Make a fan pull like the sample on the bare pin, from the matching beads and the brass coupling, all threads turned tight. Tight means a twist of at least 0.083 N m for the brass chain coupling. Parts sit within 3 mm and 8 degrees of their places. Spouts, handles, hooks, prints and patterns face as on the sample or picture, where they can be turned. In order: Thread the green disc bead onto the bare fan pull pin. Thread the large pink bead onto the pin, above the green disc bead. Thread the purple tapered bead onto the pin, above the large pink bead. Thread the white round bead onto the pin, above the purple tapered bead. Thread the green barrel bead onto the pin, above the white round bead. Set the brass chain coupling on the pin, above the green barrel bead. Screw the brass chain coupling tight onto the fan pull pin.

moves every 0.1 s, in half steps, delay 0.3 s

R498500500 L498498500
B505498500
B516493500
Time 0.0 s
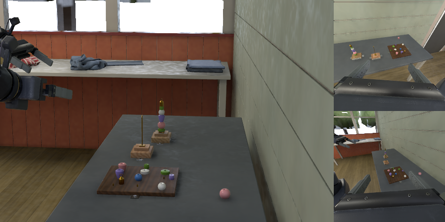C513 R435556544537529588593495463110e355487485 L398560680582548469462506408110e353483638

L502500498 B529488500
B534487500
B527490500
R498498500
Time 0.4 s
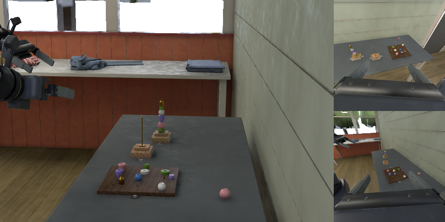C513 R437556542538529588593494462110e357487484 L401560679582547469462506408110e355483637

hold
hold
hold
hold
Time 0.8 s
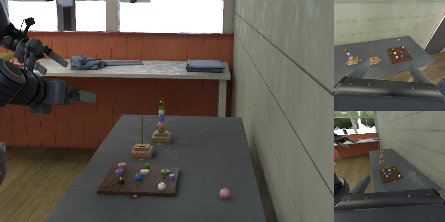C513 R448557537537529588593495463110e368487479 L411560674582548469462506408110e366483632

hold
hold
hold
L508506495500500500460
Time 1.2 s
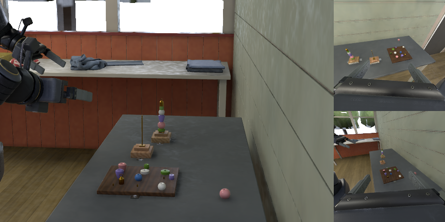C513 R447556538537529588593495463110e367487479 L410560674582548469462506408110e365483632

L521514488500502502460
L544528475500504504460
L564538465502506506500
L579548458502506506500
L585552458502506506460
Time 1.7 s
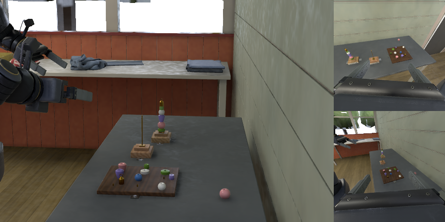C513 R447556538537529588593495463110e367487479 L412562673582548469461506408110e365483632

L589556453503506508463
L587556453503506508500
L587554455503506508500
L587554455503506508500
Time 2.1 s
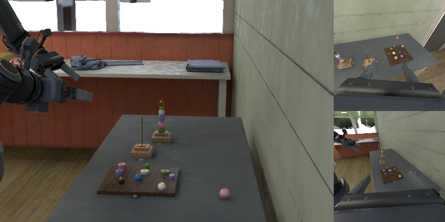C513 R447556538537529588593495463110e367487479 L427571666578552466457505410066e365484635

L589554455505506508500
L591556453504508506500
L589554455502508506500
L589556455503506508500
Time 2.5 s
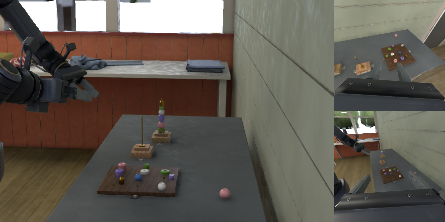C513 R447556538537529588593495463110e367487479 L446583656573557463452504412043e369487645

L587554455503506508500e566550551
L589554455502506506500
L589554455502506506500
L587554455504506506500
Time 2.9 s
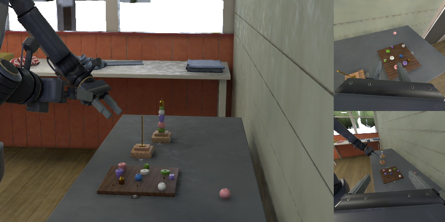C513 R447556538537529588593495462110e367487479 L464595647568561460447503415043e380495656

L587556455505506508500
L587558457503506508500
L577560460502506506500
L562562469502506506500
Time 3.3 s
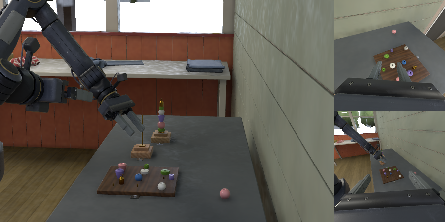C513 R447556538537529588593495462110e367487479 L483606637563565458443502418043e397506663

L535550483502504504500
L513536491
L502518498502502502500
hold
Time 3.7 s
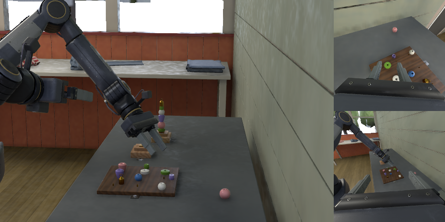C513 R447556538537529588593495462110e367487479 L499619629557569456439500421043e415518660

L498498500500500500500
hold
hold
hold
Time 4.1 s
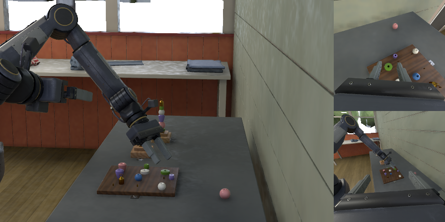C513 R447556538537529588593495463110e367487479 L501624628555571456438500422043e419521659

L498498498
L498496498
hold
L496496498
hold
L498498498
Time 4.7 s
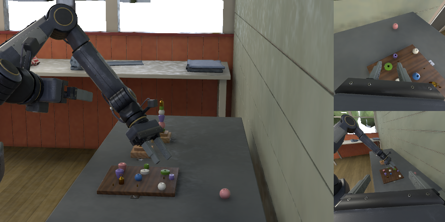C513 R447556538537529588593495463110e367487479 L501624628556570456438500421043e419521660

hold
L502504498
L506516496
L510526493
L510532493
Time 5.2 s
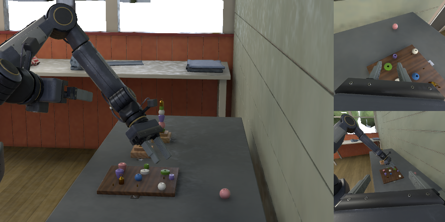C513 R447556538537529588593495463110e367487479 L500623628556570456438500421043e418521660

L508532493
L504526496
L500516498
hold
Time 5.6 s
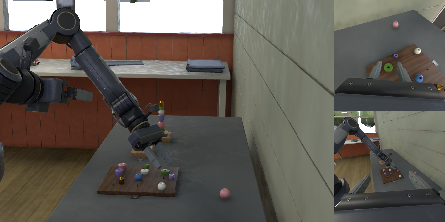C513 R447556538537529588593495463110e367487479 L502628627556570456438500421043e421526660

hold
hold
L498498500500500500483
hold
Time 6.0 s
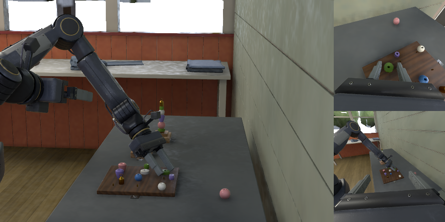C513 R447556538537529588593495463110e367487479 L503633627556570456438500421043e423530662

hold
hold
hold
hold
L498492498
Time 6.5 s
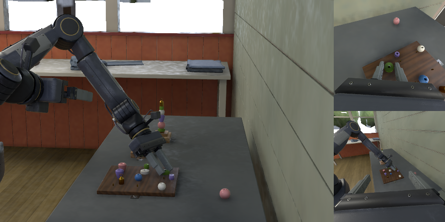C513 R447556538537529588593495463110e367487479 L503633627556570456438500421028e423529662

L498482498
L498464502500496500500
L498448506500488500500
L493432517500480500500
L484426533500472500500
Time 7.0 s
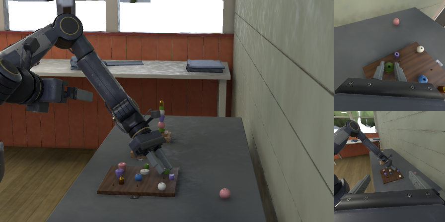C513 R447556538537529588593495463110e367487479 L503631626556570456438500421028e422528661

L474426558500466500500
L464436579500464500500
L458446587500464500500
L455452594500466500500
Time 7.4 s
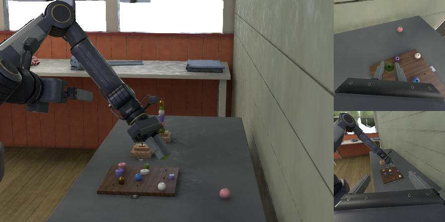C513 R447556538537529588593495463110e367487479 L502619630561570463449500414028e416518659

L453454596500466500500
L451458598500466500500
L451464598500464500500
L449470602500464500500
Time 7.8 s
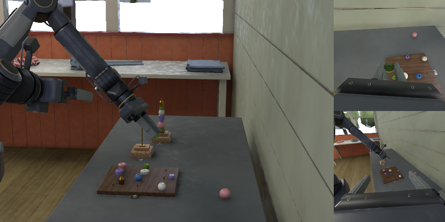C513 R447556538537529588593495463110e367487479 L494607648568570480472500404028e402507661

L451478598500466500500
L453486592502466500500
L461494575502472500500e467500514
L474498550500482500500
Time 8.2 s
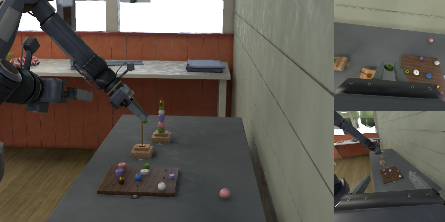C513 R447556538537529588593495463110e367487479 L484600668571570498497499400027e391500660

L486498527500490500500
hold
L496498500
hold
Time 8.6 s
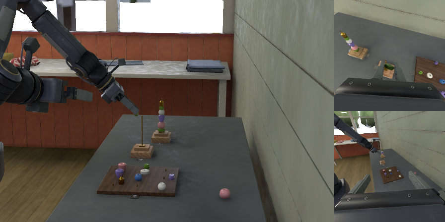C513 R447556538537529588593495463110e367487479 L477598684570570511516500401027e385499661

hold
hold
L497502488500502506500
L494504478499502514500
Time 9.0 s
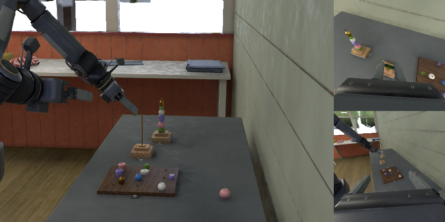C513 R447556538537529588593495463110e367487479 L476598685570570513518500402027e384499661

L492504469497504520500
L488504467498504522500
L484506469500504524500
L484508467500504526500
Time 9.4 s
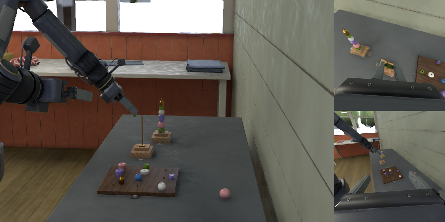C513 R447556538537529588593495463110e367487479 L476599683567573512517501402027e388497657

L483510459498504532500
L481514457497506536500
L483518459499506538500
L486522467499506538500
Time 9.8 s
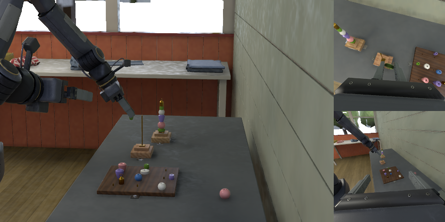C513 R447556538537529588593495463110e367487479 L473600677554584509514502401027e397493643

L488528469499506538500
L488532475499506538500e560532467
L490538479497506538500e560540475
L493542484497508536500e567550479
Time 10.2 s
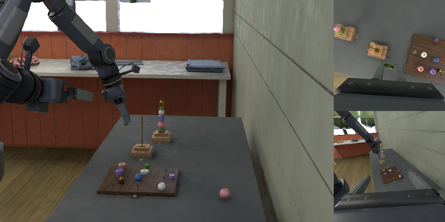C513 R447556538537529588593495462110e367487479 L470605668527596506508504400027e411496627

L495546488497508536500e569560481
L497546490499506536500
L497546490499506536500
L497544492497508536500
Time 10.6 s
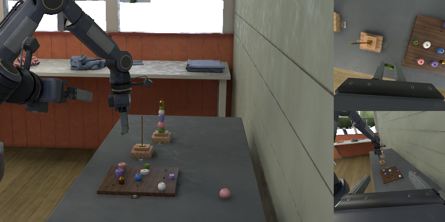C513 R447556538537529588593495462110e367487479 L468612664504600504503504400027e420502624

L495546492497508538500
L495542492499506534500
L497534492498504526500
L498526496499504518500
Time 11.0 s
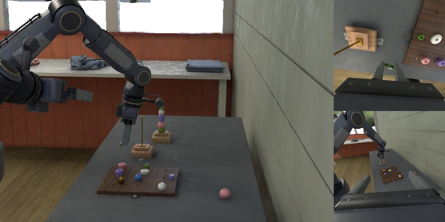C513 R447556538537529588593495462110e367487479 L468623662475597503496502400027e436521621

L498520498
L498520500
L498522500
L500522500
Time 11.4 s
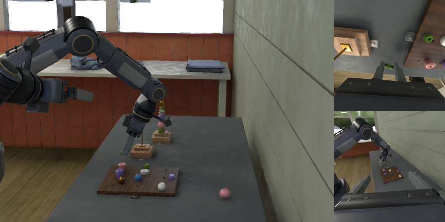C513 R447556538537529588593495462110e367487479 L468629661459591503493500400027e441530621

L502518498
L502512496
L504508496
L502504498
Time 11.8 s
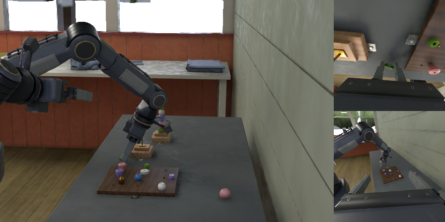C513 R447556538537529588593495463110e367487479 L468634661458591503492500400027e442534621

hold
hold
L498500500498500500516
hold
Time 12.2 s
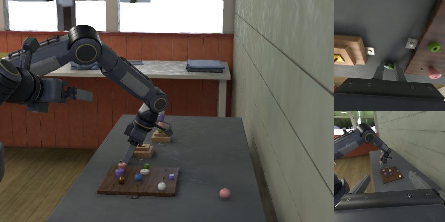C513 R447556538537529588593495463110e367487479 L469636660458591504492500400027e443535621

hold
hold
hold
hold
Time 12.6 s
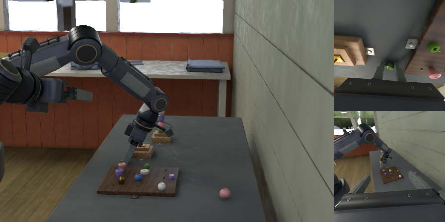C513 R447556538537529588593495463110e367487479 L469636660458591503492500400027e443536621

L500496498
L504488498
L510476499502500498500
L516464499501498490500
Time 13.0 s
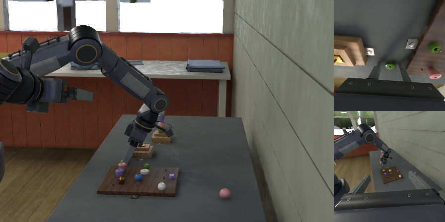C513 R447556538537529588593495463110e367487479 L469636661458591503492499400043e443536621

L520460499499498482500
L516464499498498472500
L514470499499498464500
L506476498499498460500
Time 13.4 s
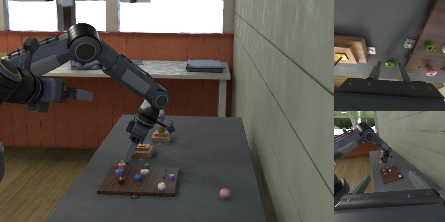C513 R447556538537529588593495463110e367487479 L471632660460592503493500400043e442533621

L504478498499498460500
L496482500499496460500
L492484501499496460500
L484488501499498460500
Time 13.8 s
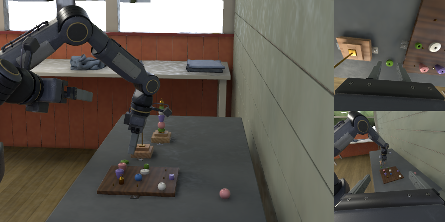C513 R447556538537529588593495463110e367487479 L474626660486599501494501400043e433516622

L478492502499498460500
L474496500499498460500
L474498500497498462500
L480500501498498468500
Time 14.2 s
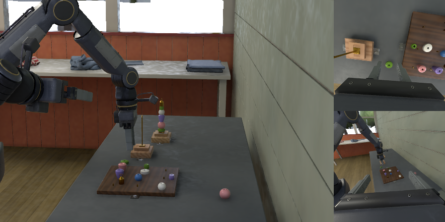C513 R447556538537529588593495463110e367487479 L472623660515599501497501400043e421505629

L486500503500498474500
L490504501500498478500
L490506499498498478500
L492506501499500480500
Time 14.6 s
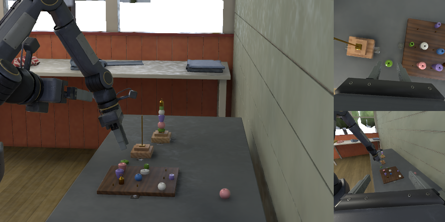C513 R447556538537529588593495463110e367487479 L468623660536593500498500400043e411501642

L496504500499500480500
L498504498499500480500
L498504498499498480500e444556576
L500508500498498478500
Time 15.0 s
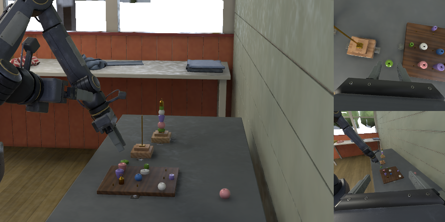C513 R447556538537529588593495463110e367487479 L466624660549587500500501400043e398505661

L504508498498498478500
L502504500499498484500
hold
hold
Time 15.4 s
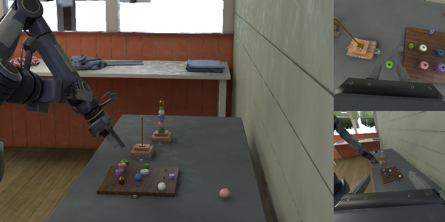C513 R447556538537529588593495463110e367487479 L466626660561579500500500400043e387517677

hold
L500504498501502492500
L504508498501502484500
L504512498500500474500
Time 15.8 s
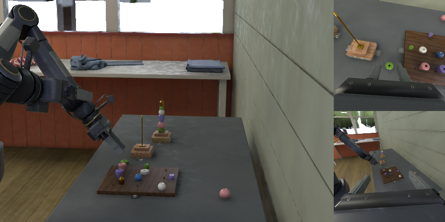C513 R447556538537529588593495463110e367487479 L467627660566575501501500400043e382523683

L508514497499500466500
L508514497499498464500
L508514497501498464500
L506514498502500474500
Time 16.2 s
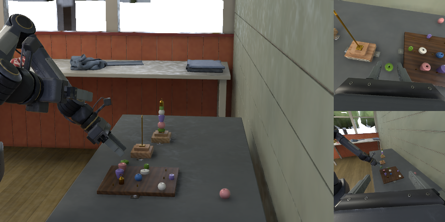C513 R447556538537529588593495463110e367487479 L468628660573568500500500400043e376534689

L502516498501500484500
L500516498
L498518498
L498512498
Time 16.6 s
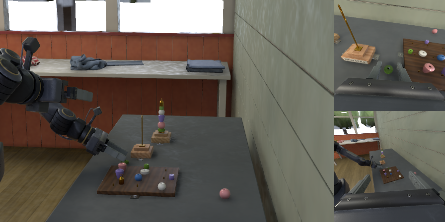C513 R447556538537529588593495463110e367487479 L469632660587549501501500400043e362562696

hold
hold
hold
L500498498500500500482
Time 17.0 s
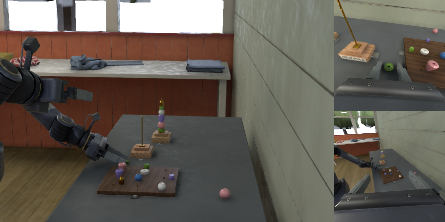C513 R447556538537529588593495463110e367487479 L469635660588547501501500400043e360569696

hold
hold
L498498500
hold
hold
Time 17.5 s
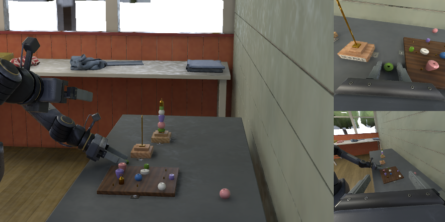C513 R447556538537529588593495463110e367487479 L470635660588547501501500400043e360569696

L498494498
L498490498
L498484500504502500500
L498478500510506499500
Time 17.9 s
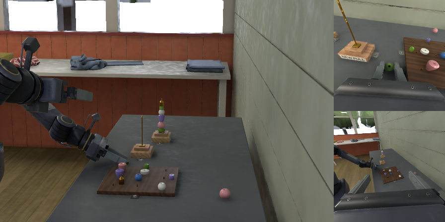C513 R447556538537529588593495463110e367487479 L470635660588547501501500400028e360569696

L498472498524512500500e520448501
L498468498538520501500
L500470498548526502500
L498474498556532504500
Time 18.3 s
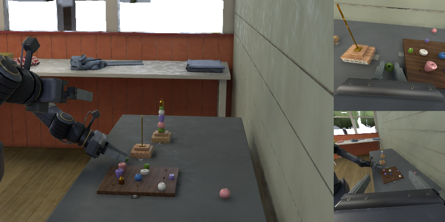C513 R447556538537529588593495463110e367487479 L469632660588547501499505400028e360566696

L498480498564536503500
L498488500568538503500
L498494500572540503500
L498496500575542504500
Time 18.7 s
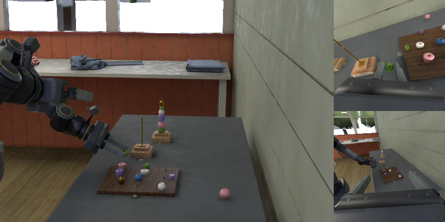C513 R447556538537529588593495463110e367487479 L469626660588548501476544414028e369548694

L498498498579544504500
L498498498579546504500
L496500498581546504500
L496498500581548504500
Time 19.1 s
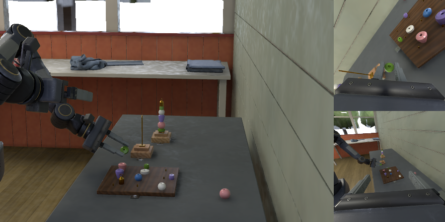C513 R447556538537529588593495463110e367487479 L469626660587550501457576451028e375539691

L496498498581548504500
L498498500579548504500
L498498498579546504500
L498498500574546502500
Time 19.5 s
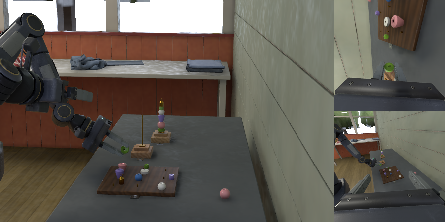C513 R447556538537529588593495463110e367487479 L469626660586552501450583523028e388528684

L496502500572546503500
L496508500568542503500
L498512498564540503500
L498518498560536504500
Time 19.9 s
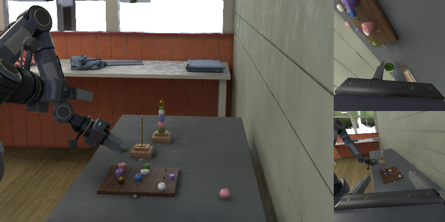C513 R447556538537529588593495463110e367487479 L469626660585553501463559571028e394523679

L498522500554534504500
L498524498546530503500
L498522500534522501500
L498522498
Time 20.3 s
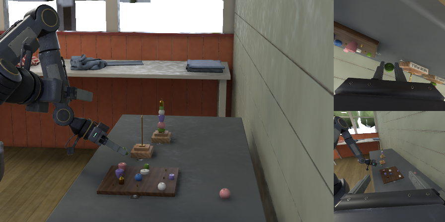C513 R447556538537529588593495463110e367487479 L469629660584554501486520597028e401522675

L498518500506504500500
L498512500
L498506500
hold
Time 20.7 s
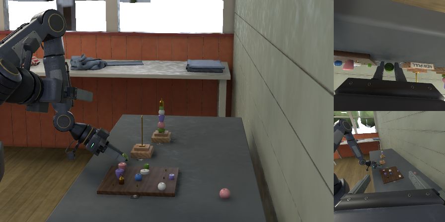C513 R447556538537529588593495463110e367487479 L469634660584555501498500600028e406525674

L498498498
hold
L498498498
L498498498500500500515
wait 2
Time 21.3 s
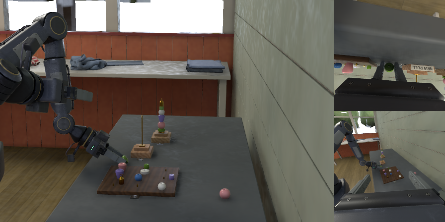C513 R447556538537529588593495463110e367487479 L468635660584555501499500600028e407527674

hold
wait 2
L500494500
L498488500
L498478498498498500500
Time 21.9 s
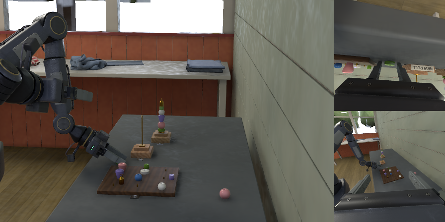C513 R447556538537529588593495463110e367487479 L468635660584555501499500600043e407527674

L498466498496496500500
L500460498486490501500
L498460500472482502500
L496466500458472503500
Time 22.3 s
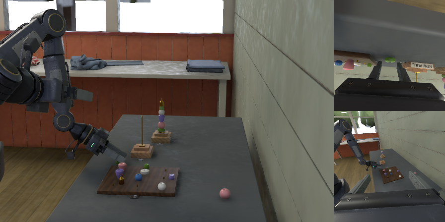C513 R447556538537529588593495463110e367487479 L468632660584555501498501600043e406525674

L496476500450466504500
L496488498442460504500
L496496498436456505500
L496500500432450505500
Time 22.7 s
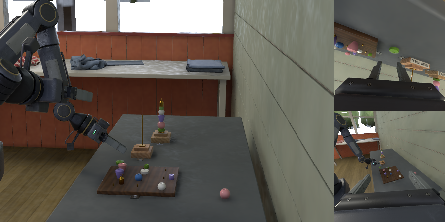C513 R447556538537529588593495463110e367487479 L468625660582557501483523596043e400518672

L496500500430448507500
L496502498426444507500
L496500500428442505500
L496502500426438505500
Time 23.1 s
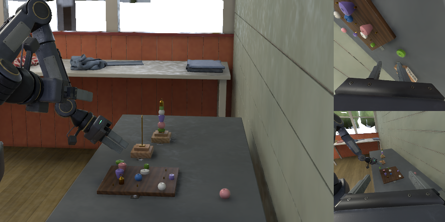C513 R447556538537529588593495463110e367487479 L468625660580561501454559566043e395517675

L496502498426438507500
L496502498426438507500
L496500498428436505500
L494500500432436505500
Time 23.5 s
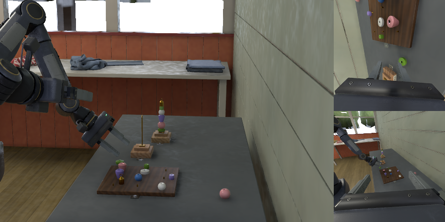C513 R447556538537529588593495463110e367487479 L467625660576565501435576504043e389519678

L494502498434436507500
L496502498438438507500
L496500498440440506500
L496500500446446504500
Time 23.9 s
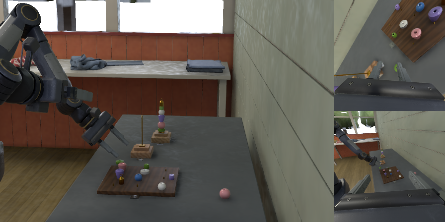C513 R447556538537529588593495463110e367487479 L467626660572569501445558441043e384522682

L496500500450448504500
L496500498458454505500
L496500498462458505500
L496500498474470502500
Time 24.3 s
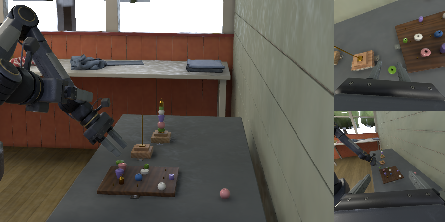C513 R447556538537529588593495463110e367487479 L466626660569573500476524406043e382524683

L498500500486484501500
L498498498
hold
hold
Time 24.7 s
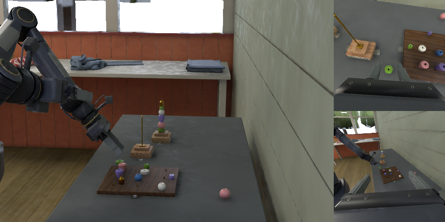C513 R447556538537529588593495463110e367487479 L466627660567575501501500400043e380525684

L490506499502502500500
L486516499
L494528498
L506534500
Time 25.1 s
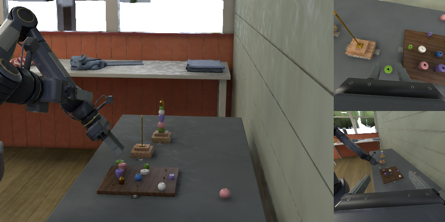C513 R447556538537529588593495463110e367487479 L466627660566575501502500400043e381525684

L508534499
L504524500
L500512498
hold
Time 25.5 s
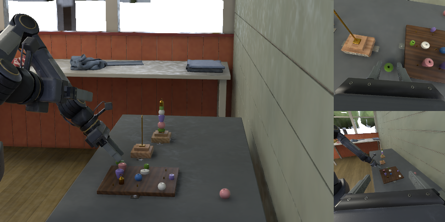C513 R447556538537529588593495463110e367487479 L465633660566575501501500400043e381531687

hold
hold
L498498498500500500483
hold
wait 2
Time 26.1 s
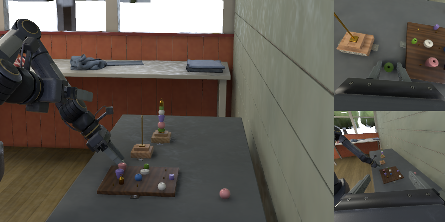C513 R447556538537529588593495463110e367487479 L466636659566575501501500400043e382535689

hold
hold
L498492500
L498482500
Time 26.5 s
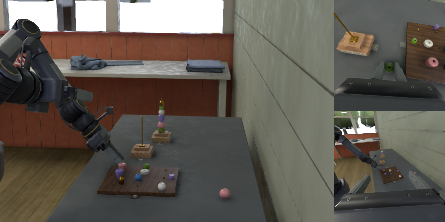C513 R447556538537529588593495463110e367487479 L466636659566575501501500400028e382535689

L498468500
L498452500500498500500
L502436506500494500500
L505422516500492500500
L510416529500490500500
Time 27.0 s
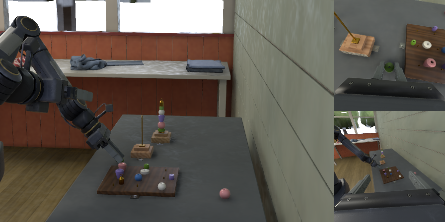C513 R447556538537529588593495463110e367487479 L466632660566575501501500400028e381528686

L515412545500490500500
L522414557500490500500
L525418564500490500500
L527432568500490498500
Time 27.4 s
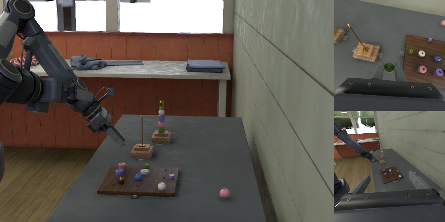C513 R447556538537529588593495463110e367487479 L467618663566575504506500400028e380515678

L527448570500490498500
L523468560500490500500
L515484543502492500500
L506496526
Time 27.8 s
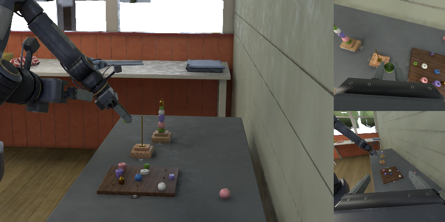C513 R447556538537529588593495462110e367487479 L472602675566575509513500401028e382500663

hold
hold
hold
L508498501
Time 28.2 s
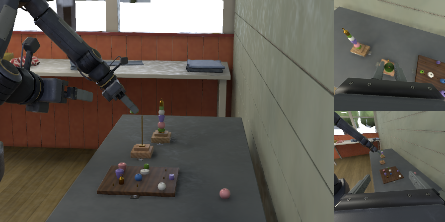C513 R447556538537529588593495463110e367487479 L476598685565575512518500402028e387498659

L520498504
L529500506
L528502504
L518504503
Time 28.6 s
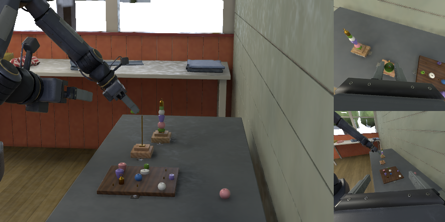C513 R447556538537529588593495463110e367487479 L478598686565575512518500402028e387498659

L508508501
L500512500
L498518500
L496530500
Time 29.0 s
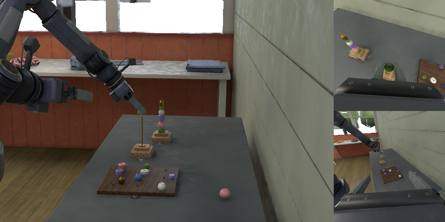C513 R447556538537529588593495463110e367487479 L483599687565575512518500402028e393500658

L498542498
L498554498
L498558500
L498560500
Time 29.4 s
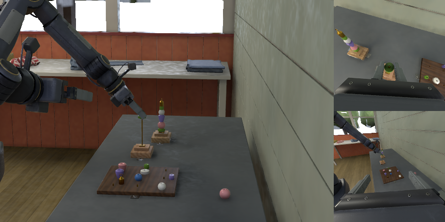C513 R447556538537529588593495463110e367487479 L483605687565575512518500402028e393503661

L498558500
L498556498
L498548498
L498534498
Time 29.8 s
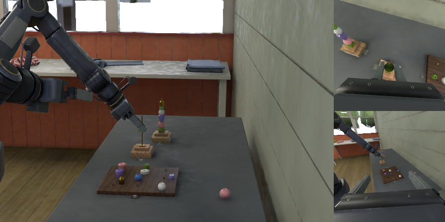C513 R447556538537529588593495463110e367487479 L483618687565575512518500402028e393516674

L498520500
L498508500
hold
L498498498
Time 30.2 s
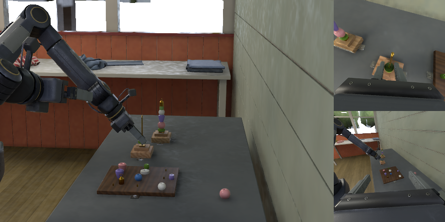C513 R447556538537529588593495463110e367487479 L483626687565575512518500402028e393523679

hold
L498496498500500500516
hold
hold
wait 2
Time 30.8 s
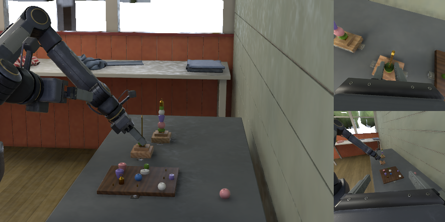C513 R447556538537529588593495463110e367487479 L483627687565575512518500402028e392524680

hold
L498496498
L490488497
L479476494
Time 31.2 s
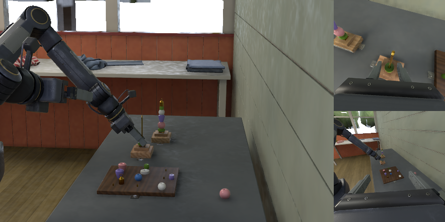C513 R447556538537529588593495463110e367487479 L483627687565575512518500402044e392524680

L465460491500502500500
L459448483500506498500
L471442458500512498500
L495448430498520496500
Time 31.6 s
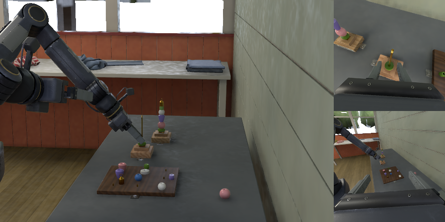C513 R447556538537529588593495463110e367487479 L480624686565575512518500402044e391522680

L531468409498522496500
L557492405500518498500
L573504400500518498500
L573506402500518496500
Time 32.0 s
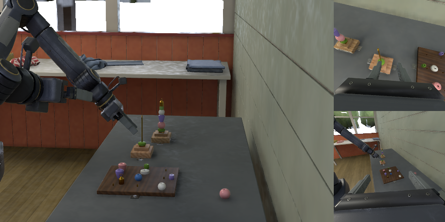C513 R447556538537529588593495463110e367487479 L477613676568574505508499400044e384513675

L571506404500516496500
L569506405500516496500
L571506404500516496500
L571506402500516496500e578516448
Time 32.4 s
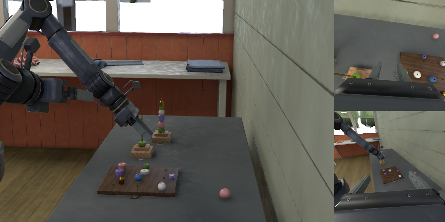C513 R447556538537529588593495463110e367487479 L491614656569572496496499400044e396515672

L573506400500516498500e578512438
L571504404500516498500e572516439
L571504404500518496500e569518435
L571506404500518496500e567518427
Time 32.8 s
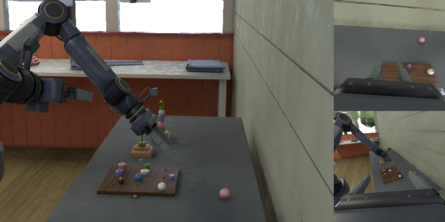C513 R447556538537529588593495462110e367487479 L506616637570571488484499401044e412519664

L569506405500516496500
L571506402500516496500
L569506405500516496500
L567506409500516496500
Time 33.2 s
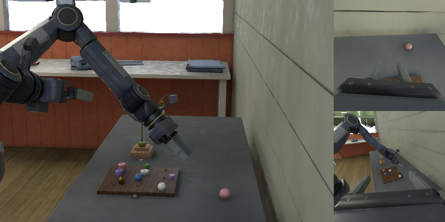C513 R447556538537529588593495463110e367487479 L521618617569569479472499404044e426522651

L562516415500516498500
L553526426500514498500
L534532451500512496500
L516530477500508496500
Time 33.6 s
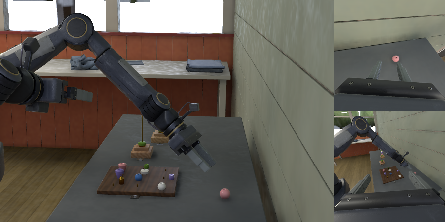C513 R447556538537529588593495462110e367487479 L536620597568568471461500408044e438527631

L502516498500504498500
hold
hold
hold
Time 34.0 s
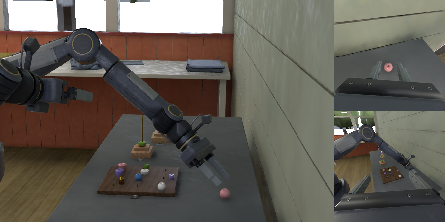C513 R447556538537529588593495463110e367487479 L542626588566567466454500411044e444537621

hold
hold
L498498502
hold
L498498502
L498498502
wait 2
L504510498
L508522495
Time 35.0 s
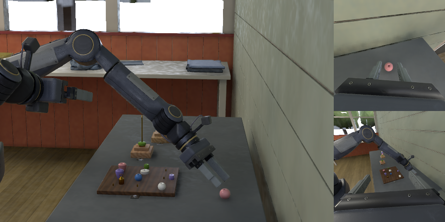C513 R447556538537529588593495463110e367487479 L542626589566567466454500411044e444537622

L510532493
L510534493
L506530496
L502522498
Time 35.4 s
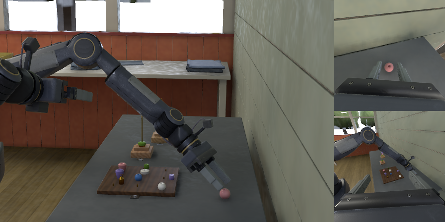C513 R447556538537529588593495463110e367487479 L544629588566567466454500411044e445540621

hold
hold
hold
hold
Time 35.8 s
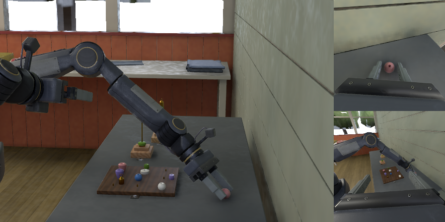C513 R447556538537529588593495463110e367487479 L545635587566567466454500411044e446546620

L498500502500500500483
hold
hold
hold
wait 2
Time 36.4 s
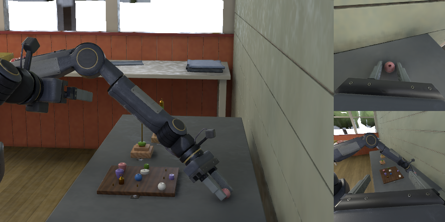C513 R447556538537529588593495463110e367487479 L545635588566567466454500411032e446546620

L496496500
L496486500
L498470500
L496450504500496500500
L491434513500492500500
L476428534500486500500
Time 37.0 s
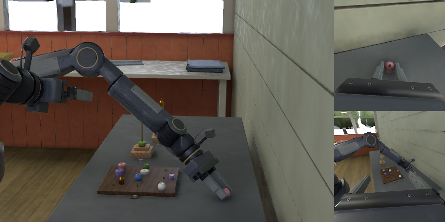C513 R447556538537529588593495463110e367487479 L545635588566567466454500411029e446546620

L460430557500482500500
L444442578500482500500
L436458587500484500500
L431466597500482500500
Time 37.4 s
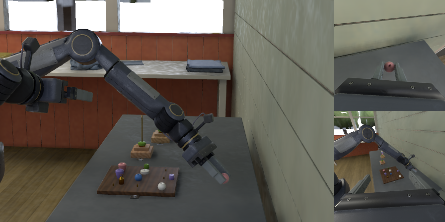C513 R447556537537529588593495463110e367487479 L542621592568567471461500408029e441530622

L433468593500484500500
L431468593500484500500
L431468593500484500500
L431466595500482500500e432464555
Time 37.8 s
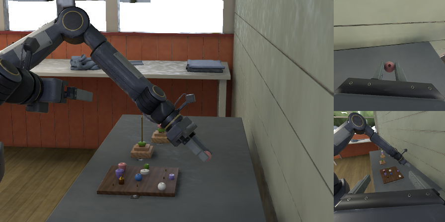C513 R447556538537529588593495463110e367487479 L531613608571567479471500404029e433522637

L433466595498482500500
L433466593500484500500
L431470595500484500500
L429472596500482500500
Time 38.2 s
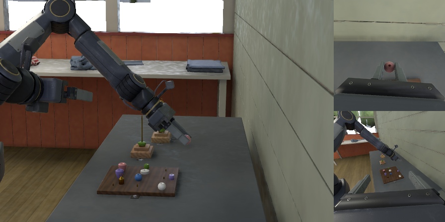C513 R447556538537529588593495463110e367487479 L516606630574567489484500401029e415513655

L431476593500482500500
L431480595500484502500
L427486598500484502500
L427492598500482500500
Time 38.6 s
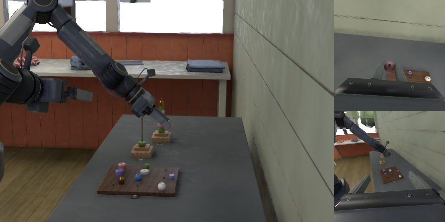C513 R447556538537529588593495463110e367487479 L503600647575566496495500400029e403508661

L429498596500482500500
L433500593500484500500
L438500583500486500500
L454500560500490500500
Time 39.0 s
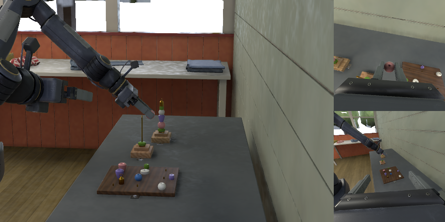C513 R447556538537529588593495463110e367487479 L488597669574567506509500400029e385505667

L471500536500494500500
L487500517500496500500
hold
hold
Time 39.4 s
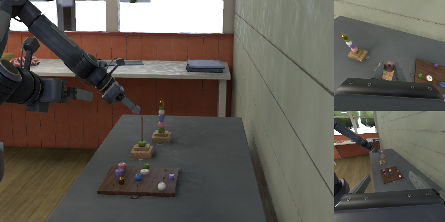C513 R447556538537529588593495463110e367487479 L477598683573567512517500401029e377505670

hold
hold
hold
L496496498
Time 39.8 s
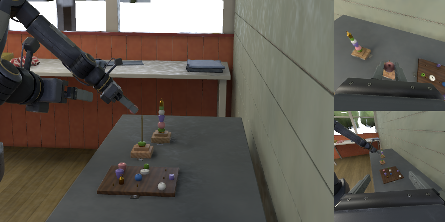C513 R447556538537529588593495463110e367487479 L476598686573567514519500402029e376505670

L496498496
hold
L498498498
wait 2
L510498501
L522498502
L532500504
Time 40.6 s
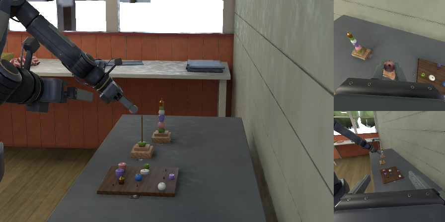C513 R447556538537529588593495463110e367487479 L476598686573567514519500402029e376505670

L531502506
L520508504
L506512502
L498516500
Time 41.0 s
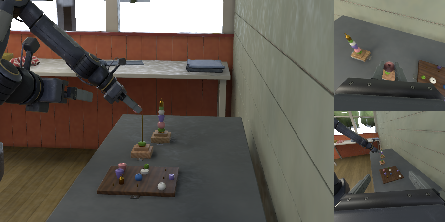C513 R447556538537529588593495463110e367487479 L481598686573567514518500402029e382506670

L498520498
L498536498
L498552498
L498562500
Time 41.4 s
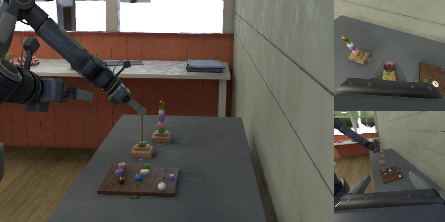C513 R447556538537529588593495463110e367487479 L483601687573567514518500402029e383508671

L498564500
L498562498
L498556498
L498540498
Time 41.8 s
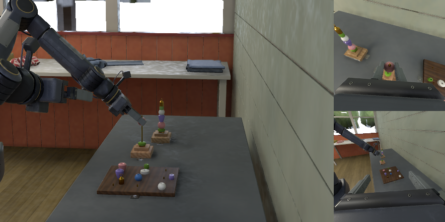C513 R447556538537529588593495463110e367487479 L483610687573567514519500402029e383518679

L498522500
L498508498
L498502498
hold
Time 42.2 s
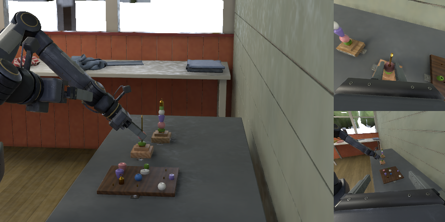C513 R447556538537529588593495463110e367487479 L483622687573567514519500402029e383530686

hold
L498496498500500498510
hold
L498498498500500500500
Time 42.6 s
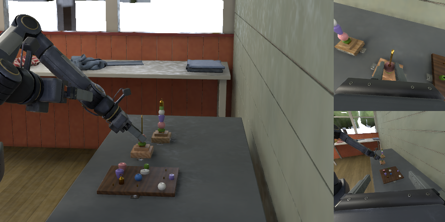C513 R447556538537529588593495463110e367487479 L483624687573567514519500402029e383531687

hold
hold
hold
hold
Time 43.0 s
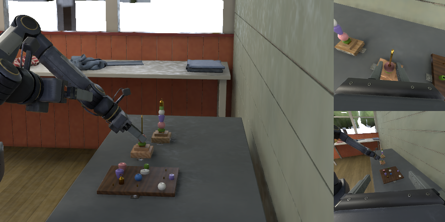C513 R447556538537529588593495463110e367487479 L483624687573567514518500402039e382532687

L490490497
L480480496
L463466489500504500500
L452458477500512502500
L452460447502520504500
L460468417502526506500
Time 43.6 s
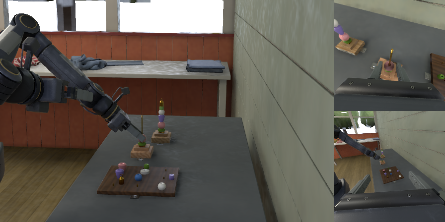C513 R447556538537529588593495463110e367487479 L481622687573567514519500402039e381530687

L474482394500528506500
L486494389500528506500
L491502384500526506500
L491502384500526506500
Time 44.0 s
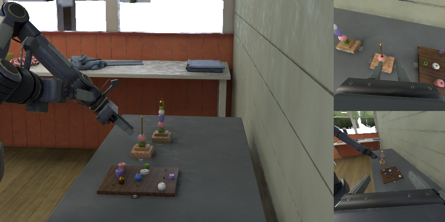C513 R447556538537529588593495463110e367487479 L472615677573569505506501400039e374520682

L492500386500526506500
L489500384500526506500e548480472
L489500382500526506500
L490504386500526506500
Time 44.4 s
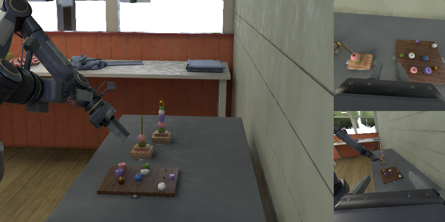C513 R447556538537529588593495463110e367487479 L470614653569572492487501401039e379516679

L491514400500526506500
L492526418500524506500
L494530446500520504500
L494526472500514502500
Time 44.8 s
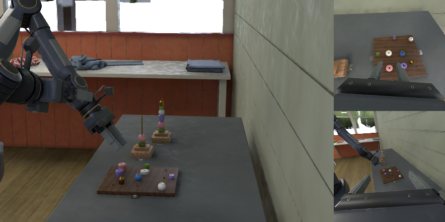C513 R447556538537529588593495462110e367487479 L468615630564575480469501405039e389513673

L495514492
hold
hold
hold
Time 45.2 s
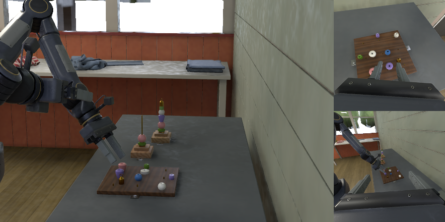C513 R447556538537529588593495463110e367487479 L467621618558577472456500410039e398518673

hold
hold
L500498502
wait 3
L502510496
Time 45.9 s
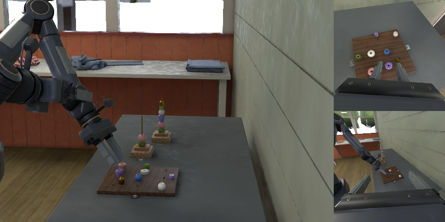C513 R447556538537529588593495463110e367487479 L467621618558577471455500410039e398518673

L508522493
L510532493
L508534495
L504530498
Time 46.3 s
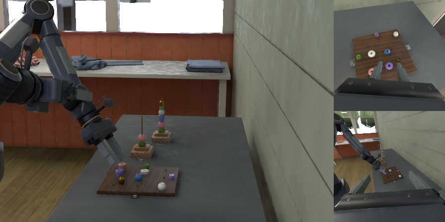C513 R447556538537529588593495463110e367487479 L468623617558577471455500411039e400520674

L500522498500500500500
L498510500
L498502500
hold
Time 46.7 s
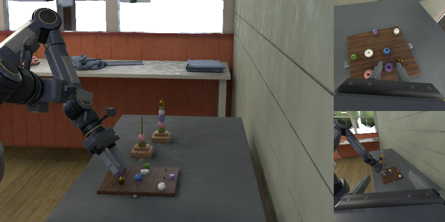C513 R447556538537529588593495463110e367487479 L469629617558577471455500411039e403527676

hold
L500498498500500500483
hold
hold
hold
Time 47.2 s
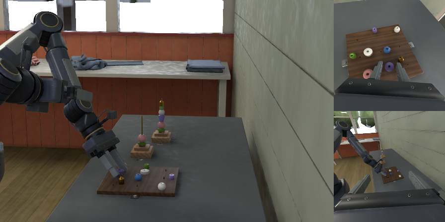C513 R447556538537529588593495463110e367487479 L469630617558577471455500411039e404528677

hold
hold
L498492500
L498482500
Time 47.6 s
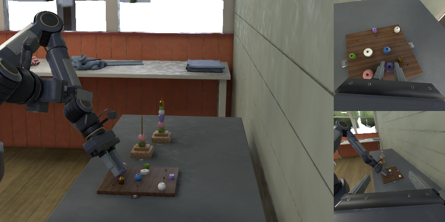C513 R447556538537529588593495463110e367487479 L470630617557577471455500411024e404528676

L498462502500498500500
L498444506500492500500
L502430522500484500500
L503424546500476500500
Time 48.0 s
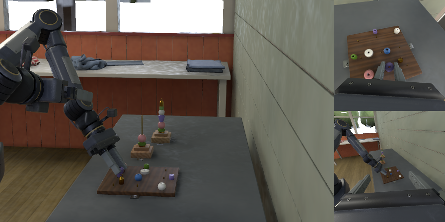C513 R447556538537529588593495463110e367487479 L470627617558577472456500410024e403524675

L505428574500472500500
L507436594500472500500
L508448606500474500500
L508452608500474500500
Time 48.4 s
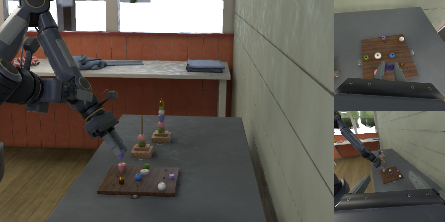C513 R447556538537529588593495463110e367487479 L470614623561577479467500406024e397512669

L508456612500474500500
L508458612500474500500
L509464616500472500500
L507472616502472500500
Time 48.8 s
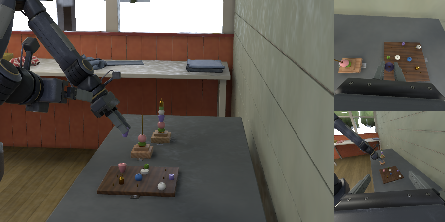C513 R447556538537529588593495463110e367487479 L472603645563577491486500401024e386499660

L506482612502474500500
L506488606502476500500
L504494584500480500500
L500498558500484500500
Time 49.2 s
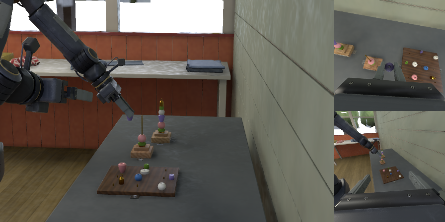C513 R447556538537529588593495463110e367487479 L474597669564577503505500400024e385494653

L500500532
L499500512
L498498504
hold
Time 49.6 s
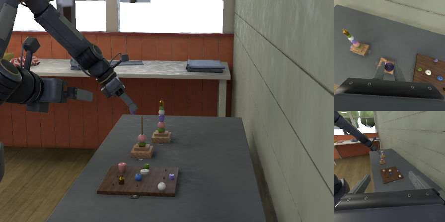C513 R447556538537529588593495463110e367487479 L475596684563577511518500402024e388495653

L498498498
hold
hold
L496500496
hold
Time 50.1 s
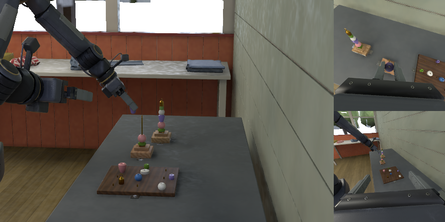C513 R447556538537529588593495463110e367487479 L475596685563577511518500402024e389496653

hold
hold
L512498501
L524496504
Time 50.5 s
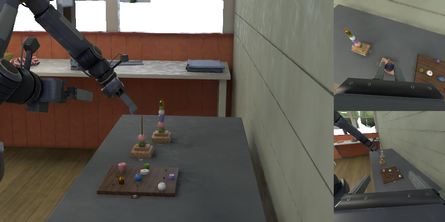C513 R447556538537529588593495463110e367487479 L475596685563577511518500402024e389496654

L535498505
L535500507
L522506504
L508510503
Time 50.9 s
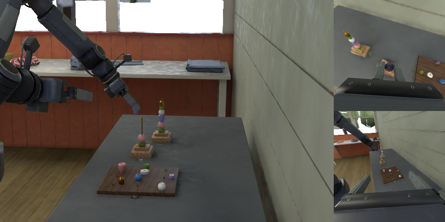C513 R447556538537529588593495463110e367487479 L479596686563577511518500402024e391496653

L500516500
L498520500500498498500
L498536500
L498554498
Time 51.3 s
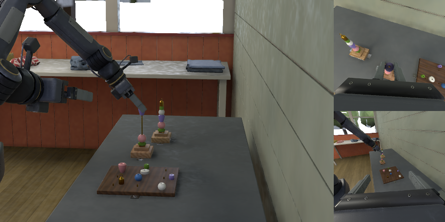C513 R447556538537529588593495463110e367487479 L483598687563577511518500402024e395498654

L498560498
L496556498
L498540500
L498524500
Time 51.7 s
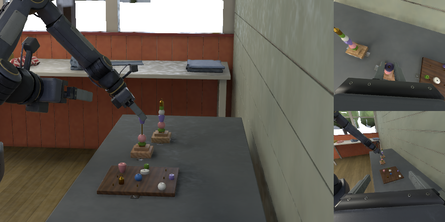C513 R447556538537529588593495463110e367487479 L483607687563577512519499402024e397503659

L500510498
L498502498
hold
hold
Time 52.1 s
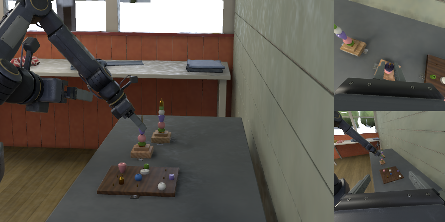C513 R447556538537529588593495463110e367487479 L483615687563577512519499402024e396510667

hold
hold
L498496500
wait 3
L498498500500500500513
hold
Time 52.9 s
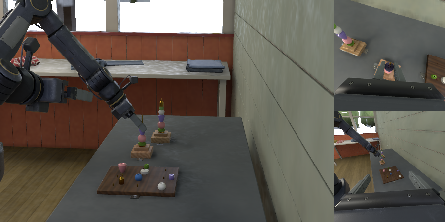C513 R447556538537529588593495463110e367487479 L483615687563577512519499402024e396510668

hold
hold
L494492498
L488484497
L475468490502504500500
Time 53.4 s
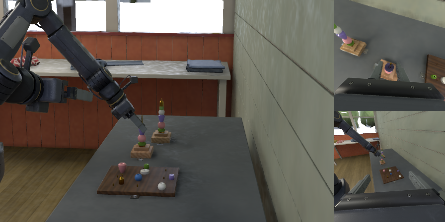C513 R447556538537529588593495463110e367487479 L483615687563577512519499402037e396510668

L463454483500510500500
L467452460500518498500e453466487
L483468429500526496500
L505488401500532496500
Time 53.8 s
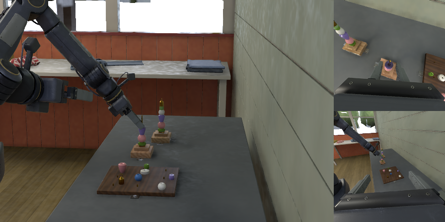C513 R447556538537529588593495463110e367487479 L480611686563577511517500401037e394508666

L522504392498530498500
L532512387498530498500
L532516385498528496500
L530516389500528496500
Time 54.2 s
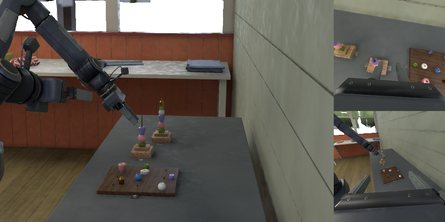C513 R447556538537529588593495463110e367487479 L478606671566575499499500400037e387503665

L530514389500528496500
L530514387500528498500
L530516387498528498500
L532516387498530496500
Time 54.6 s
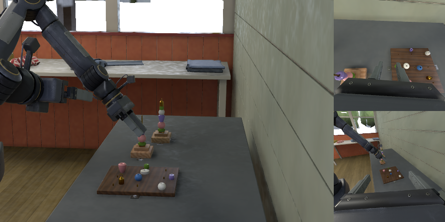C513 R447556538537529588593495463110e367487479 L485609648566574485479499402037e393507667

L530516387500530496500
L530516387500528496500
L528516392500526498500
L526522398498526498500
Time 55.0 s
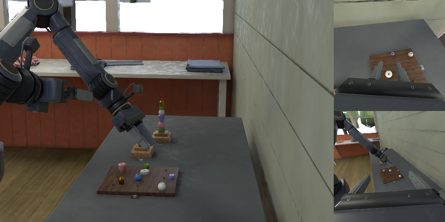C513 R447556538537529588593495462110e367487479 L491613625562572471459499409037e404513665

L522530412500526496500
L513536435500524496500
L505530465498518498500
L501520486498510500500
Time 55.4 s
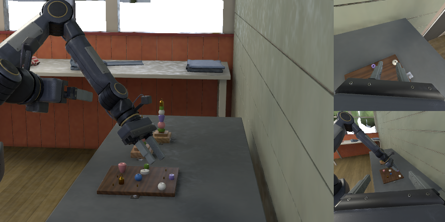C513 R447556538537529588593495462110e367487479 L497617603557572459442499418037e417518658

L500510498500504500500
L498502500
hold
hold
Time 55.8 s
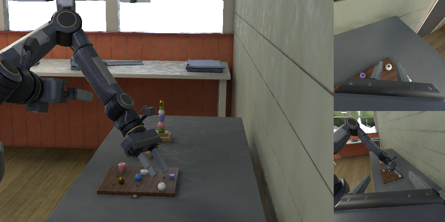C513 R447556538537529588593495463110e367487479 L499623596553571453434499425037e424526658

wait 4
L502510498
L506522494
L509532491
L509532491
L504530494
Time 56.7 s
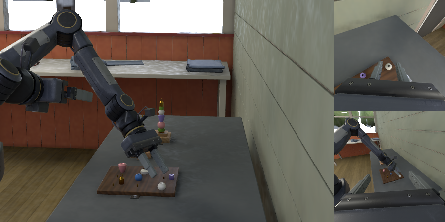C513 R447556538537529588593495463110e367487479 L499624596553571453434500425037e424527658

L500522498
L498512500
hold
hold
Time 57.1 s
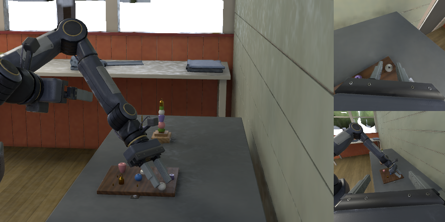C513 R447556538537529588593495463110e367487479 L501631594553571453433500425037e428534658

hold
L498498500500500500482
hold
hold
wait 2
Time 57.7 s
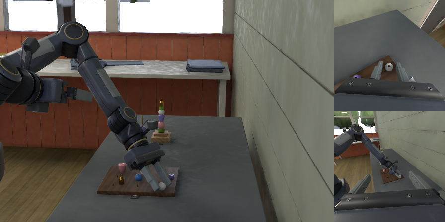C513 R447556538537529588593495463110e367487479 L501633595553571453434500425037e428535659

hold
L498492500
L498480500
L498462502500496498500
L498446506500490500500
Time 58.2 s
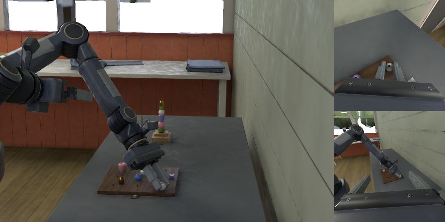C513 R447556538537529588593495463110e367487479 L501633595553571453434500425022e428535659

L496434524500482500500
L487426547500474500500
L480434576500470500500
L473446596500470500500
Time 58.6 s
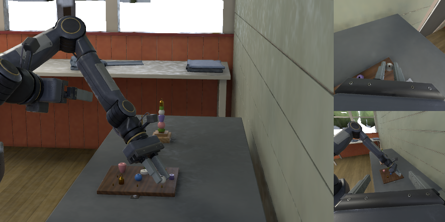C513 R447556538537529588593495463110e367487479 L501626595554571455436500423022e426529657

L470458609500470500500
L470464609500472500500
L470464611500472500500
L468464611500472500500
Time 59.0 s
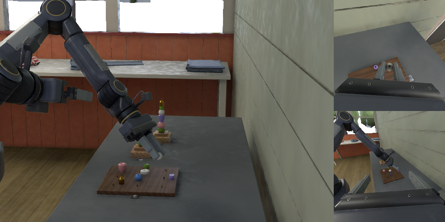C513 R447556538537529588593495463110e367487479 L498613609562571466452500412022e414516659

L468464611500470500500
L468468609500470500500
L468472611500470500500
L468476613500472500500
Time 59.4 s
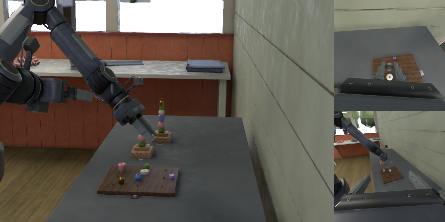C513 R447556538537529588593495463110e367487479 L492605632568571479471500404022e400509664

L467480617502470500500
L466486615502470500500
L466492609500472500500
L468496605500474500500
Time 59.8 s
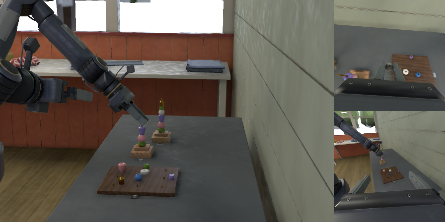C513 R447556538537529588593495463110e367487479 L485600655570571494492499400022e389503664

L474500582500480500500
L482500557500486500500
L490500531500492500500
L495498512502496500500
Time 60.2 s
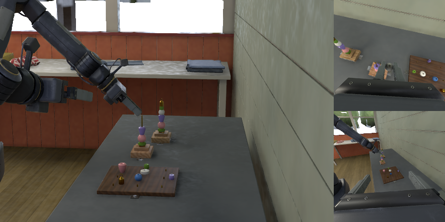C513 R447556538537529588593495463110e367487479 L478598680570571509513500401022e382501665

hold
L498498498
hold
L504500500
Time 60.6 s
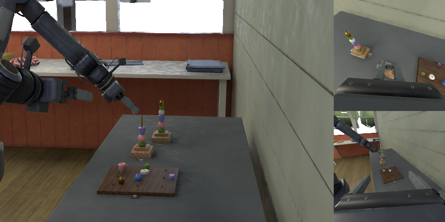C513 R447556538537529588593495463110e367487479 L477598686569571513518500402022e382502665

L514498501
L524500502
L526502504
L520506503
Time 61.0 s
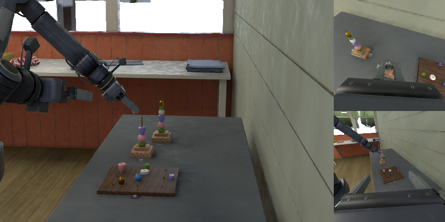C513 R447556538537529588593495463110e367487479 L477598686569571513518500402022e382502665

L510510501
L502514500
L498518500
L496528498
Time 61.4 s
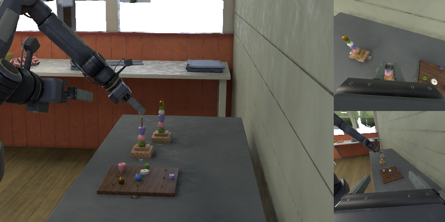C513 R447556538537529588593495463110e367487479 L483600687569571513518500402022e387503664

L496542498
L498540500
L498528500
L498514498
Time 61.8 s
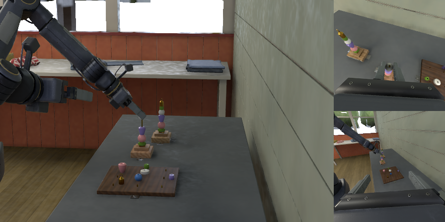C513 R447556538537529588593495463110e367487479 L483605687569571513518500402022e387507669

hold
hold
hold
L500498500500500500509
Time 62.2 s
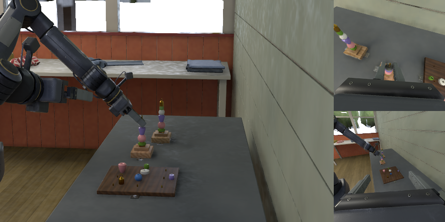C513 R447556538537529588593495463110e367487479 L483611687569571513518500402022e386514675

hold
hold
hold
hold
hold
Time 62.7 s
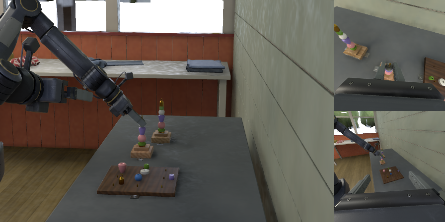C513 R447556538537529588593495463110e367487479 L483611687569571513518500402022e387514675

L494494498
L486486495
L473474492
L461460489
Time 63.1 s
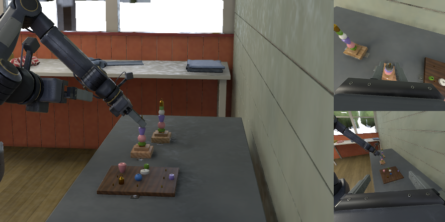C513 R447556538537529588593495463110e367487479 L483611687569571513518500402031e387514675

L462462469500498500500
L475480438
L497502412498498502500
L515520405
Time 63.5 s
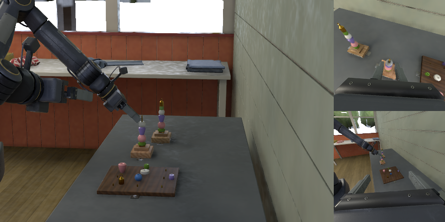C513 R447556538537529588593495463110e367487479 L477605685569571513519500402031e382509672

L525532404500498502500
L527536406
L529536402500498500500
L527536404
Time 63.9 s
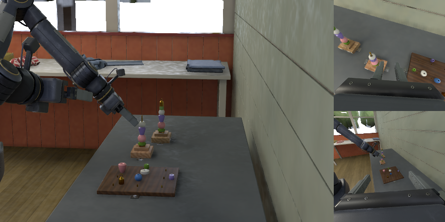C513 R447556538537529588593495463110e367487479 L477606668568572514520500402031e382508671

L524542412500498500500
L521546428500498502500
L514546449
L506536473498498500500
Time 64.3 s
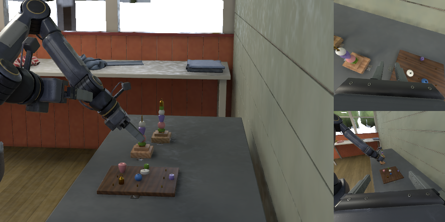C513 R447556538537529588593495462110e367487479 L483614649568572515521500402031e395518675

L499524490
L498510498500500500500
hold
hold
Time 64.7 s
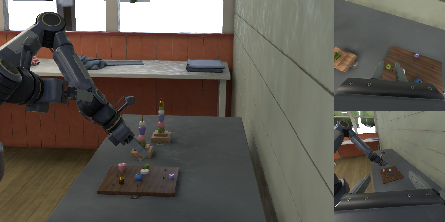C513 R447556538537529588593495463110e367487479 L486623640567572516523500403031e407529675

L504508502
L508520503
L510530503
L510532503
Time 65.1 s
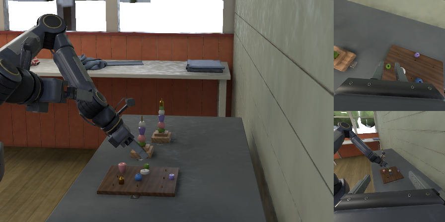C513 R447556538537529588593495463110e367487479 L486624640567573516523500403031e408531676

L506530502
L502522500
L498510500
hold
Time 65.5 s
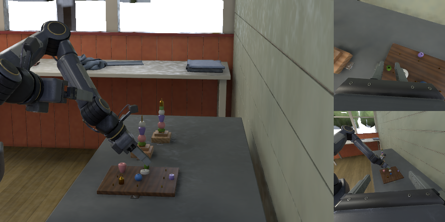C513 R447556538537529588593495463110e367487479 L489630641567573516523500403031e410536676

hold
hold
L500498498500500500482
hold
hold
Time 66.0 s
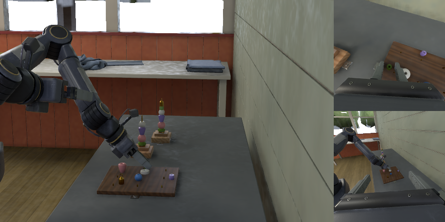C513 R447556538537529588593495463110e367487479 L489632641567573516523500403031e411539677

hold
hold
hold
L498496500
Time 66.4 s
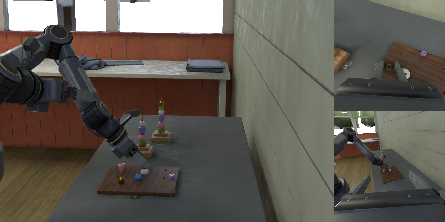C513 R447556538537529588593495463110e367487479 L489632641567573516523500403018e411539677

L498488500
L498474500
L498458500
L496442506
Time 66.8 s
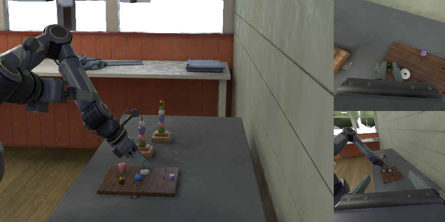C513 R447556538537529588593495463110e367487479 L489632641567573516523500403015e411539677

L494428521
L489422537500502500500
L484424559
L480432578500502500500
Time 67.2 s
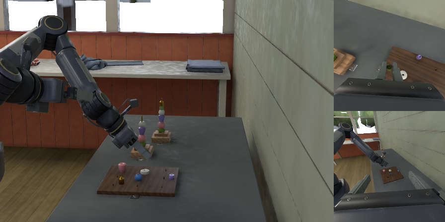C513 R447556538537529588593495463110e367487479 L489623642567573516523500403015e408531675

L477438590500502500500
L475444590500504500500
L475452592
L475462594500502500500
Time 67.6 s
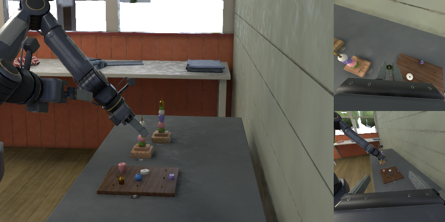C513 R447556538537529588593495463110e367487479 L485608655567573515521500402015e396515672

L478476580
L483482567
L486490553500502500500
L487494543
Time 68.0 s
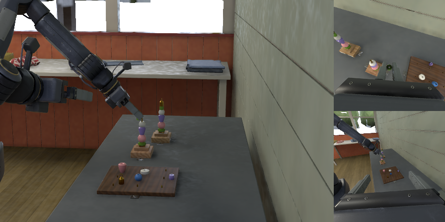C513 R447556538537529588593495463110e367487479 L480600674567573513520500402015e386502664

L488498533
L493500517
L496500504
hold
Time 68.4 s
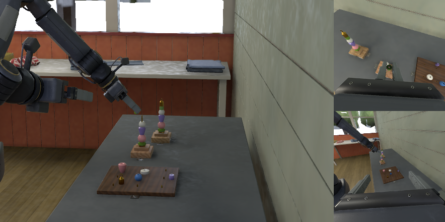C513 R447556538537529588593495463110e367487479 L478598684568573512518500402015e389498657

hold
L508498501
L520500503
L524502504
L518506505
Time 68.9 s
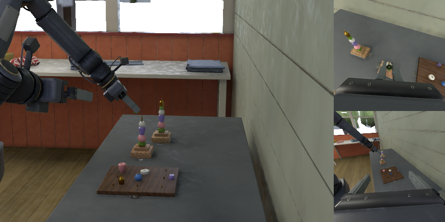C513 R447556538537529588593495463110e367487479 L478598686567573513519500402015e389498657

L510510503
L502514500
L498518500
L498524498
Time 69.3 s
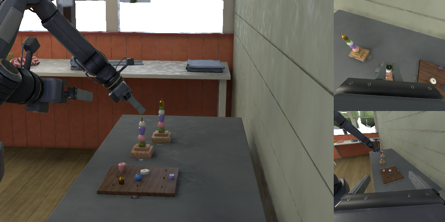C513 R447556538537529588593495463110e367487479 L483599687567573512519500402015e394499657

L498522500
L498516498
L498508498
hold
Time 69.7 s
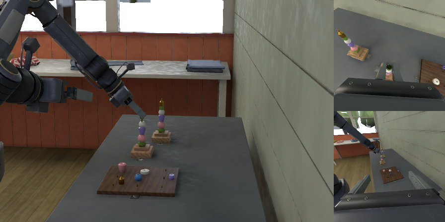C513 R447556538537529588593495463110e367487479 L483604687567573513519500402015e394503661

hold
hold
hold
L498498500500500498517
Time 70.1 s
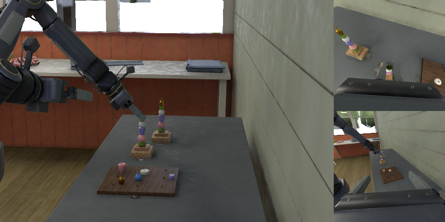C513 R447556538537529588593495463110e367487479 L483606687567573513519500402015e393505664

hold
hold
hold
hold
hold
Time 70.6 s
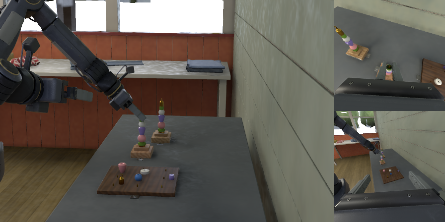C513 R447556538537529588593495463110e367487479 L483606687568572513519499402015e391506666

hold
hold
hold
hold
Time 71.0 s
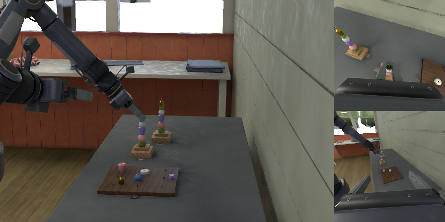C513 R447556538537529588593495463110e367487479 L483606687568572513519499402017e392506666

L498496498
L490488497e503486482
L479478494502502502500e498474470
L469466490504510504500e495462456
L461462485506518506500e490458451
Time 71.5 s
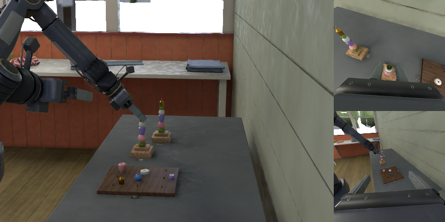C513 R447556538537529588593495463110e367487479 L483605687568572512519499402032e392506665

L462466477509526509500
L467478466511532511500
L477490456511536513500
L484500449511536513500
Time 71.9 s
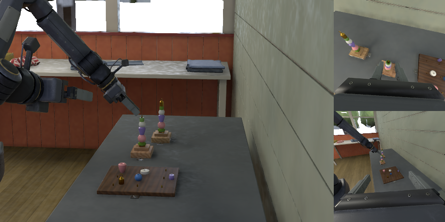C513 R447556538537529588593495463110e367487479 L476599685567574509510503401032e390498657

L494508440513536513500
L497514436513536513500
L497518434511534513500
L497518434511536511500
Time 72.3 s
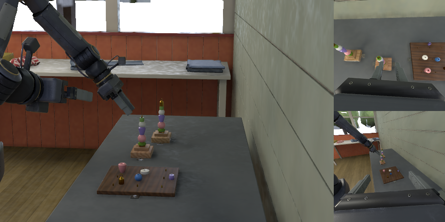C513 R447556538537529588593495463110e367487479 L472598676561579499484511402032e389494651

L497518432513536511500
L497518434513536513500
L497518434511536513500
L497516436511536513500
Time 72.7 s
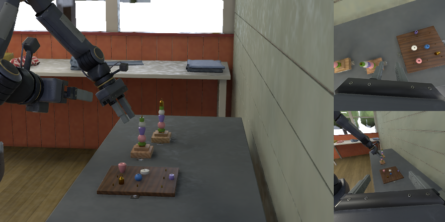C513 R447556538537529588593495463110e367487479 L472601662553585492459517410032e392493648

L495516436511534511500
L495516436513534511500
L495518436513536513500
L497518434511536513500
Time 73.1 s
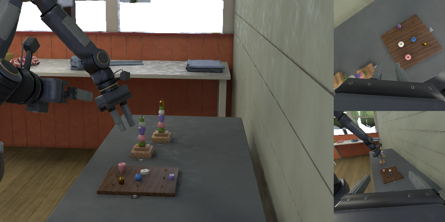C513 R447556538537529588593495463110e367487479 L472605649542590488436519425032e397493643

L497516438511534511500
L495516438511536511500
L495516436513538513500
L495516438513536513500
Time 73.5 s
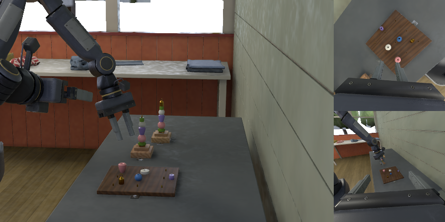C513 R447556538537529588593495463110e367487479 L472609636531594486418519445032e403494637

L497516436511534513500
L497518438511534511500
L497522438511536511500
L496524440511534511500
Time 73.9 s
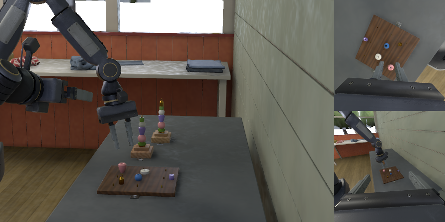C513 R447556538537529588593495463110e367487479 L471613623518598489406514470032e409495629

L494528450511534513500
L495530464511534511500e536526469
L497530480511530509500e533526480
L497526490509524507500
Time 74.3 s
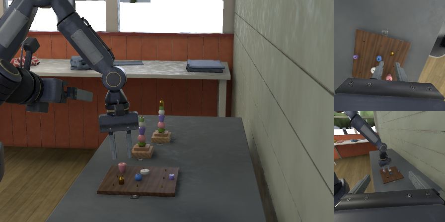C513 R447556538537529588593495462110e367487479 L471618610508599493400507495032e416498620

L498516496504514506500
hold
L498498502
hold
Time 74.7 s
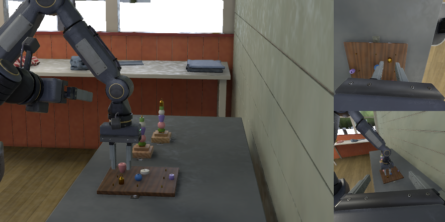C513 R447556538537529588593495463110e367487479 L470624606500600500401500516032e423503614

hold
hold
L498512500
L498526502
L496534502
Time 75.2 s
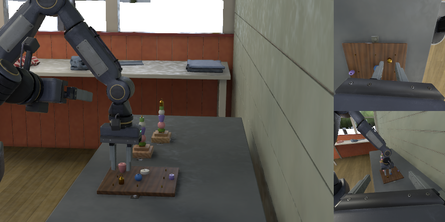C513 R447556538537529588593495463110e367487479 L470624606499600500401499516032e423503614

L498534500
L498530500
L498522500
L498512500
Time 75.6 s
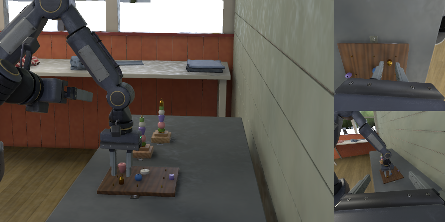C513 R447556538537529588593495463110e367487479 L470630606499600500401499516032e426507613

hold
hold
hold
L498498500500500498479
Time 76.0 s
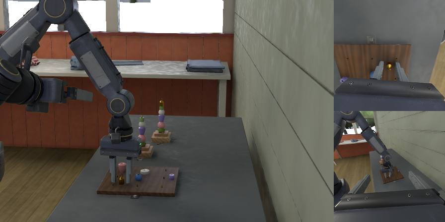C513 R447556538537529588593495463110e367487479 L470633606499600500401499516032e428509613

hold
hold
hold
hold
hold
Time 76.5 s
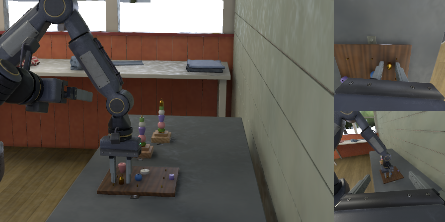C513 R447556538537529588593495463110e367487479 L470633606500600500401500516032e428509613

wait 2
L498492500
L498480500
L498462504500504500500
L501442508500512500500
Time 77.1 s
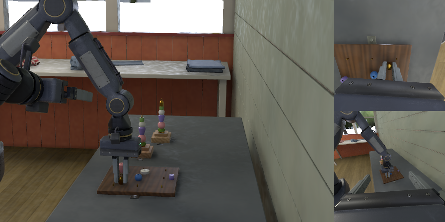C513 R447556538537529588593495463110e367487479 L470633606500600500401500516015e428508613

L502428526500522500500
L506422550500528500500
L508430576500530502500
L511440595500532502500
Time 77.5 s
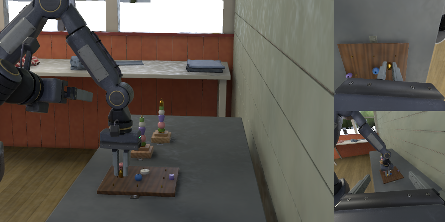C513 R447556538537529588593495463110e367487479 L470626607500600500402500519015e424504614

L512450605500532500500
L514452607500532500500
L514452609500532500500
L512454609500530500500
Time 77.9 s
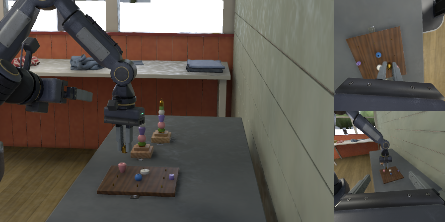C513 R447556538537529588593495463110e367487479 L472612621499600500408500540015e416499625

L512458609502530500500
L512462611502532500500
L515470615500534500500
L514478613500532498500
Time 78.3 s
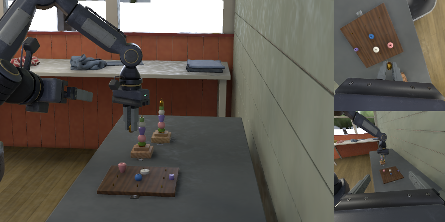C513 R447556538537529588593495463110e367487479 L475602643499600499419500559015e412499636

L514486613500530498500
L512492605502528500500
L508496586502524500500
L506498558500516500500
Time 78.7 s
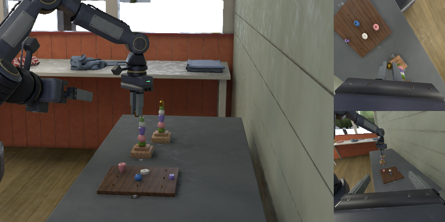C513 R447556538537529588593495463110e367487479 L479596670500600500437500578015e413505647

L502500532500510500500
hold
L498498500
hold
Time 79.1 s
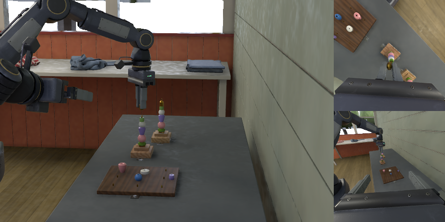C513 R447556538537529588593495463110e367487479 L481595685499600499448500586015e415510652

hold
hold
hold
hold
L498498498
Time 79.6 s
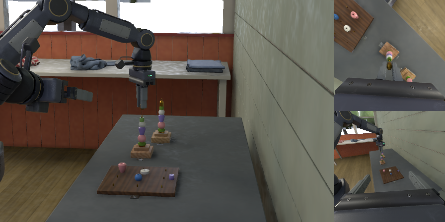C513 R447556538537529588593495463110e367487479 L481596686499600500450500587015e416511652

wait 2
L498506498500504498500
L498516498500510498500
L496522498500510500500
L496522498500508500500
L498518498
L498514498
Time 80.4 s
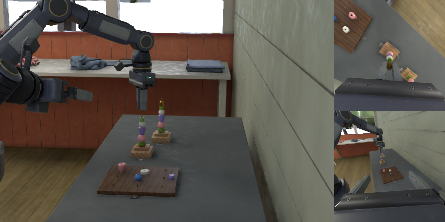C513 R447556538537529588593495463110e367487479 L481598686500600500454500589015e415511653

L500508498
L500506498
L498504500
L498504500500504500500
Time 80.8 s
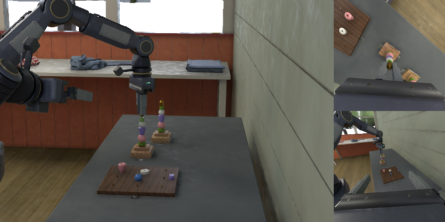C513 R447556538537529588593495463110e367487479 L481602686500600500456500590015e416513653

L498502500500526500500
L498502498502554500500
L498502498502580500500
L498502500500600500500
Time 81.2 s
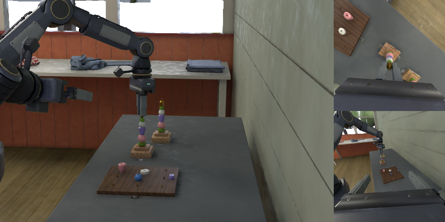C513 R447556538537529588593495463110e367487479 L481602686500600499458500591015e417513654

L498502500500610500500
L496502500500610500500
L496502498500612500500
L498502498500612500500
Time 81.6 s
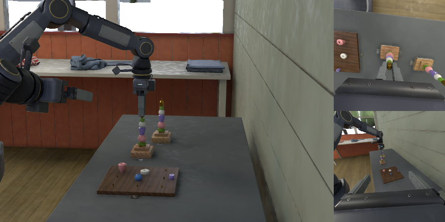C513 R447556538537529588593495463110e367487479 L481602686500600500515500599015e415514656

L498502498500612500500
L498502498500612500500
L496502500500612500500
L496502498500614500500
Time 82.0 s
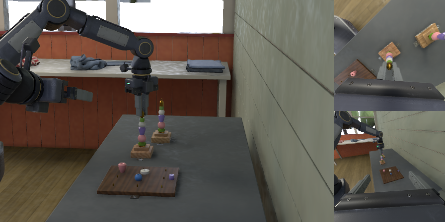C513 R447556538537529588593495463110e367487479 L481602686500600500586500551015e413515660

L496502498500612500500
L498502498500608500500
L498502498500596500500
L498502498500574500500
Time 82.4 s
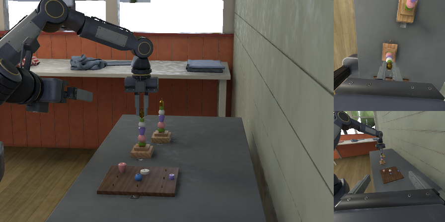C513 R447556538537529588593495463110e367487479 L481602686500600500599500485015e411516663

L498502498500544500500
hold
hold
hold
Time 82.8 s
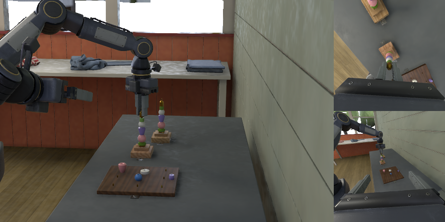C513 R447556538537529588593495463110e367487479 L481602686500600501572500430015e410518665

L496502498500500500510
hold
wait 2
L498496500500486500500
L498496500500462500500e502504500
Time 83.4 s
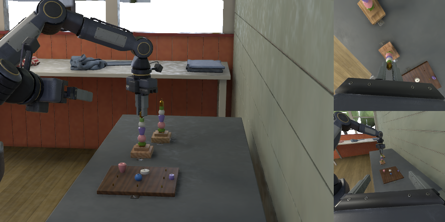C513 R447556538537529588593495463110e367487479 L481603686500600501571500429021e410518665

L498496498500434500500
L498498498500410500500
L498496498500396500500
L498498498500392500500
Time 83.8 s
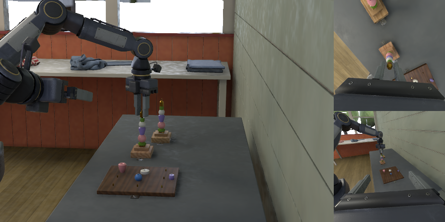C513 R447556538537529588593495462110e367487479 L481603686500600500582500443025e410518665

L498498500500392500500
L498498500500390500500
L498498498500392500500
L498498498502390500500
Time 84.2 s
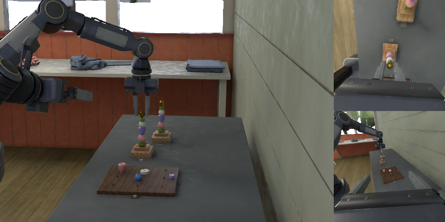C513 R447556538537529588593495463110e367487479 L481603686500600500600500502025e411517663

L500498498502392500500
L498498498500390500500
L498498498500392500500
L498498500500392500500
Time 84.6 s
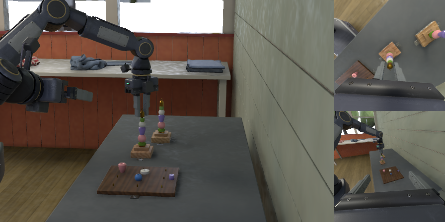C513 R447556538537529588593495463110e367487479 L481603686500600500562500578025e414515658

L498498500500390500500
L498498498500390500500
L498498498500390500500
L498498498500392500500
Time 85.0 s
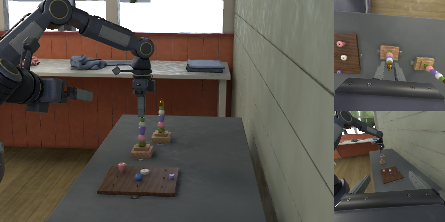C513 R447556538537529588593495463110e367487479 L481603686499600500500500600025e415514656

L498496500502392500500
L498496500502392500500
L498498498500390500500
L498498498500392498500
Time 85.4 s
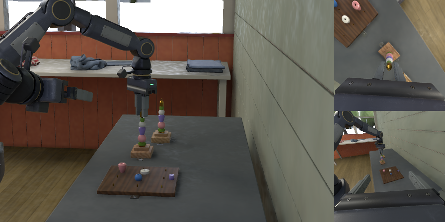C513 R447556538537529588593495463110e367487479 L481603686499600499429500571025e418513652

L498498500500390500500
L498498500500388500500
L498498498500398500500
L498498498502416500500
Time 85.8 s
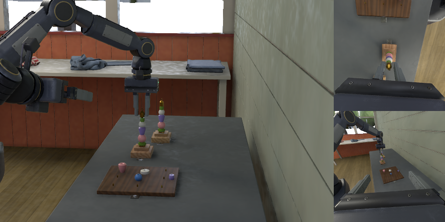C513 R447556538537529588593495463110e367487479 L481603686500600500400500503025e420513648

L498498498500444500500
L498498500500474500500
hold
hold
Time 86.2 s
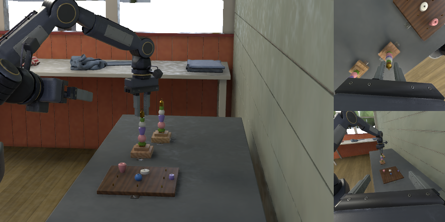C513 R447556538537529588593495463110e367487479 L481603686500600500423500437025e422513644

L498498498
L498498498500500500486
hold
hold
hold
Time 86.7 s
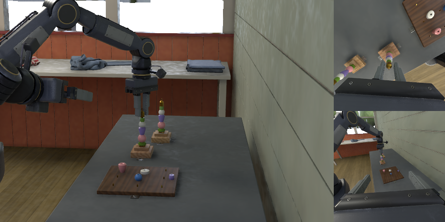C513 R447556538537529588593495463110e367487479 L481603686500600500431500428025e423513644

hold
hold
L498498500500514498500
L498498500500540498500
L498498498500568500500
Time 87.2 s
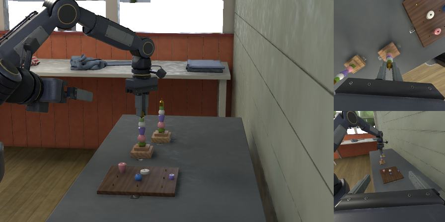C513 R447556538537529588593495463110e367487479 L481603686500600500431499428015e423513643

L498498498500592500500
L498498498500604500500
L498498498500610498500
L498498498500612500500
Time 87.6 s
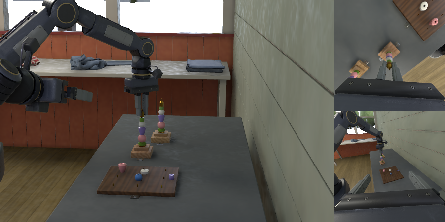C513 R447556538537529588593495463110e367487479 L481603686500600500414500448015e422513645

L498498498498610500500
L498498500498612500500
L498498500500610500500
L498498498500608500500
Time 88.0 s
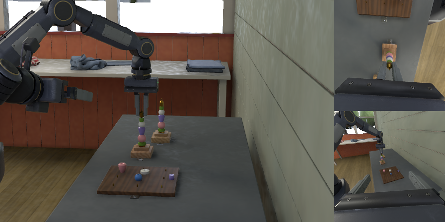C513 R447556538537529588593495463110e367487479 L481603686500600500402500520015e419512649

L498498498500610500500
L498498498498610500500
L498498498498612500500
L498498498498610500500
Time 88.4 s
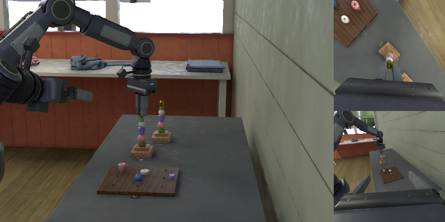C513 R447556538537529588593495463110e367487479 L481603686499600500453499588015e417513653

L498498498500612500500
L498498498500610498500
L498498498498612500500e486510525
L498498498498610500500
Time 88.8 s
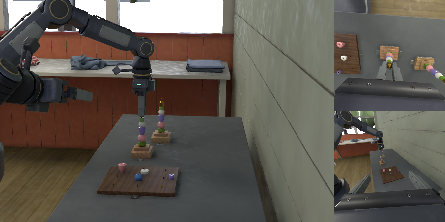C513 R447556538537529588593495463110e367487479 L481603686499600500520500598015e415514656

L498498498500612500500
L498498498500610500500
L498498498500610500500
L498498498498610500500
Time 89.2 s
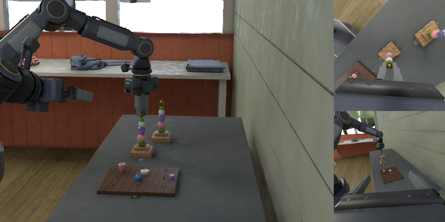C513 R447556538537529588593495463110e367487479 L481603687500600500583500555015e412515661

L498498498500608500500
L498498498500602500500
L498498498500584500500
L498498498500558500500
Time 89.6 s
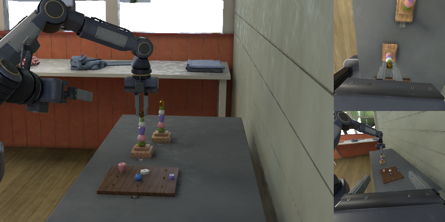C513 R447556538537529588593495463110e367487479 L481603686500600500596500471015e410517665

hold
L496498498500506500500
hold
hold
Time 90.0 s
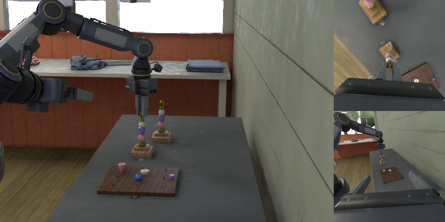C513 R447556538537529588593495463110e367487479 L481603686501600500570500429015e409518666

L498498498500500502510
hold
hold
hold
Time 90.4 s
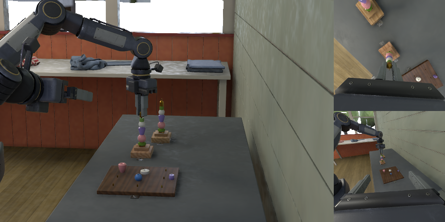C513 R447556538537529588593495463110e367487479 L481603686501600500568500427015e409518666

L498496498500498500500
L498496498500480500500
L498498498500454498500
L498498500500424498500
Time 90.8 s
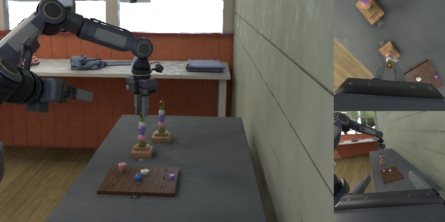C513 R447556538537529588593495463110e367487479 L481603686500600500568500427025e409518666

L498498500500402500500
L500498500500392500500
L498498498500392500500
L498498498500390500500
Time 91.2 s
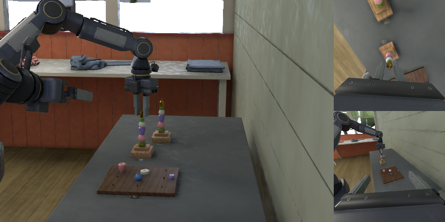C513 R447556538537529588593495463110e367487479 L481603686500600500587500450025e410517665

L498498498500390500500
L498498498500392500500
L498498498500388500500
L498498498500390500500
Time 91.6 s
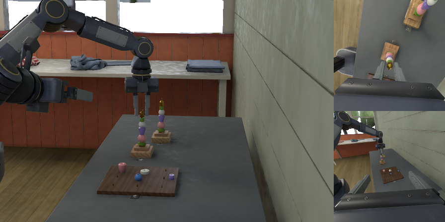C513 R447556538537529588593495463110e367487479 L481603686500600500597500524025e412516661

L498498498500388500500
L498498500500392500500
L498498500500388500500
L498498498500388500500
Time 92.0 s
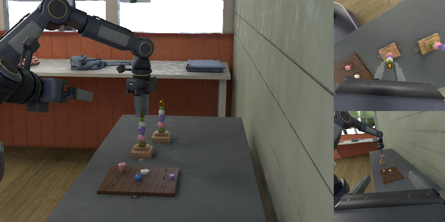C513 R447556538537529588593495463110e367487479 L481603686500600500551500586025e414514658

L498498498500390500500
L498498498500392500500
L498498500500390500500
L498498500500390500500e509498487
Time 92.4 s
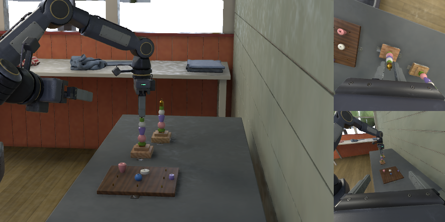C513 R447556538537529588593495463110e367487479 L481603686499600500476500597025e416513654

L498498498500390500500
L498498498502390500500
L498498498500388500500
L498496498500390500500
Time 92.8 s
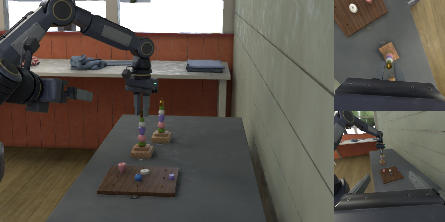C513 R447556538537529588593495463110e367487479 L481603686499600499415500553025e418513651

L498498500500390500500
L498498498500402500500
L498498498500424500500
L498498498500454500500
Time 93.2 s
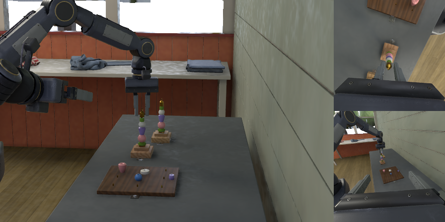C513 R447556538537529588593495463110e367487479 L481603686500600499402500478025e421512647

L498498500502480500500
hold
hold
L498498498500502500486
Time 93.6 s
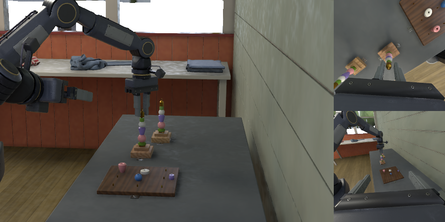C513 R447556538537529588593495463110e367487479 L481603686500600499428499430025e423513644

hold
hold
hold
hold
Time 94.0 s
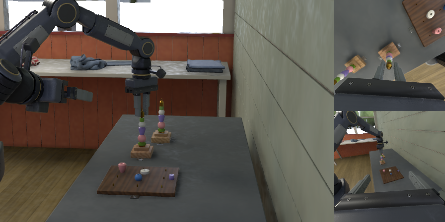C513 R447556538537529588593495463110e367487479 L481603686500600500430500429025e423513644

hold
L498498500500502498500
L498498500500520498500
L498498500500546500500
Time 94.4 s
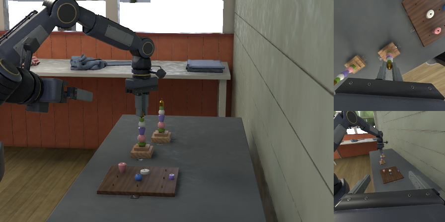C513 R447556538537529588593495463110e367487479 L481603686500600500430500429015e423513644

L498498498500576500500
L498498498500596500500
L498498498500606500500
L498498498498608500500
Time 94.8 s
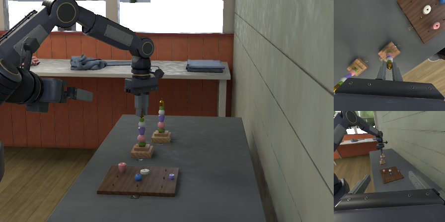C513 R447556538537529588593495463110e367487479 L481603686500600500420500440015e422512645

L498498498498610500500
L498498500498610500500
L498498498500612500500
L498498498500610500500
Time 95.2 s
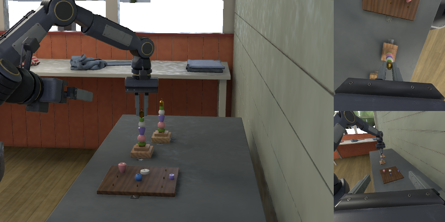C513 R447556538537529588593495463110e367487479 L481603686500600500400500508015e420512648

L498498498500610500500
L498498498498610500500
L498498498498612500500
L498498498498610500500
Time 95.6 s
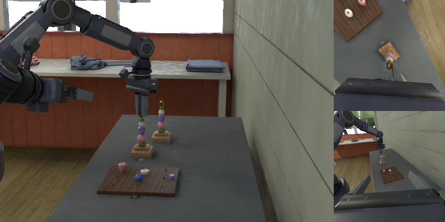C513 R447556538537529588593495463110e367487479 L481603686499600501442499582015e417513653

L498498498498612500500
L498498498498608500500
L498498498500610498500
L498498498500610498500
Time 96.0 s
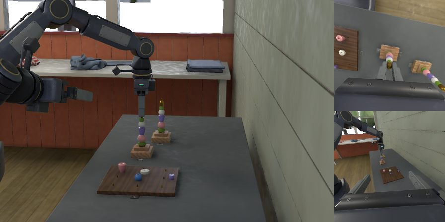C513 R447556538537529588593495463110e367487479 L481603686499600501508500600015e415514656

L498498498500610500500
L498498498500608500500
L498498498498610500500
L498498498498610500500
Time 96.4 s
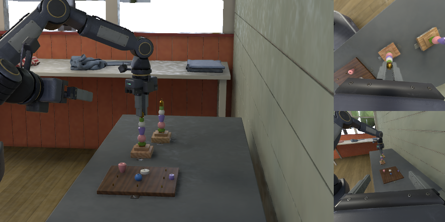C513 R447556538537529588593495463110e367487479 L481603686500600501582499558015e412515660

L498498498500610500500
L498498498500612500500e490514521
L498498498500596500500
L498498498500578500500
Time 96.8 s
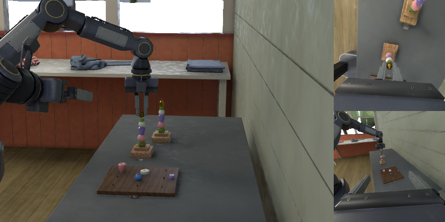C513 R447556538537529588593495463110e367487479 L481603686500600500600500494015e411516663

L498498498500546500500
L498498498500520500500
hold
hold
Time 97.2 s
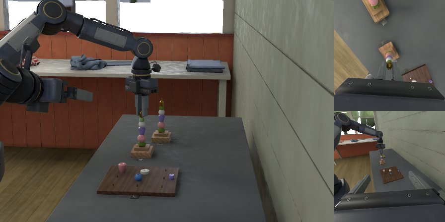C513 R447556538537529588593495463110e367487479 L481603686500600500573500432015e409518666

L498498498500498500510
hold
hold
hold
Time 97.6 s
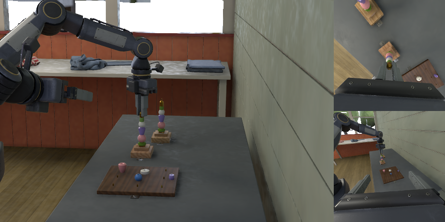C513 R447556538537529588593495463110e367487479 L481603686500600500567500426015e409518666

L498496498500498500500
L498496500500480500500
L498498500500454500500
L498498498500424500500
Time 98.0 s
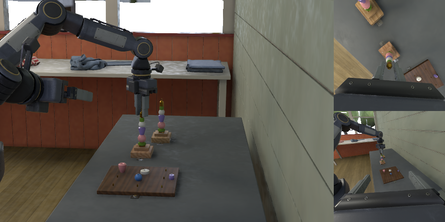C513 R447556538537529588593495463110e367487479 L481603686500600500567500426025e409518666

L498498498500402500500
L498498498500394500500
L498498498500390500500
L498496498500390500500
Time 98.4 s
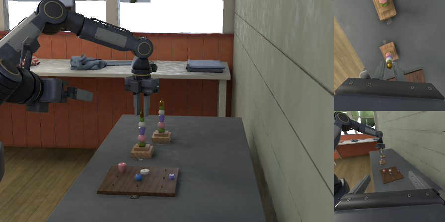C513 R447556538537529588593495463110e367487479 L481603686500600500590500457025e410518665

L498498500500390500500
L498498500502390500500
L498498500502390500500
L498498498500388500500
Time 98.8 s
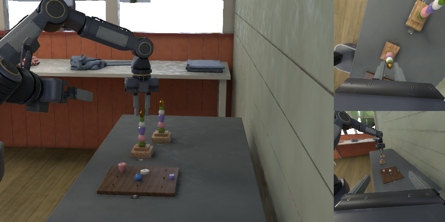C513 R447556538537529588593495463110e367487479 L481603686500600500595500533025e412516662

L498498498500388500500
L498498498500390500500
L498498498500390500500
L498498498500390500500
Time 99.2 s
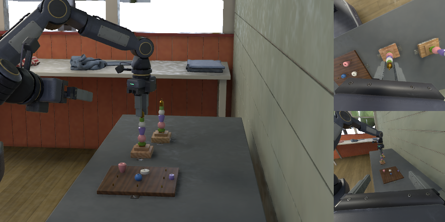C513 R447556538537529588593495463110e367487479 L481603686500600500544500590025e414514658

L498498498500388500500
L498498498500390498500
L498498500500390500500
L498498500500390500500
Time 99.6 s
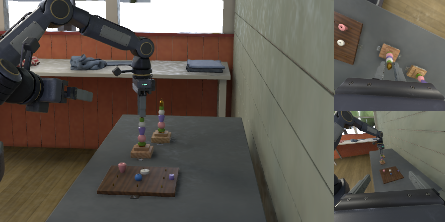C513 R447556538537529588593495463110e367487479 L481603686499600500468500595025e416513655

L498498498500390500500
L498498498500390500500
L498498498500390500500
L498498500500390500500e509502485
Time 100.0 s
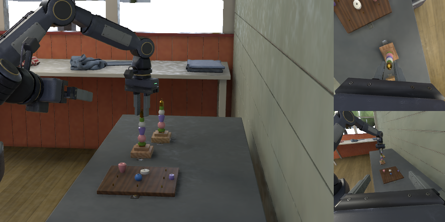C513 R447556538537529588593495463110e367487479 L481603686500600500410500544025e419513651

L498498500500390500500
L498498498500404500500
L498498498500424500500
L498498498502452500500
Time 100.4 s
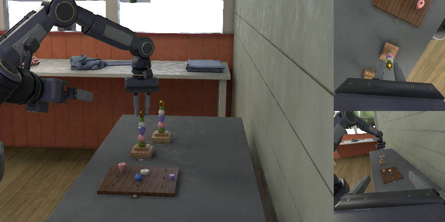C513 R447556538537529588593495462110e367487479 L481603686500600499405500468025e421513647

hold
hold
hold
L498498500500500500486
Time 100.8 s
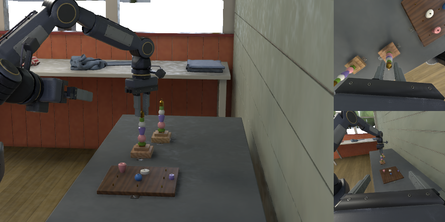C513 R447556538537529588593495463110e367487479 L481603686500600500430500429025e422513644

hold
hold
L498498498
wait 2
L498498498500510500500
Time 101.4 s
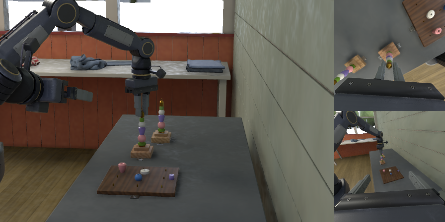C513 R447556538537529588593495463110e367487479 L481603686500600500430500428015e423513644

L498498498498534500500
L498498498498562500500
L498498500498588500500
L498498498500604500500
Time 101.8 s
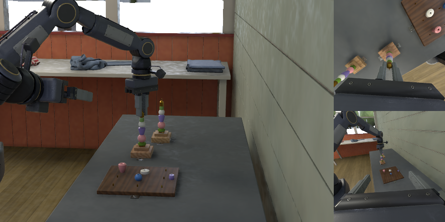C513 R447556538537529588593495463110e367487479 L481603686500600500427500432015e422513644

L498498498500610500500
L498498498500608500500
L498498500498612500500
L498498500498608500500
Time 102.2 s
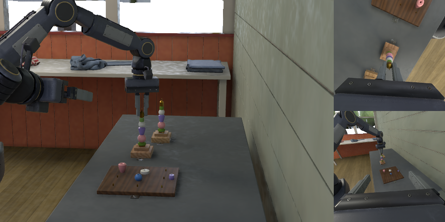C513 R447556538537529588593495463110e367487479 L481603686500600500401500488015e421513647

L498498498500612500500
L498498498500612500500
L498498498500608500500
L498498498498610500500
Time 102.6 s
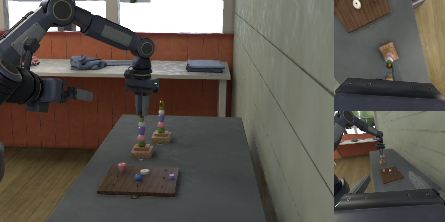C513 R447556538537529588593495463110e367487479 L481603686499600500421499562015e418513651

L498498498498608500500
L498498498498610500500
L498498498500612500500
L498498498500612500500
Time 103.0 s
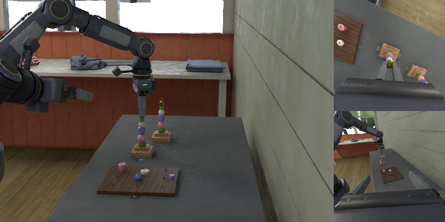C513 R447556538537529588593495463110e367487479 L481603686499600500496500600015e415514655

L498498498498612500500
L498498498498610500500
L496498498500608500500
L496498498500610500500
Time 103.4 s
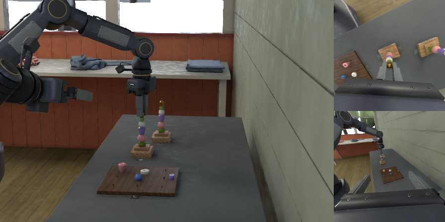C513 R447556538537529588593495463110e367487479 L481603686500600501562499579015e414514658

L498496498500610500500
L498498498500610500500
L498498498500608500500
L498498498500602500500
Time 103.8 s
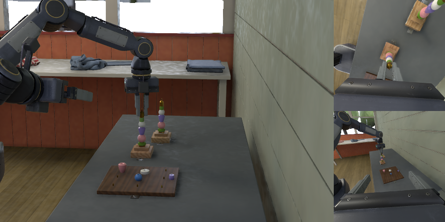C513 R447556538537529588593495463110e367487479 L481603686500600501599500513015e412516661

L498498498500590502500
L498498498500566500500
L496496498500532500500
hold
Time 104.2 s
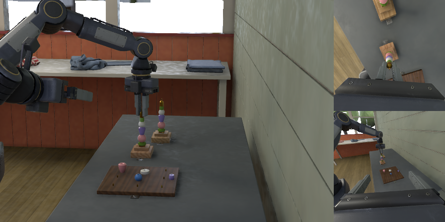C513 R447556538537529588593495463110e367487479 L481603686501600500582500442015e410517665

hold
L498498500
L498498500500500500510
hold
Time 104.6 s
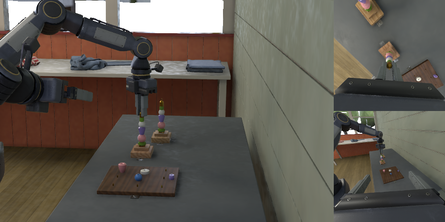C513 R447556538537529588593495463110e367487479 L481603686501600500568500426015e409518666

hold
hold
hold
hold
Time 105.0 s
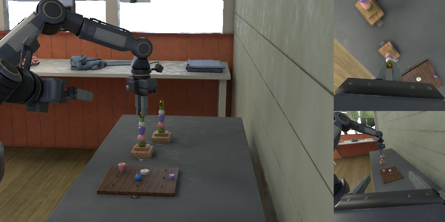C513 R447556538537529588593495463110e367487479 L481603686501600500568500426015e409518666

L498498498500490500500
L498498498500466500500e502504502
L498498498500438500500
L498498498500412500500
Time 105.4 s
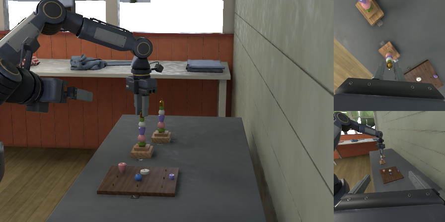C513 R447556538537529588593495463110e367487479 L481603686501600500569500428025e409518666

L500496498500398500500
L498498498500390500500
L498498498500390500500
L498498498500388500500
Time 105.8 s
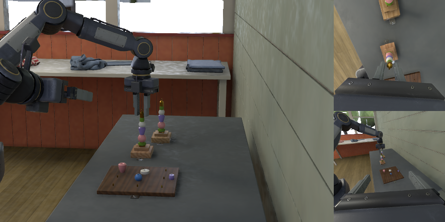C513 R447556538537529588593495463110e367487479 L481603686500600500597500476025e410517664

L498498500500390500500
L498498498500390500500
L498498498500390500500
L498498498500390500500
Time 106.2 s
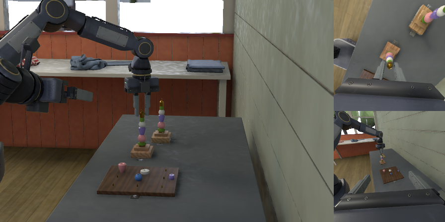C513 R447556538537529588593495463110e367487479 L481603686500600500590500543025e412516661

L498498500500388500500
L498498500500390500500
L498498498500390500500
L498498498500390500500
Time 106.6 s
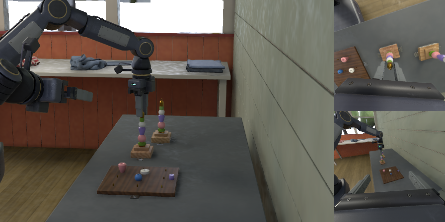C513 R447556538537529588593495463110e367487479 L481603686500600500524500597025e414514657

L498498498500388500500
L498498498500390500500
L498498498500390500500
L498498500500390500500
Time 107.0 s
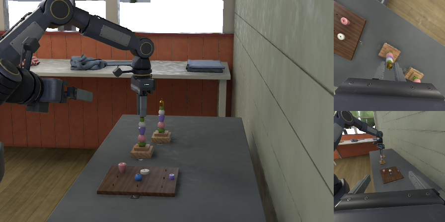C513 R447556538537529588593495463110e367487479 L481603686500600500457500590025e416513654

L498498500500390500500
L498498498500390500500
L498498498500390500500
L498498498502390500500
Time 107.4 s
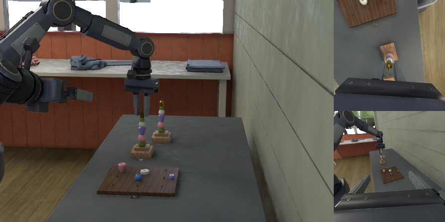C513 R447556538537529588593495463110e367487479 L481603686500600499406500534025e419513650

L498498500502394500500
L498498498500412500500
L498498498500436500500
L498498500500466500500
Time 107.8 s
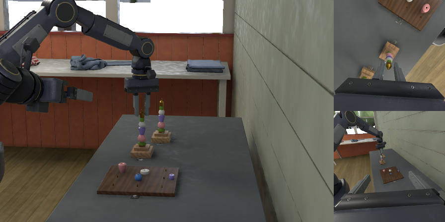C513 R447556538537529588593495463110e367487479 L481603686500600500409500458025e421513646

hold
hold
hold
L498498498500502500486
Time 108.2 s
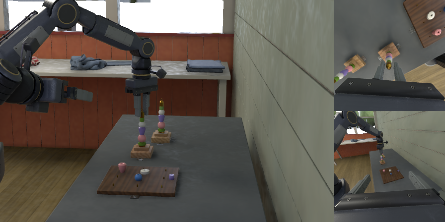C513 R447556538537529588593495463110e367487479 L481603686500600500432500427025e423513644

hold
hold
hold
hold
hold
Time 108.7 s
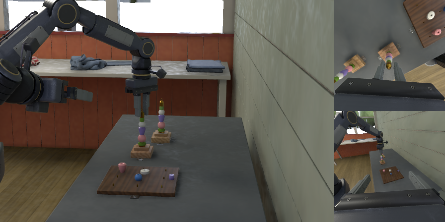C513 R447556538537529588593495463110e367487479 L481603686500600500432499427023e423513644

L498498500500508498500
L498498500500532498500
L498498500500562500500
L498498498500588500500
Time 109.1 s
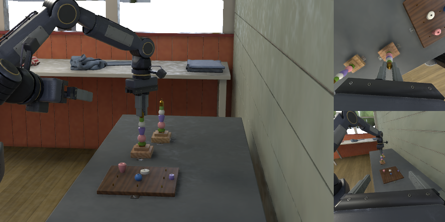C513 R447556538537529588593495463110e367487479 L481603686500600499430499428015e423513644

L498498498500602498500
L498498498500610498500
L498498498500612500500
L500498498500612500500
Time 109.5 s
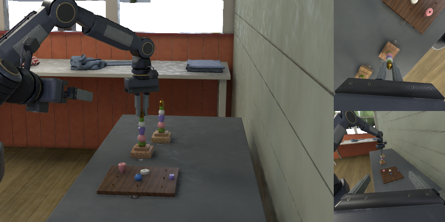C513 R447556538537529588593495463110e367487479 L481603686500600500406499467015e422513646

L498498498500608500500
L498496500498610500500
L498496498498612500500
L498498498500610500500
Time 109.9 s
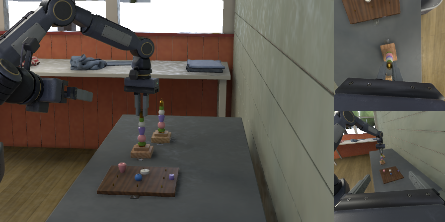C513 R447556538537529588593495463110e367487479 L481603686499600500410499543015e419513650

L498498498500612498500
L498498498498612500500
L500498498498610500500
L500498498500612500500
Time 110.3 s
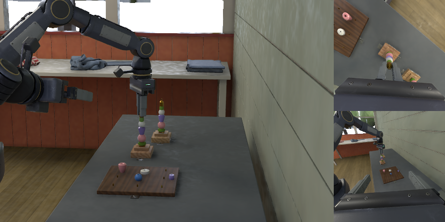C513 R447556538537529588593495463110e367487479 L481603686500600501476499597015e416513654

L498498498500610500500
L498498498500610500500e486508525
L498498498498610500500
L496498498498610500500
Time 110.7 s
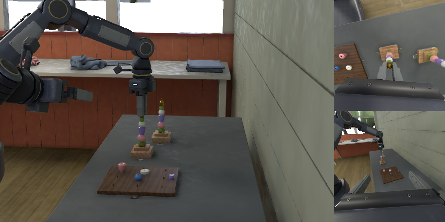C513 R447556538537529588593495463110e367487479 L481603686499600501544500590015e415514657

L496498498498612500500
L498498498500610500500
L498498498500612500500
L498498498500610500500
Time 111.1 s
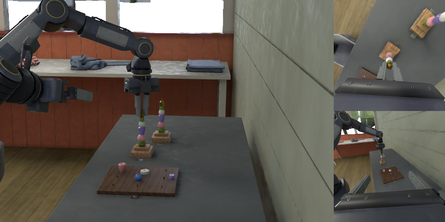C513 R447556538537529588593495463110e367487479 L481603686500600500594500534015e412516662

L498498498500604500500
L498498498500588500500
L498496498500562500500
L498496498500534500500
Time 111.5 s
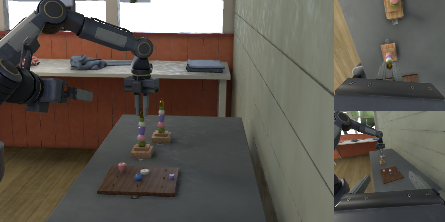C513 R447556538537529588593495463110e367487479 L481603686500600500590500457015e410517665

hold
hold
L498498498498500500510
hold
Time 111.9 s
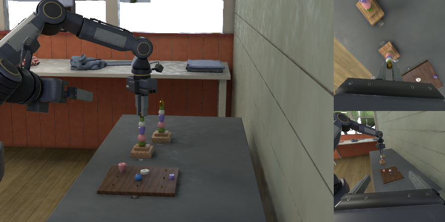C513 R447556538537529588593495463110e367487479 L481603686500600501568500427015e409518666

hold
hold
hold
hold
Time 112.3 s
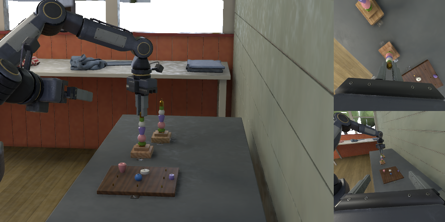C513 R447556538537529588593495463110e367487479 L481603686500600500568500427015e409519667

L498498500500498500500
L496498500500478500500
L498498498500452500500
L498498498502426500500
L498496498502406500500
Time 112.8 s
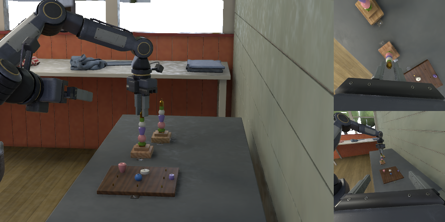C513 R447556538537529588593495463110e367487479 L481603686500600500568500427025e409519667

L498496498500396500500
L498498498500394500500
L498498500500390500500
L498498500500390500500
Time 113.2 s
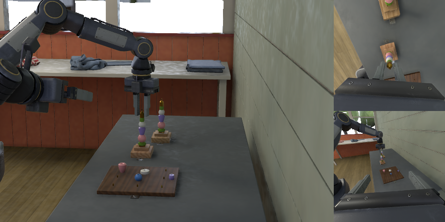C513 R447556538537529588593495463110e367487479 L481603686500600501594500467025e410517664

L498498498500394500500
L498498498500392500500
L498498498500392500500
L498498498500390500500
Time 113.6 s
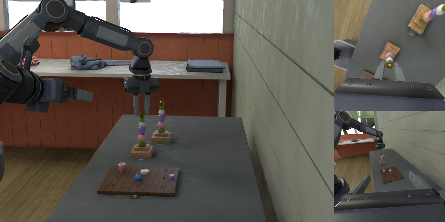C513 R447556538537529588593495463110e367487479 L481603686500600500591500541025e412515661

L498498498500392500500
L498498498500392500500
L498498500500392500500
L498498500500392500500
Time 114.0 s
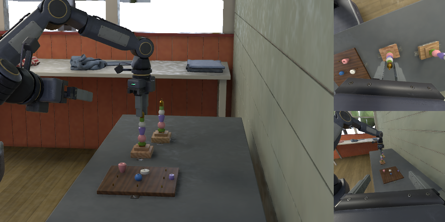C513 R447556538537529588593495463110e367487479 L481603686500600500537500593025e414514658

L498498498500390500500
L498498498500392500500
L498498498500392500500
L498498500500392500500
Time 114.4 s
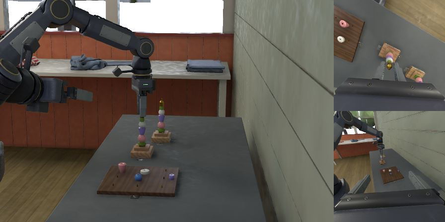C513 R447556538537529588593495463110e367487479 L481603686500600500462500593025e416513654

L498498498500390500500
L498498498500394500500
L498498500500392500500e509502485
L498498500500392500500
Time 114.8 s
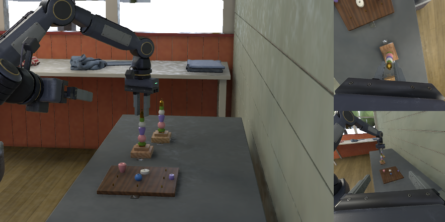C513 R447556538537529588593495463110e367487479 L481603686500600499405500531025e419513649

L498498500500404500500
L498498498500424500500
L498498498500454500500
L498498498500482500500
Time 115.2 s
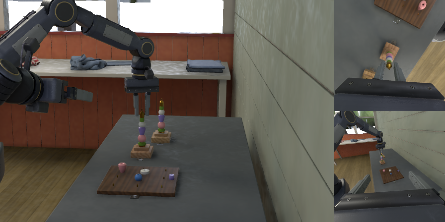C513 R447556538537529588593495462110e367487479 L481603686500600499406500465025e421513647

hold
hold
L498498500502500500488
hold
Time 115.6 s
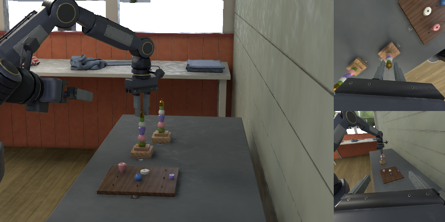C513 R447556538537529588593495463110e367487479 L481603686500600499425500434025e422513645

L498498498500500500500
hold
hold
hold
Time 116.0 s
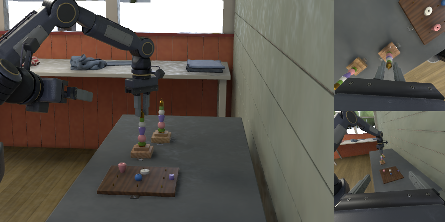C513 R447556538537529588593495463110e367487479 L481603686500600500425500434015e422513645

L498498498500510500500
L498498498500536500500
L498498500500564500500
L498498500500590500500
L498498500500606500500
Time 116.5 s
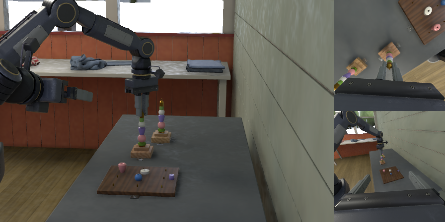C513 R447556538537529588593495463110e367487479 L481603686500600500422500438015e422513645

L498498498500614500500
L498498498500614500500
L498498498500614500500
L498498500500616500500
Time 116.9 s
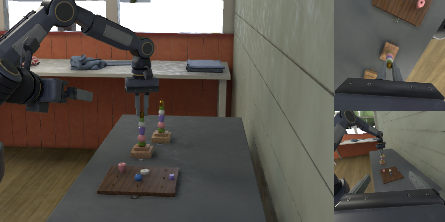C513 R447556538537529588593495463110e367487479 L481603686500600500401500488015e420513648

L498498498500614500500
L498498498498614500500
L498498498498614500500
L498498500500616500500
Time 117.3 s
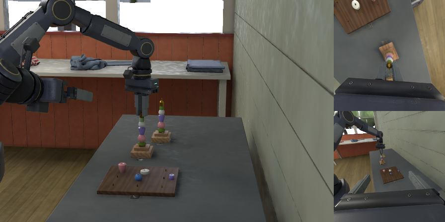C513 R447556538537529588593495463110e367487479 L481603686500600500423499563015e418513652

L498498498500614500500
L498498498500612500500
L498498498500614500500
L498498498500614500500
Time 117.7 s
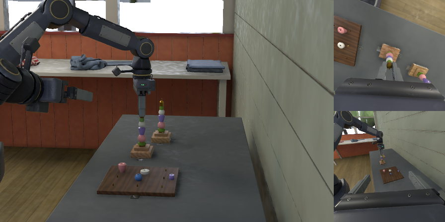C513 R447556538537529588593495463110e367487479 L481603686499600500493500600015e415514655

L498498498498612500500
L498498498498612500500
L498498498500614500500
L498498498500610500500
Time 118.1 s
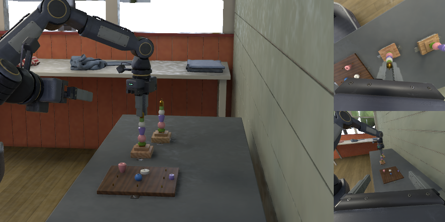C513 R447556538537529588593495463110e367487479 L481603686500600501567500574015e413515659

L498498500500592500500
L498498500500566500500
L498500500500536500500
hold
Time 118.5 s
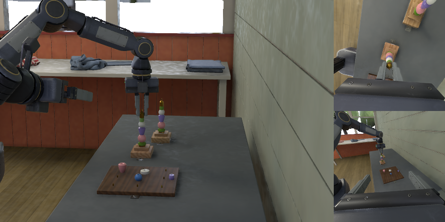C513 R447556538537529588593495463110e367487479 L481603686500600500600500497016e411517663

hold
L498498498500500500494
hold
L498498498500500500494
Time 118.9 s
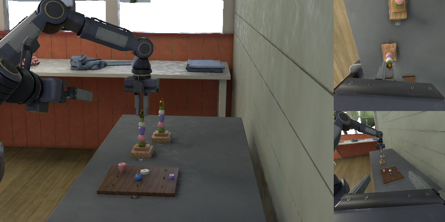C513 R447556538537529588593495463110e367487479 L481603686500600500597500475015e411517664

hold
hold
L498498498500514500500
L498498498500534500500
L498498498500554500500
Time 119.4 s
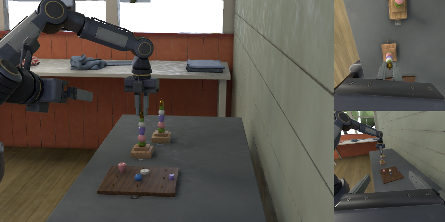C513 R447556538537529588593495463110e367487479 L481603686500600500597500475015e411517663

L498498498500566498500e491510517
L496498498498566498500
L498498498498556500500
L498500498500536500500
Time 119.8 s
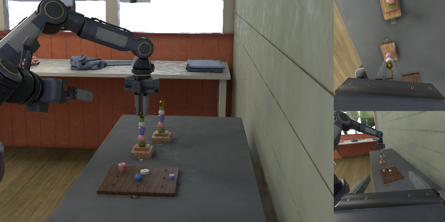C513 R447556538537529588593495463110e367487479 L481603686500600501589501455015e410517664

hold
hold
L498500498500502500525
hold
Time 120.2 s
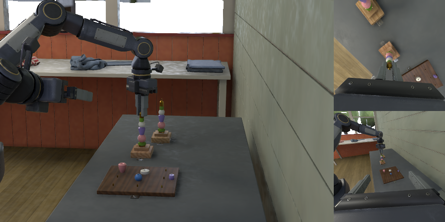C513 R447556538537529588593495463110e367487479 L481603686500600500567500426015e409519667

hold
hold
hold
hold
L498496500
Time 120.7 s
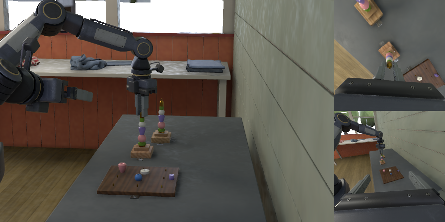C513 R447556538537529588593495463110e367487479 L481603686500600500566500425028e409519667

L498488500
L498476498
L498460498
L498448496
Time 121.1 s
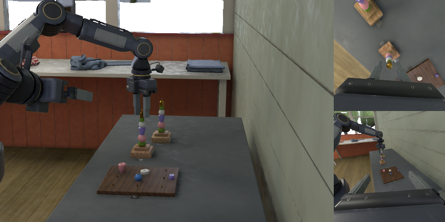C513 R447556538537529588593495463110e367487479 L481603686500600500566500425040e409519667

L487434491
L471428482
L445438466
L422460450
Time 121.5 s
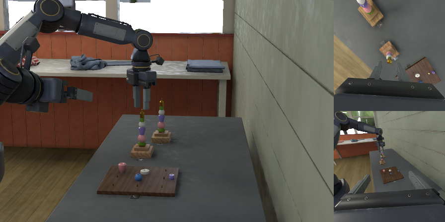C513 R447556538537529588593495463110e367487479 L481595686500600500566500425040e408516666

L416478444
L420486448
L441492460
L460496475
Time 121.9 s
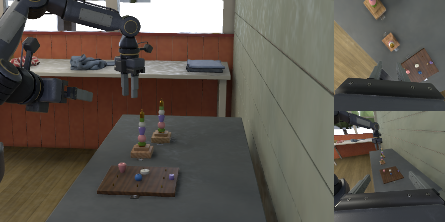C513 R447556538537529588593495463110e367487479 L469584679500600501566500425040e397505662

L479498488
hold
L496498498
hold
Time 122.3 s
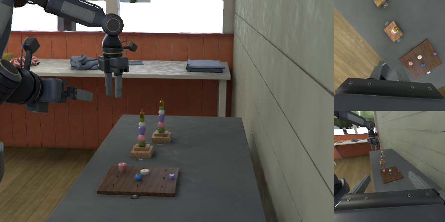C513 R447556538537529588593495463110e367487479 L458583671500600501566500425040e386497656

hold
L498498500
hold
hold
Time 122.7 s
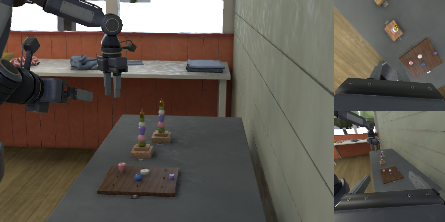C513 R447556538537529588593495463110e367487479 L458583671500600500566500425040e386496656

hold
hold
hold
hold
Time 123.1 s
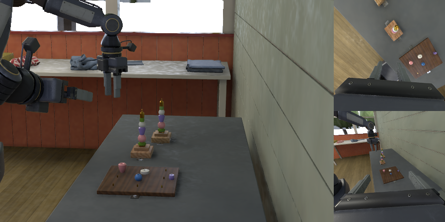C513 R447556538537529588593495463110e367487479 L458583671500600500566500425040e386496656

done
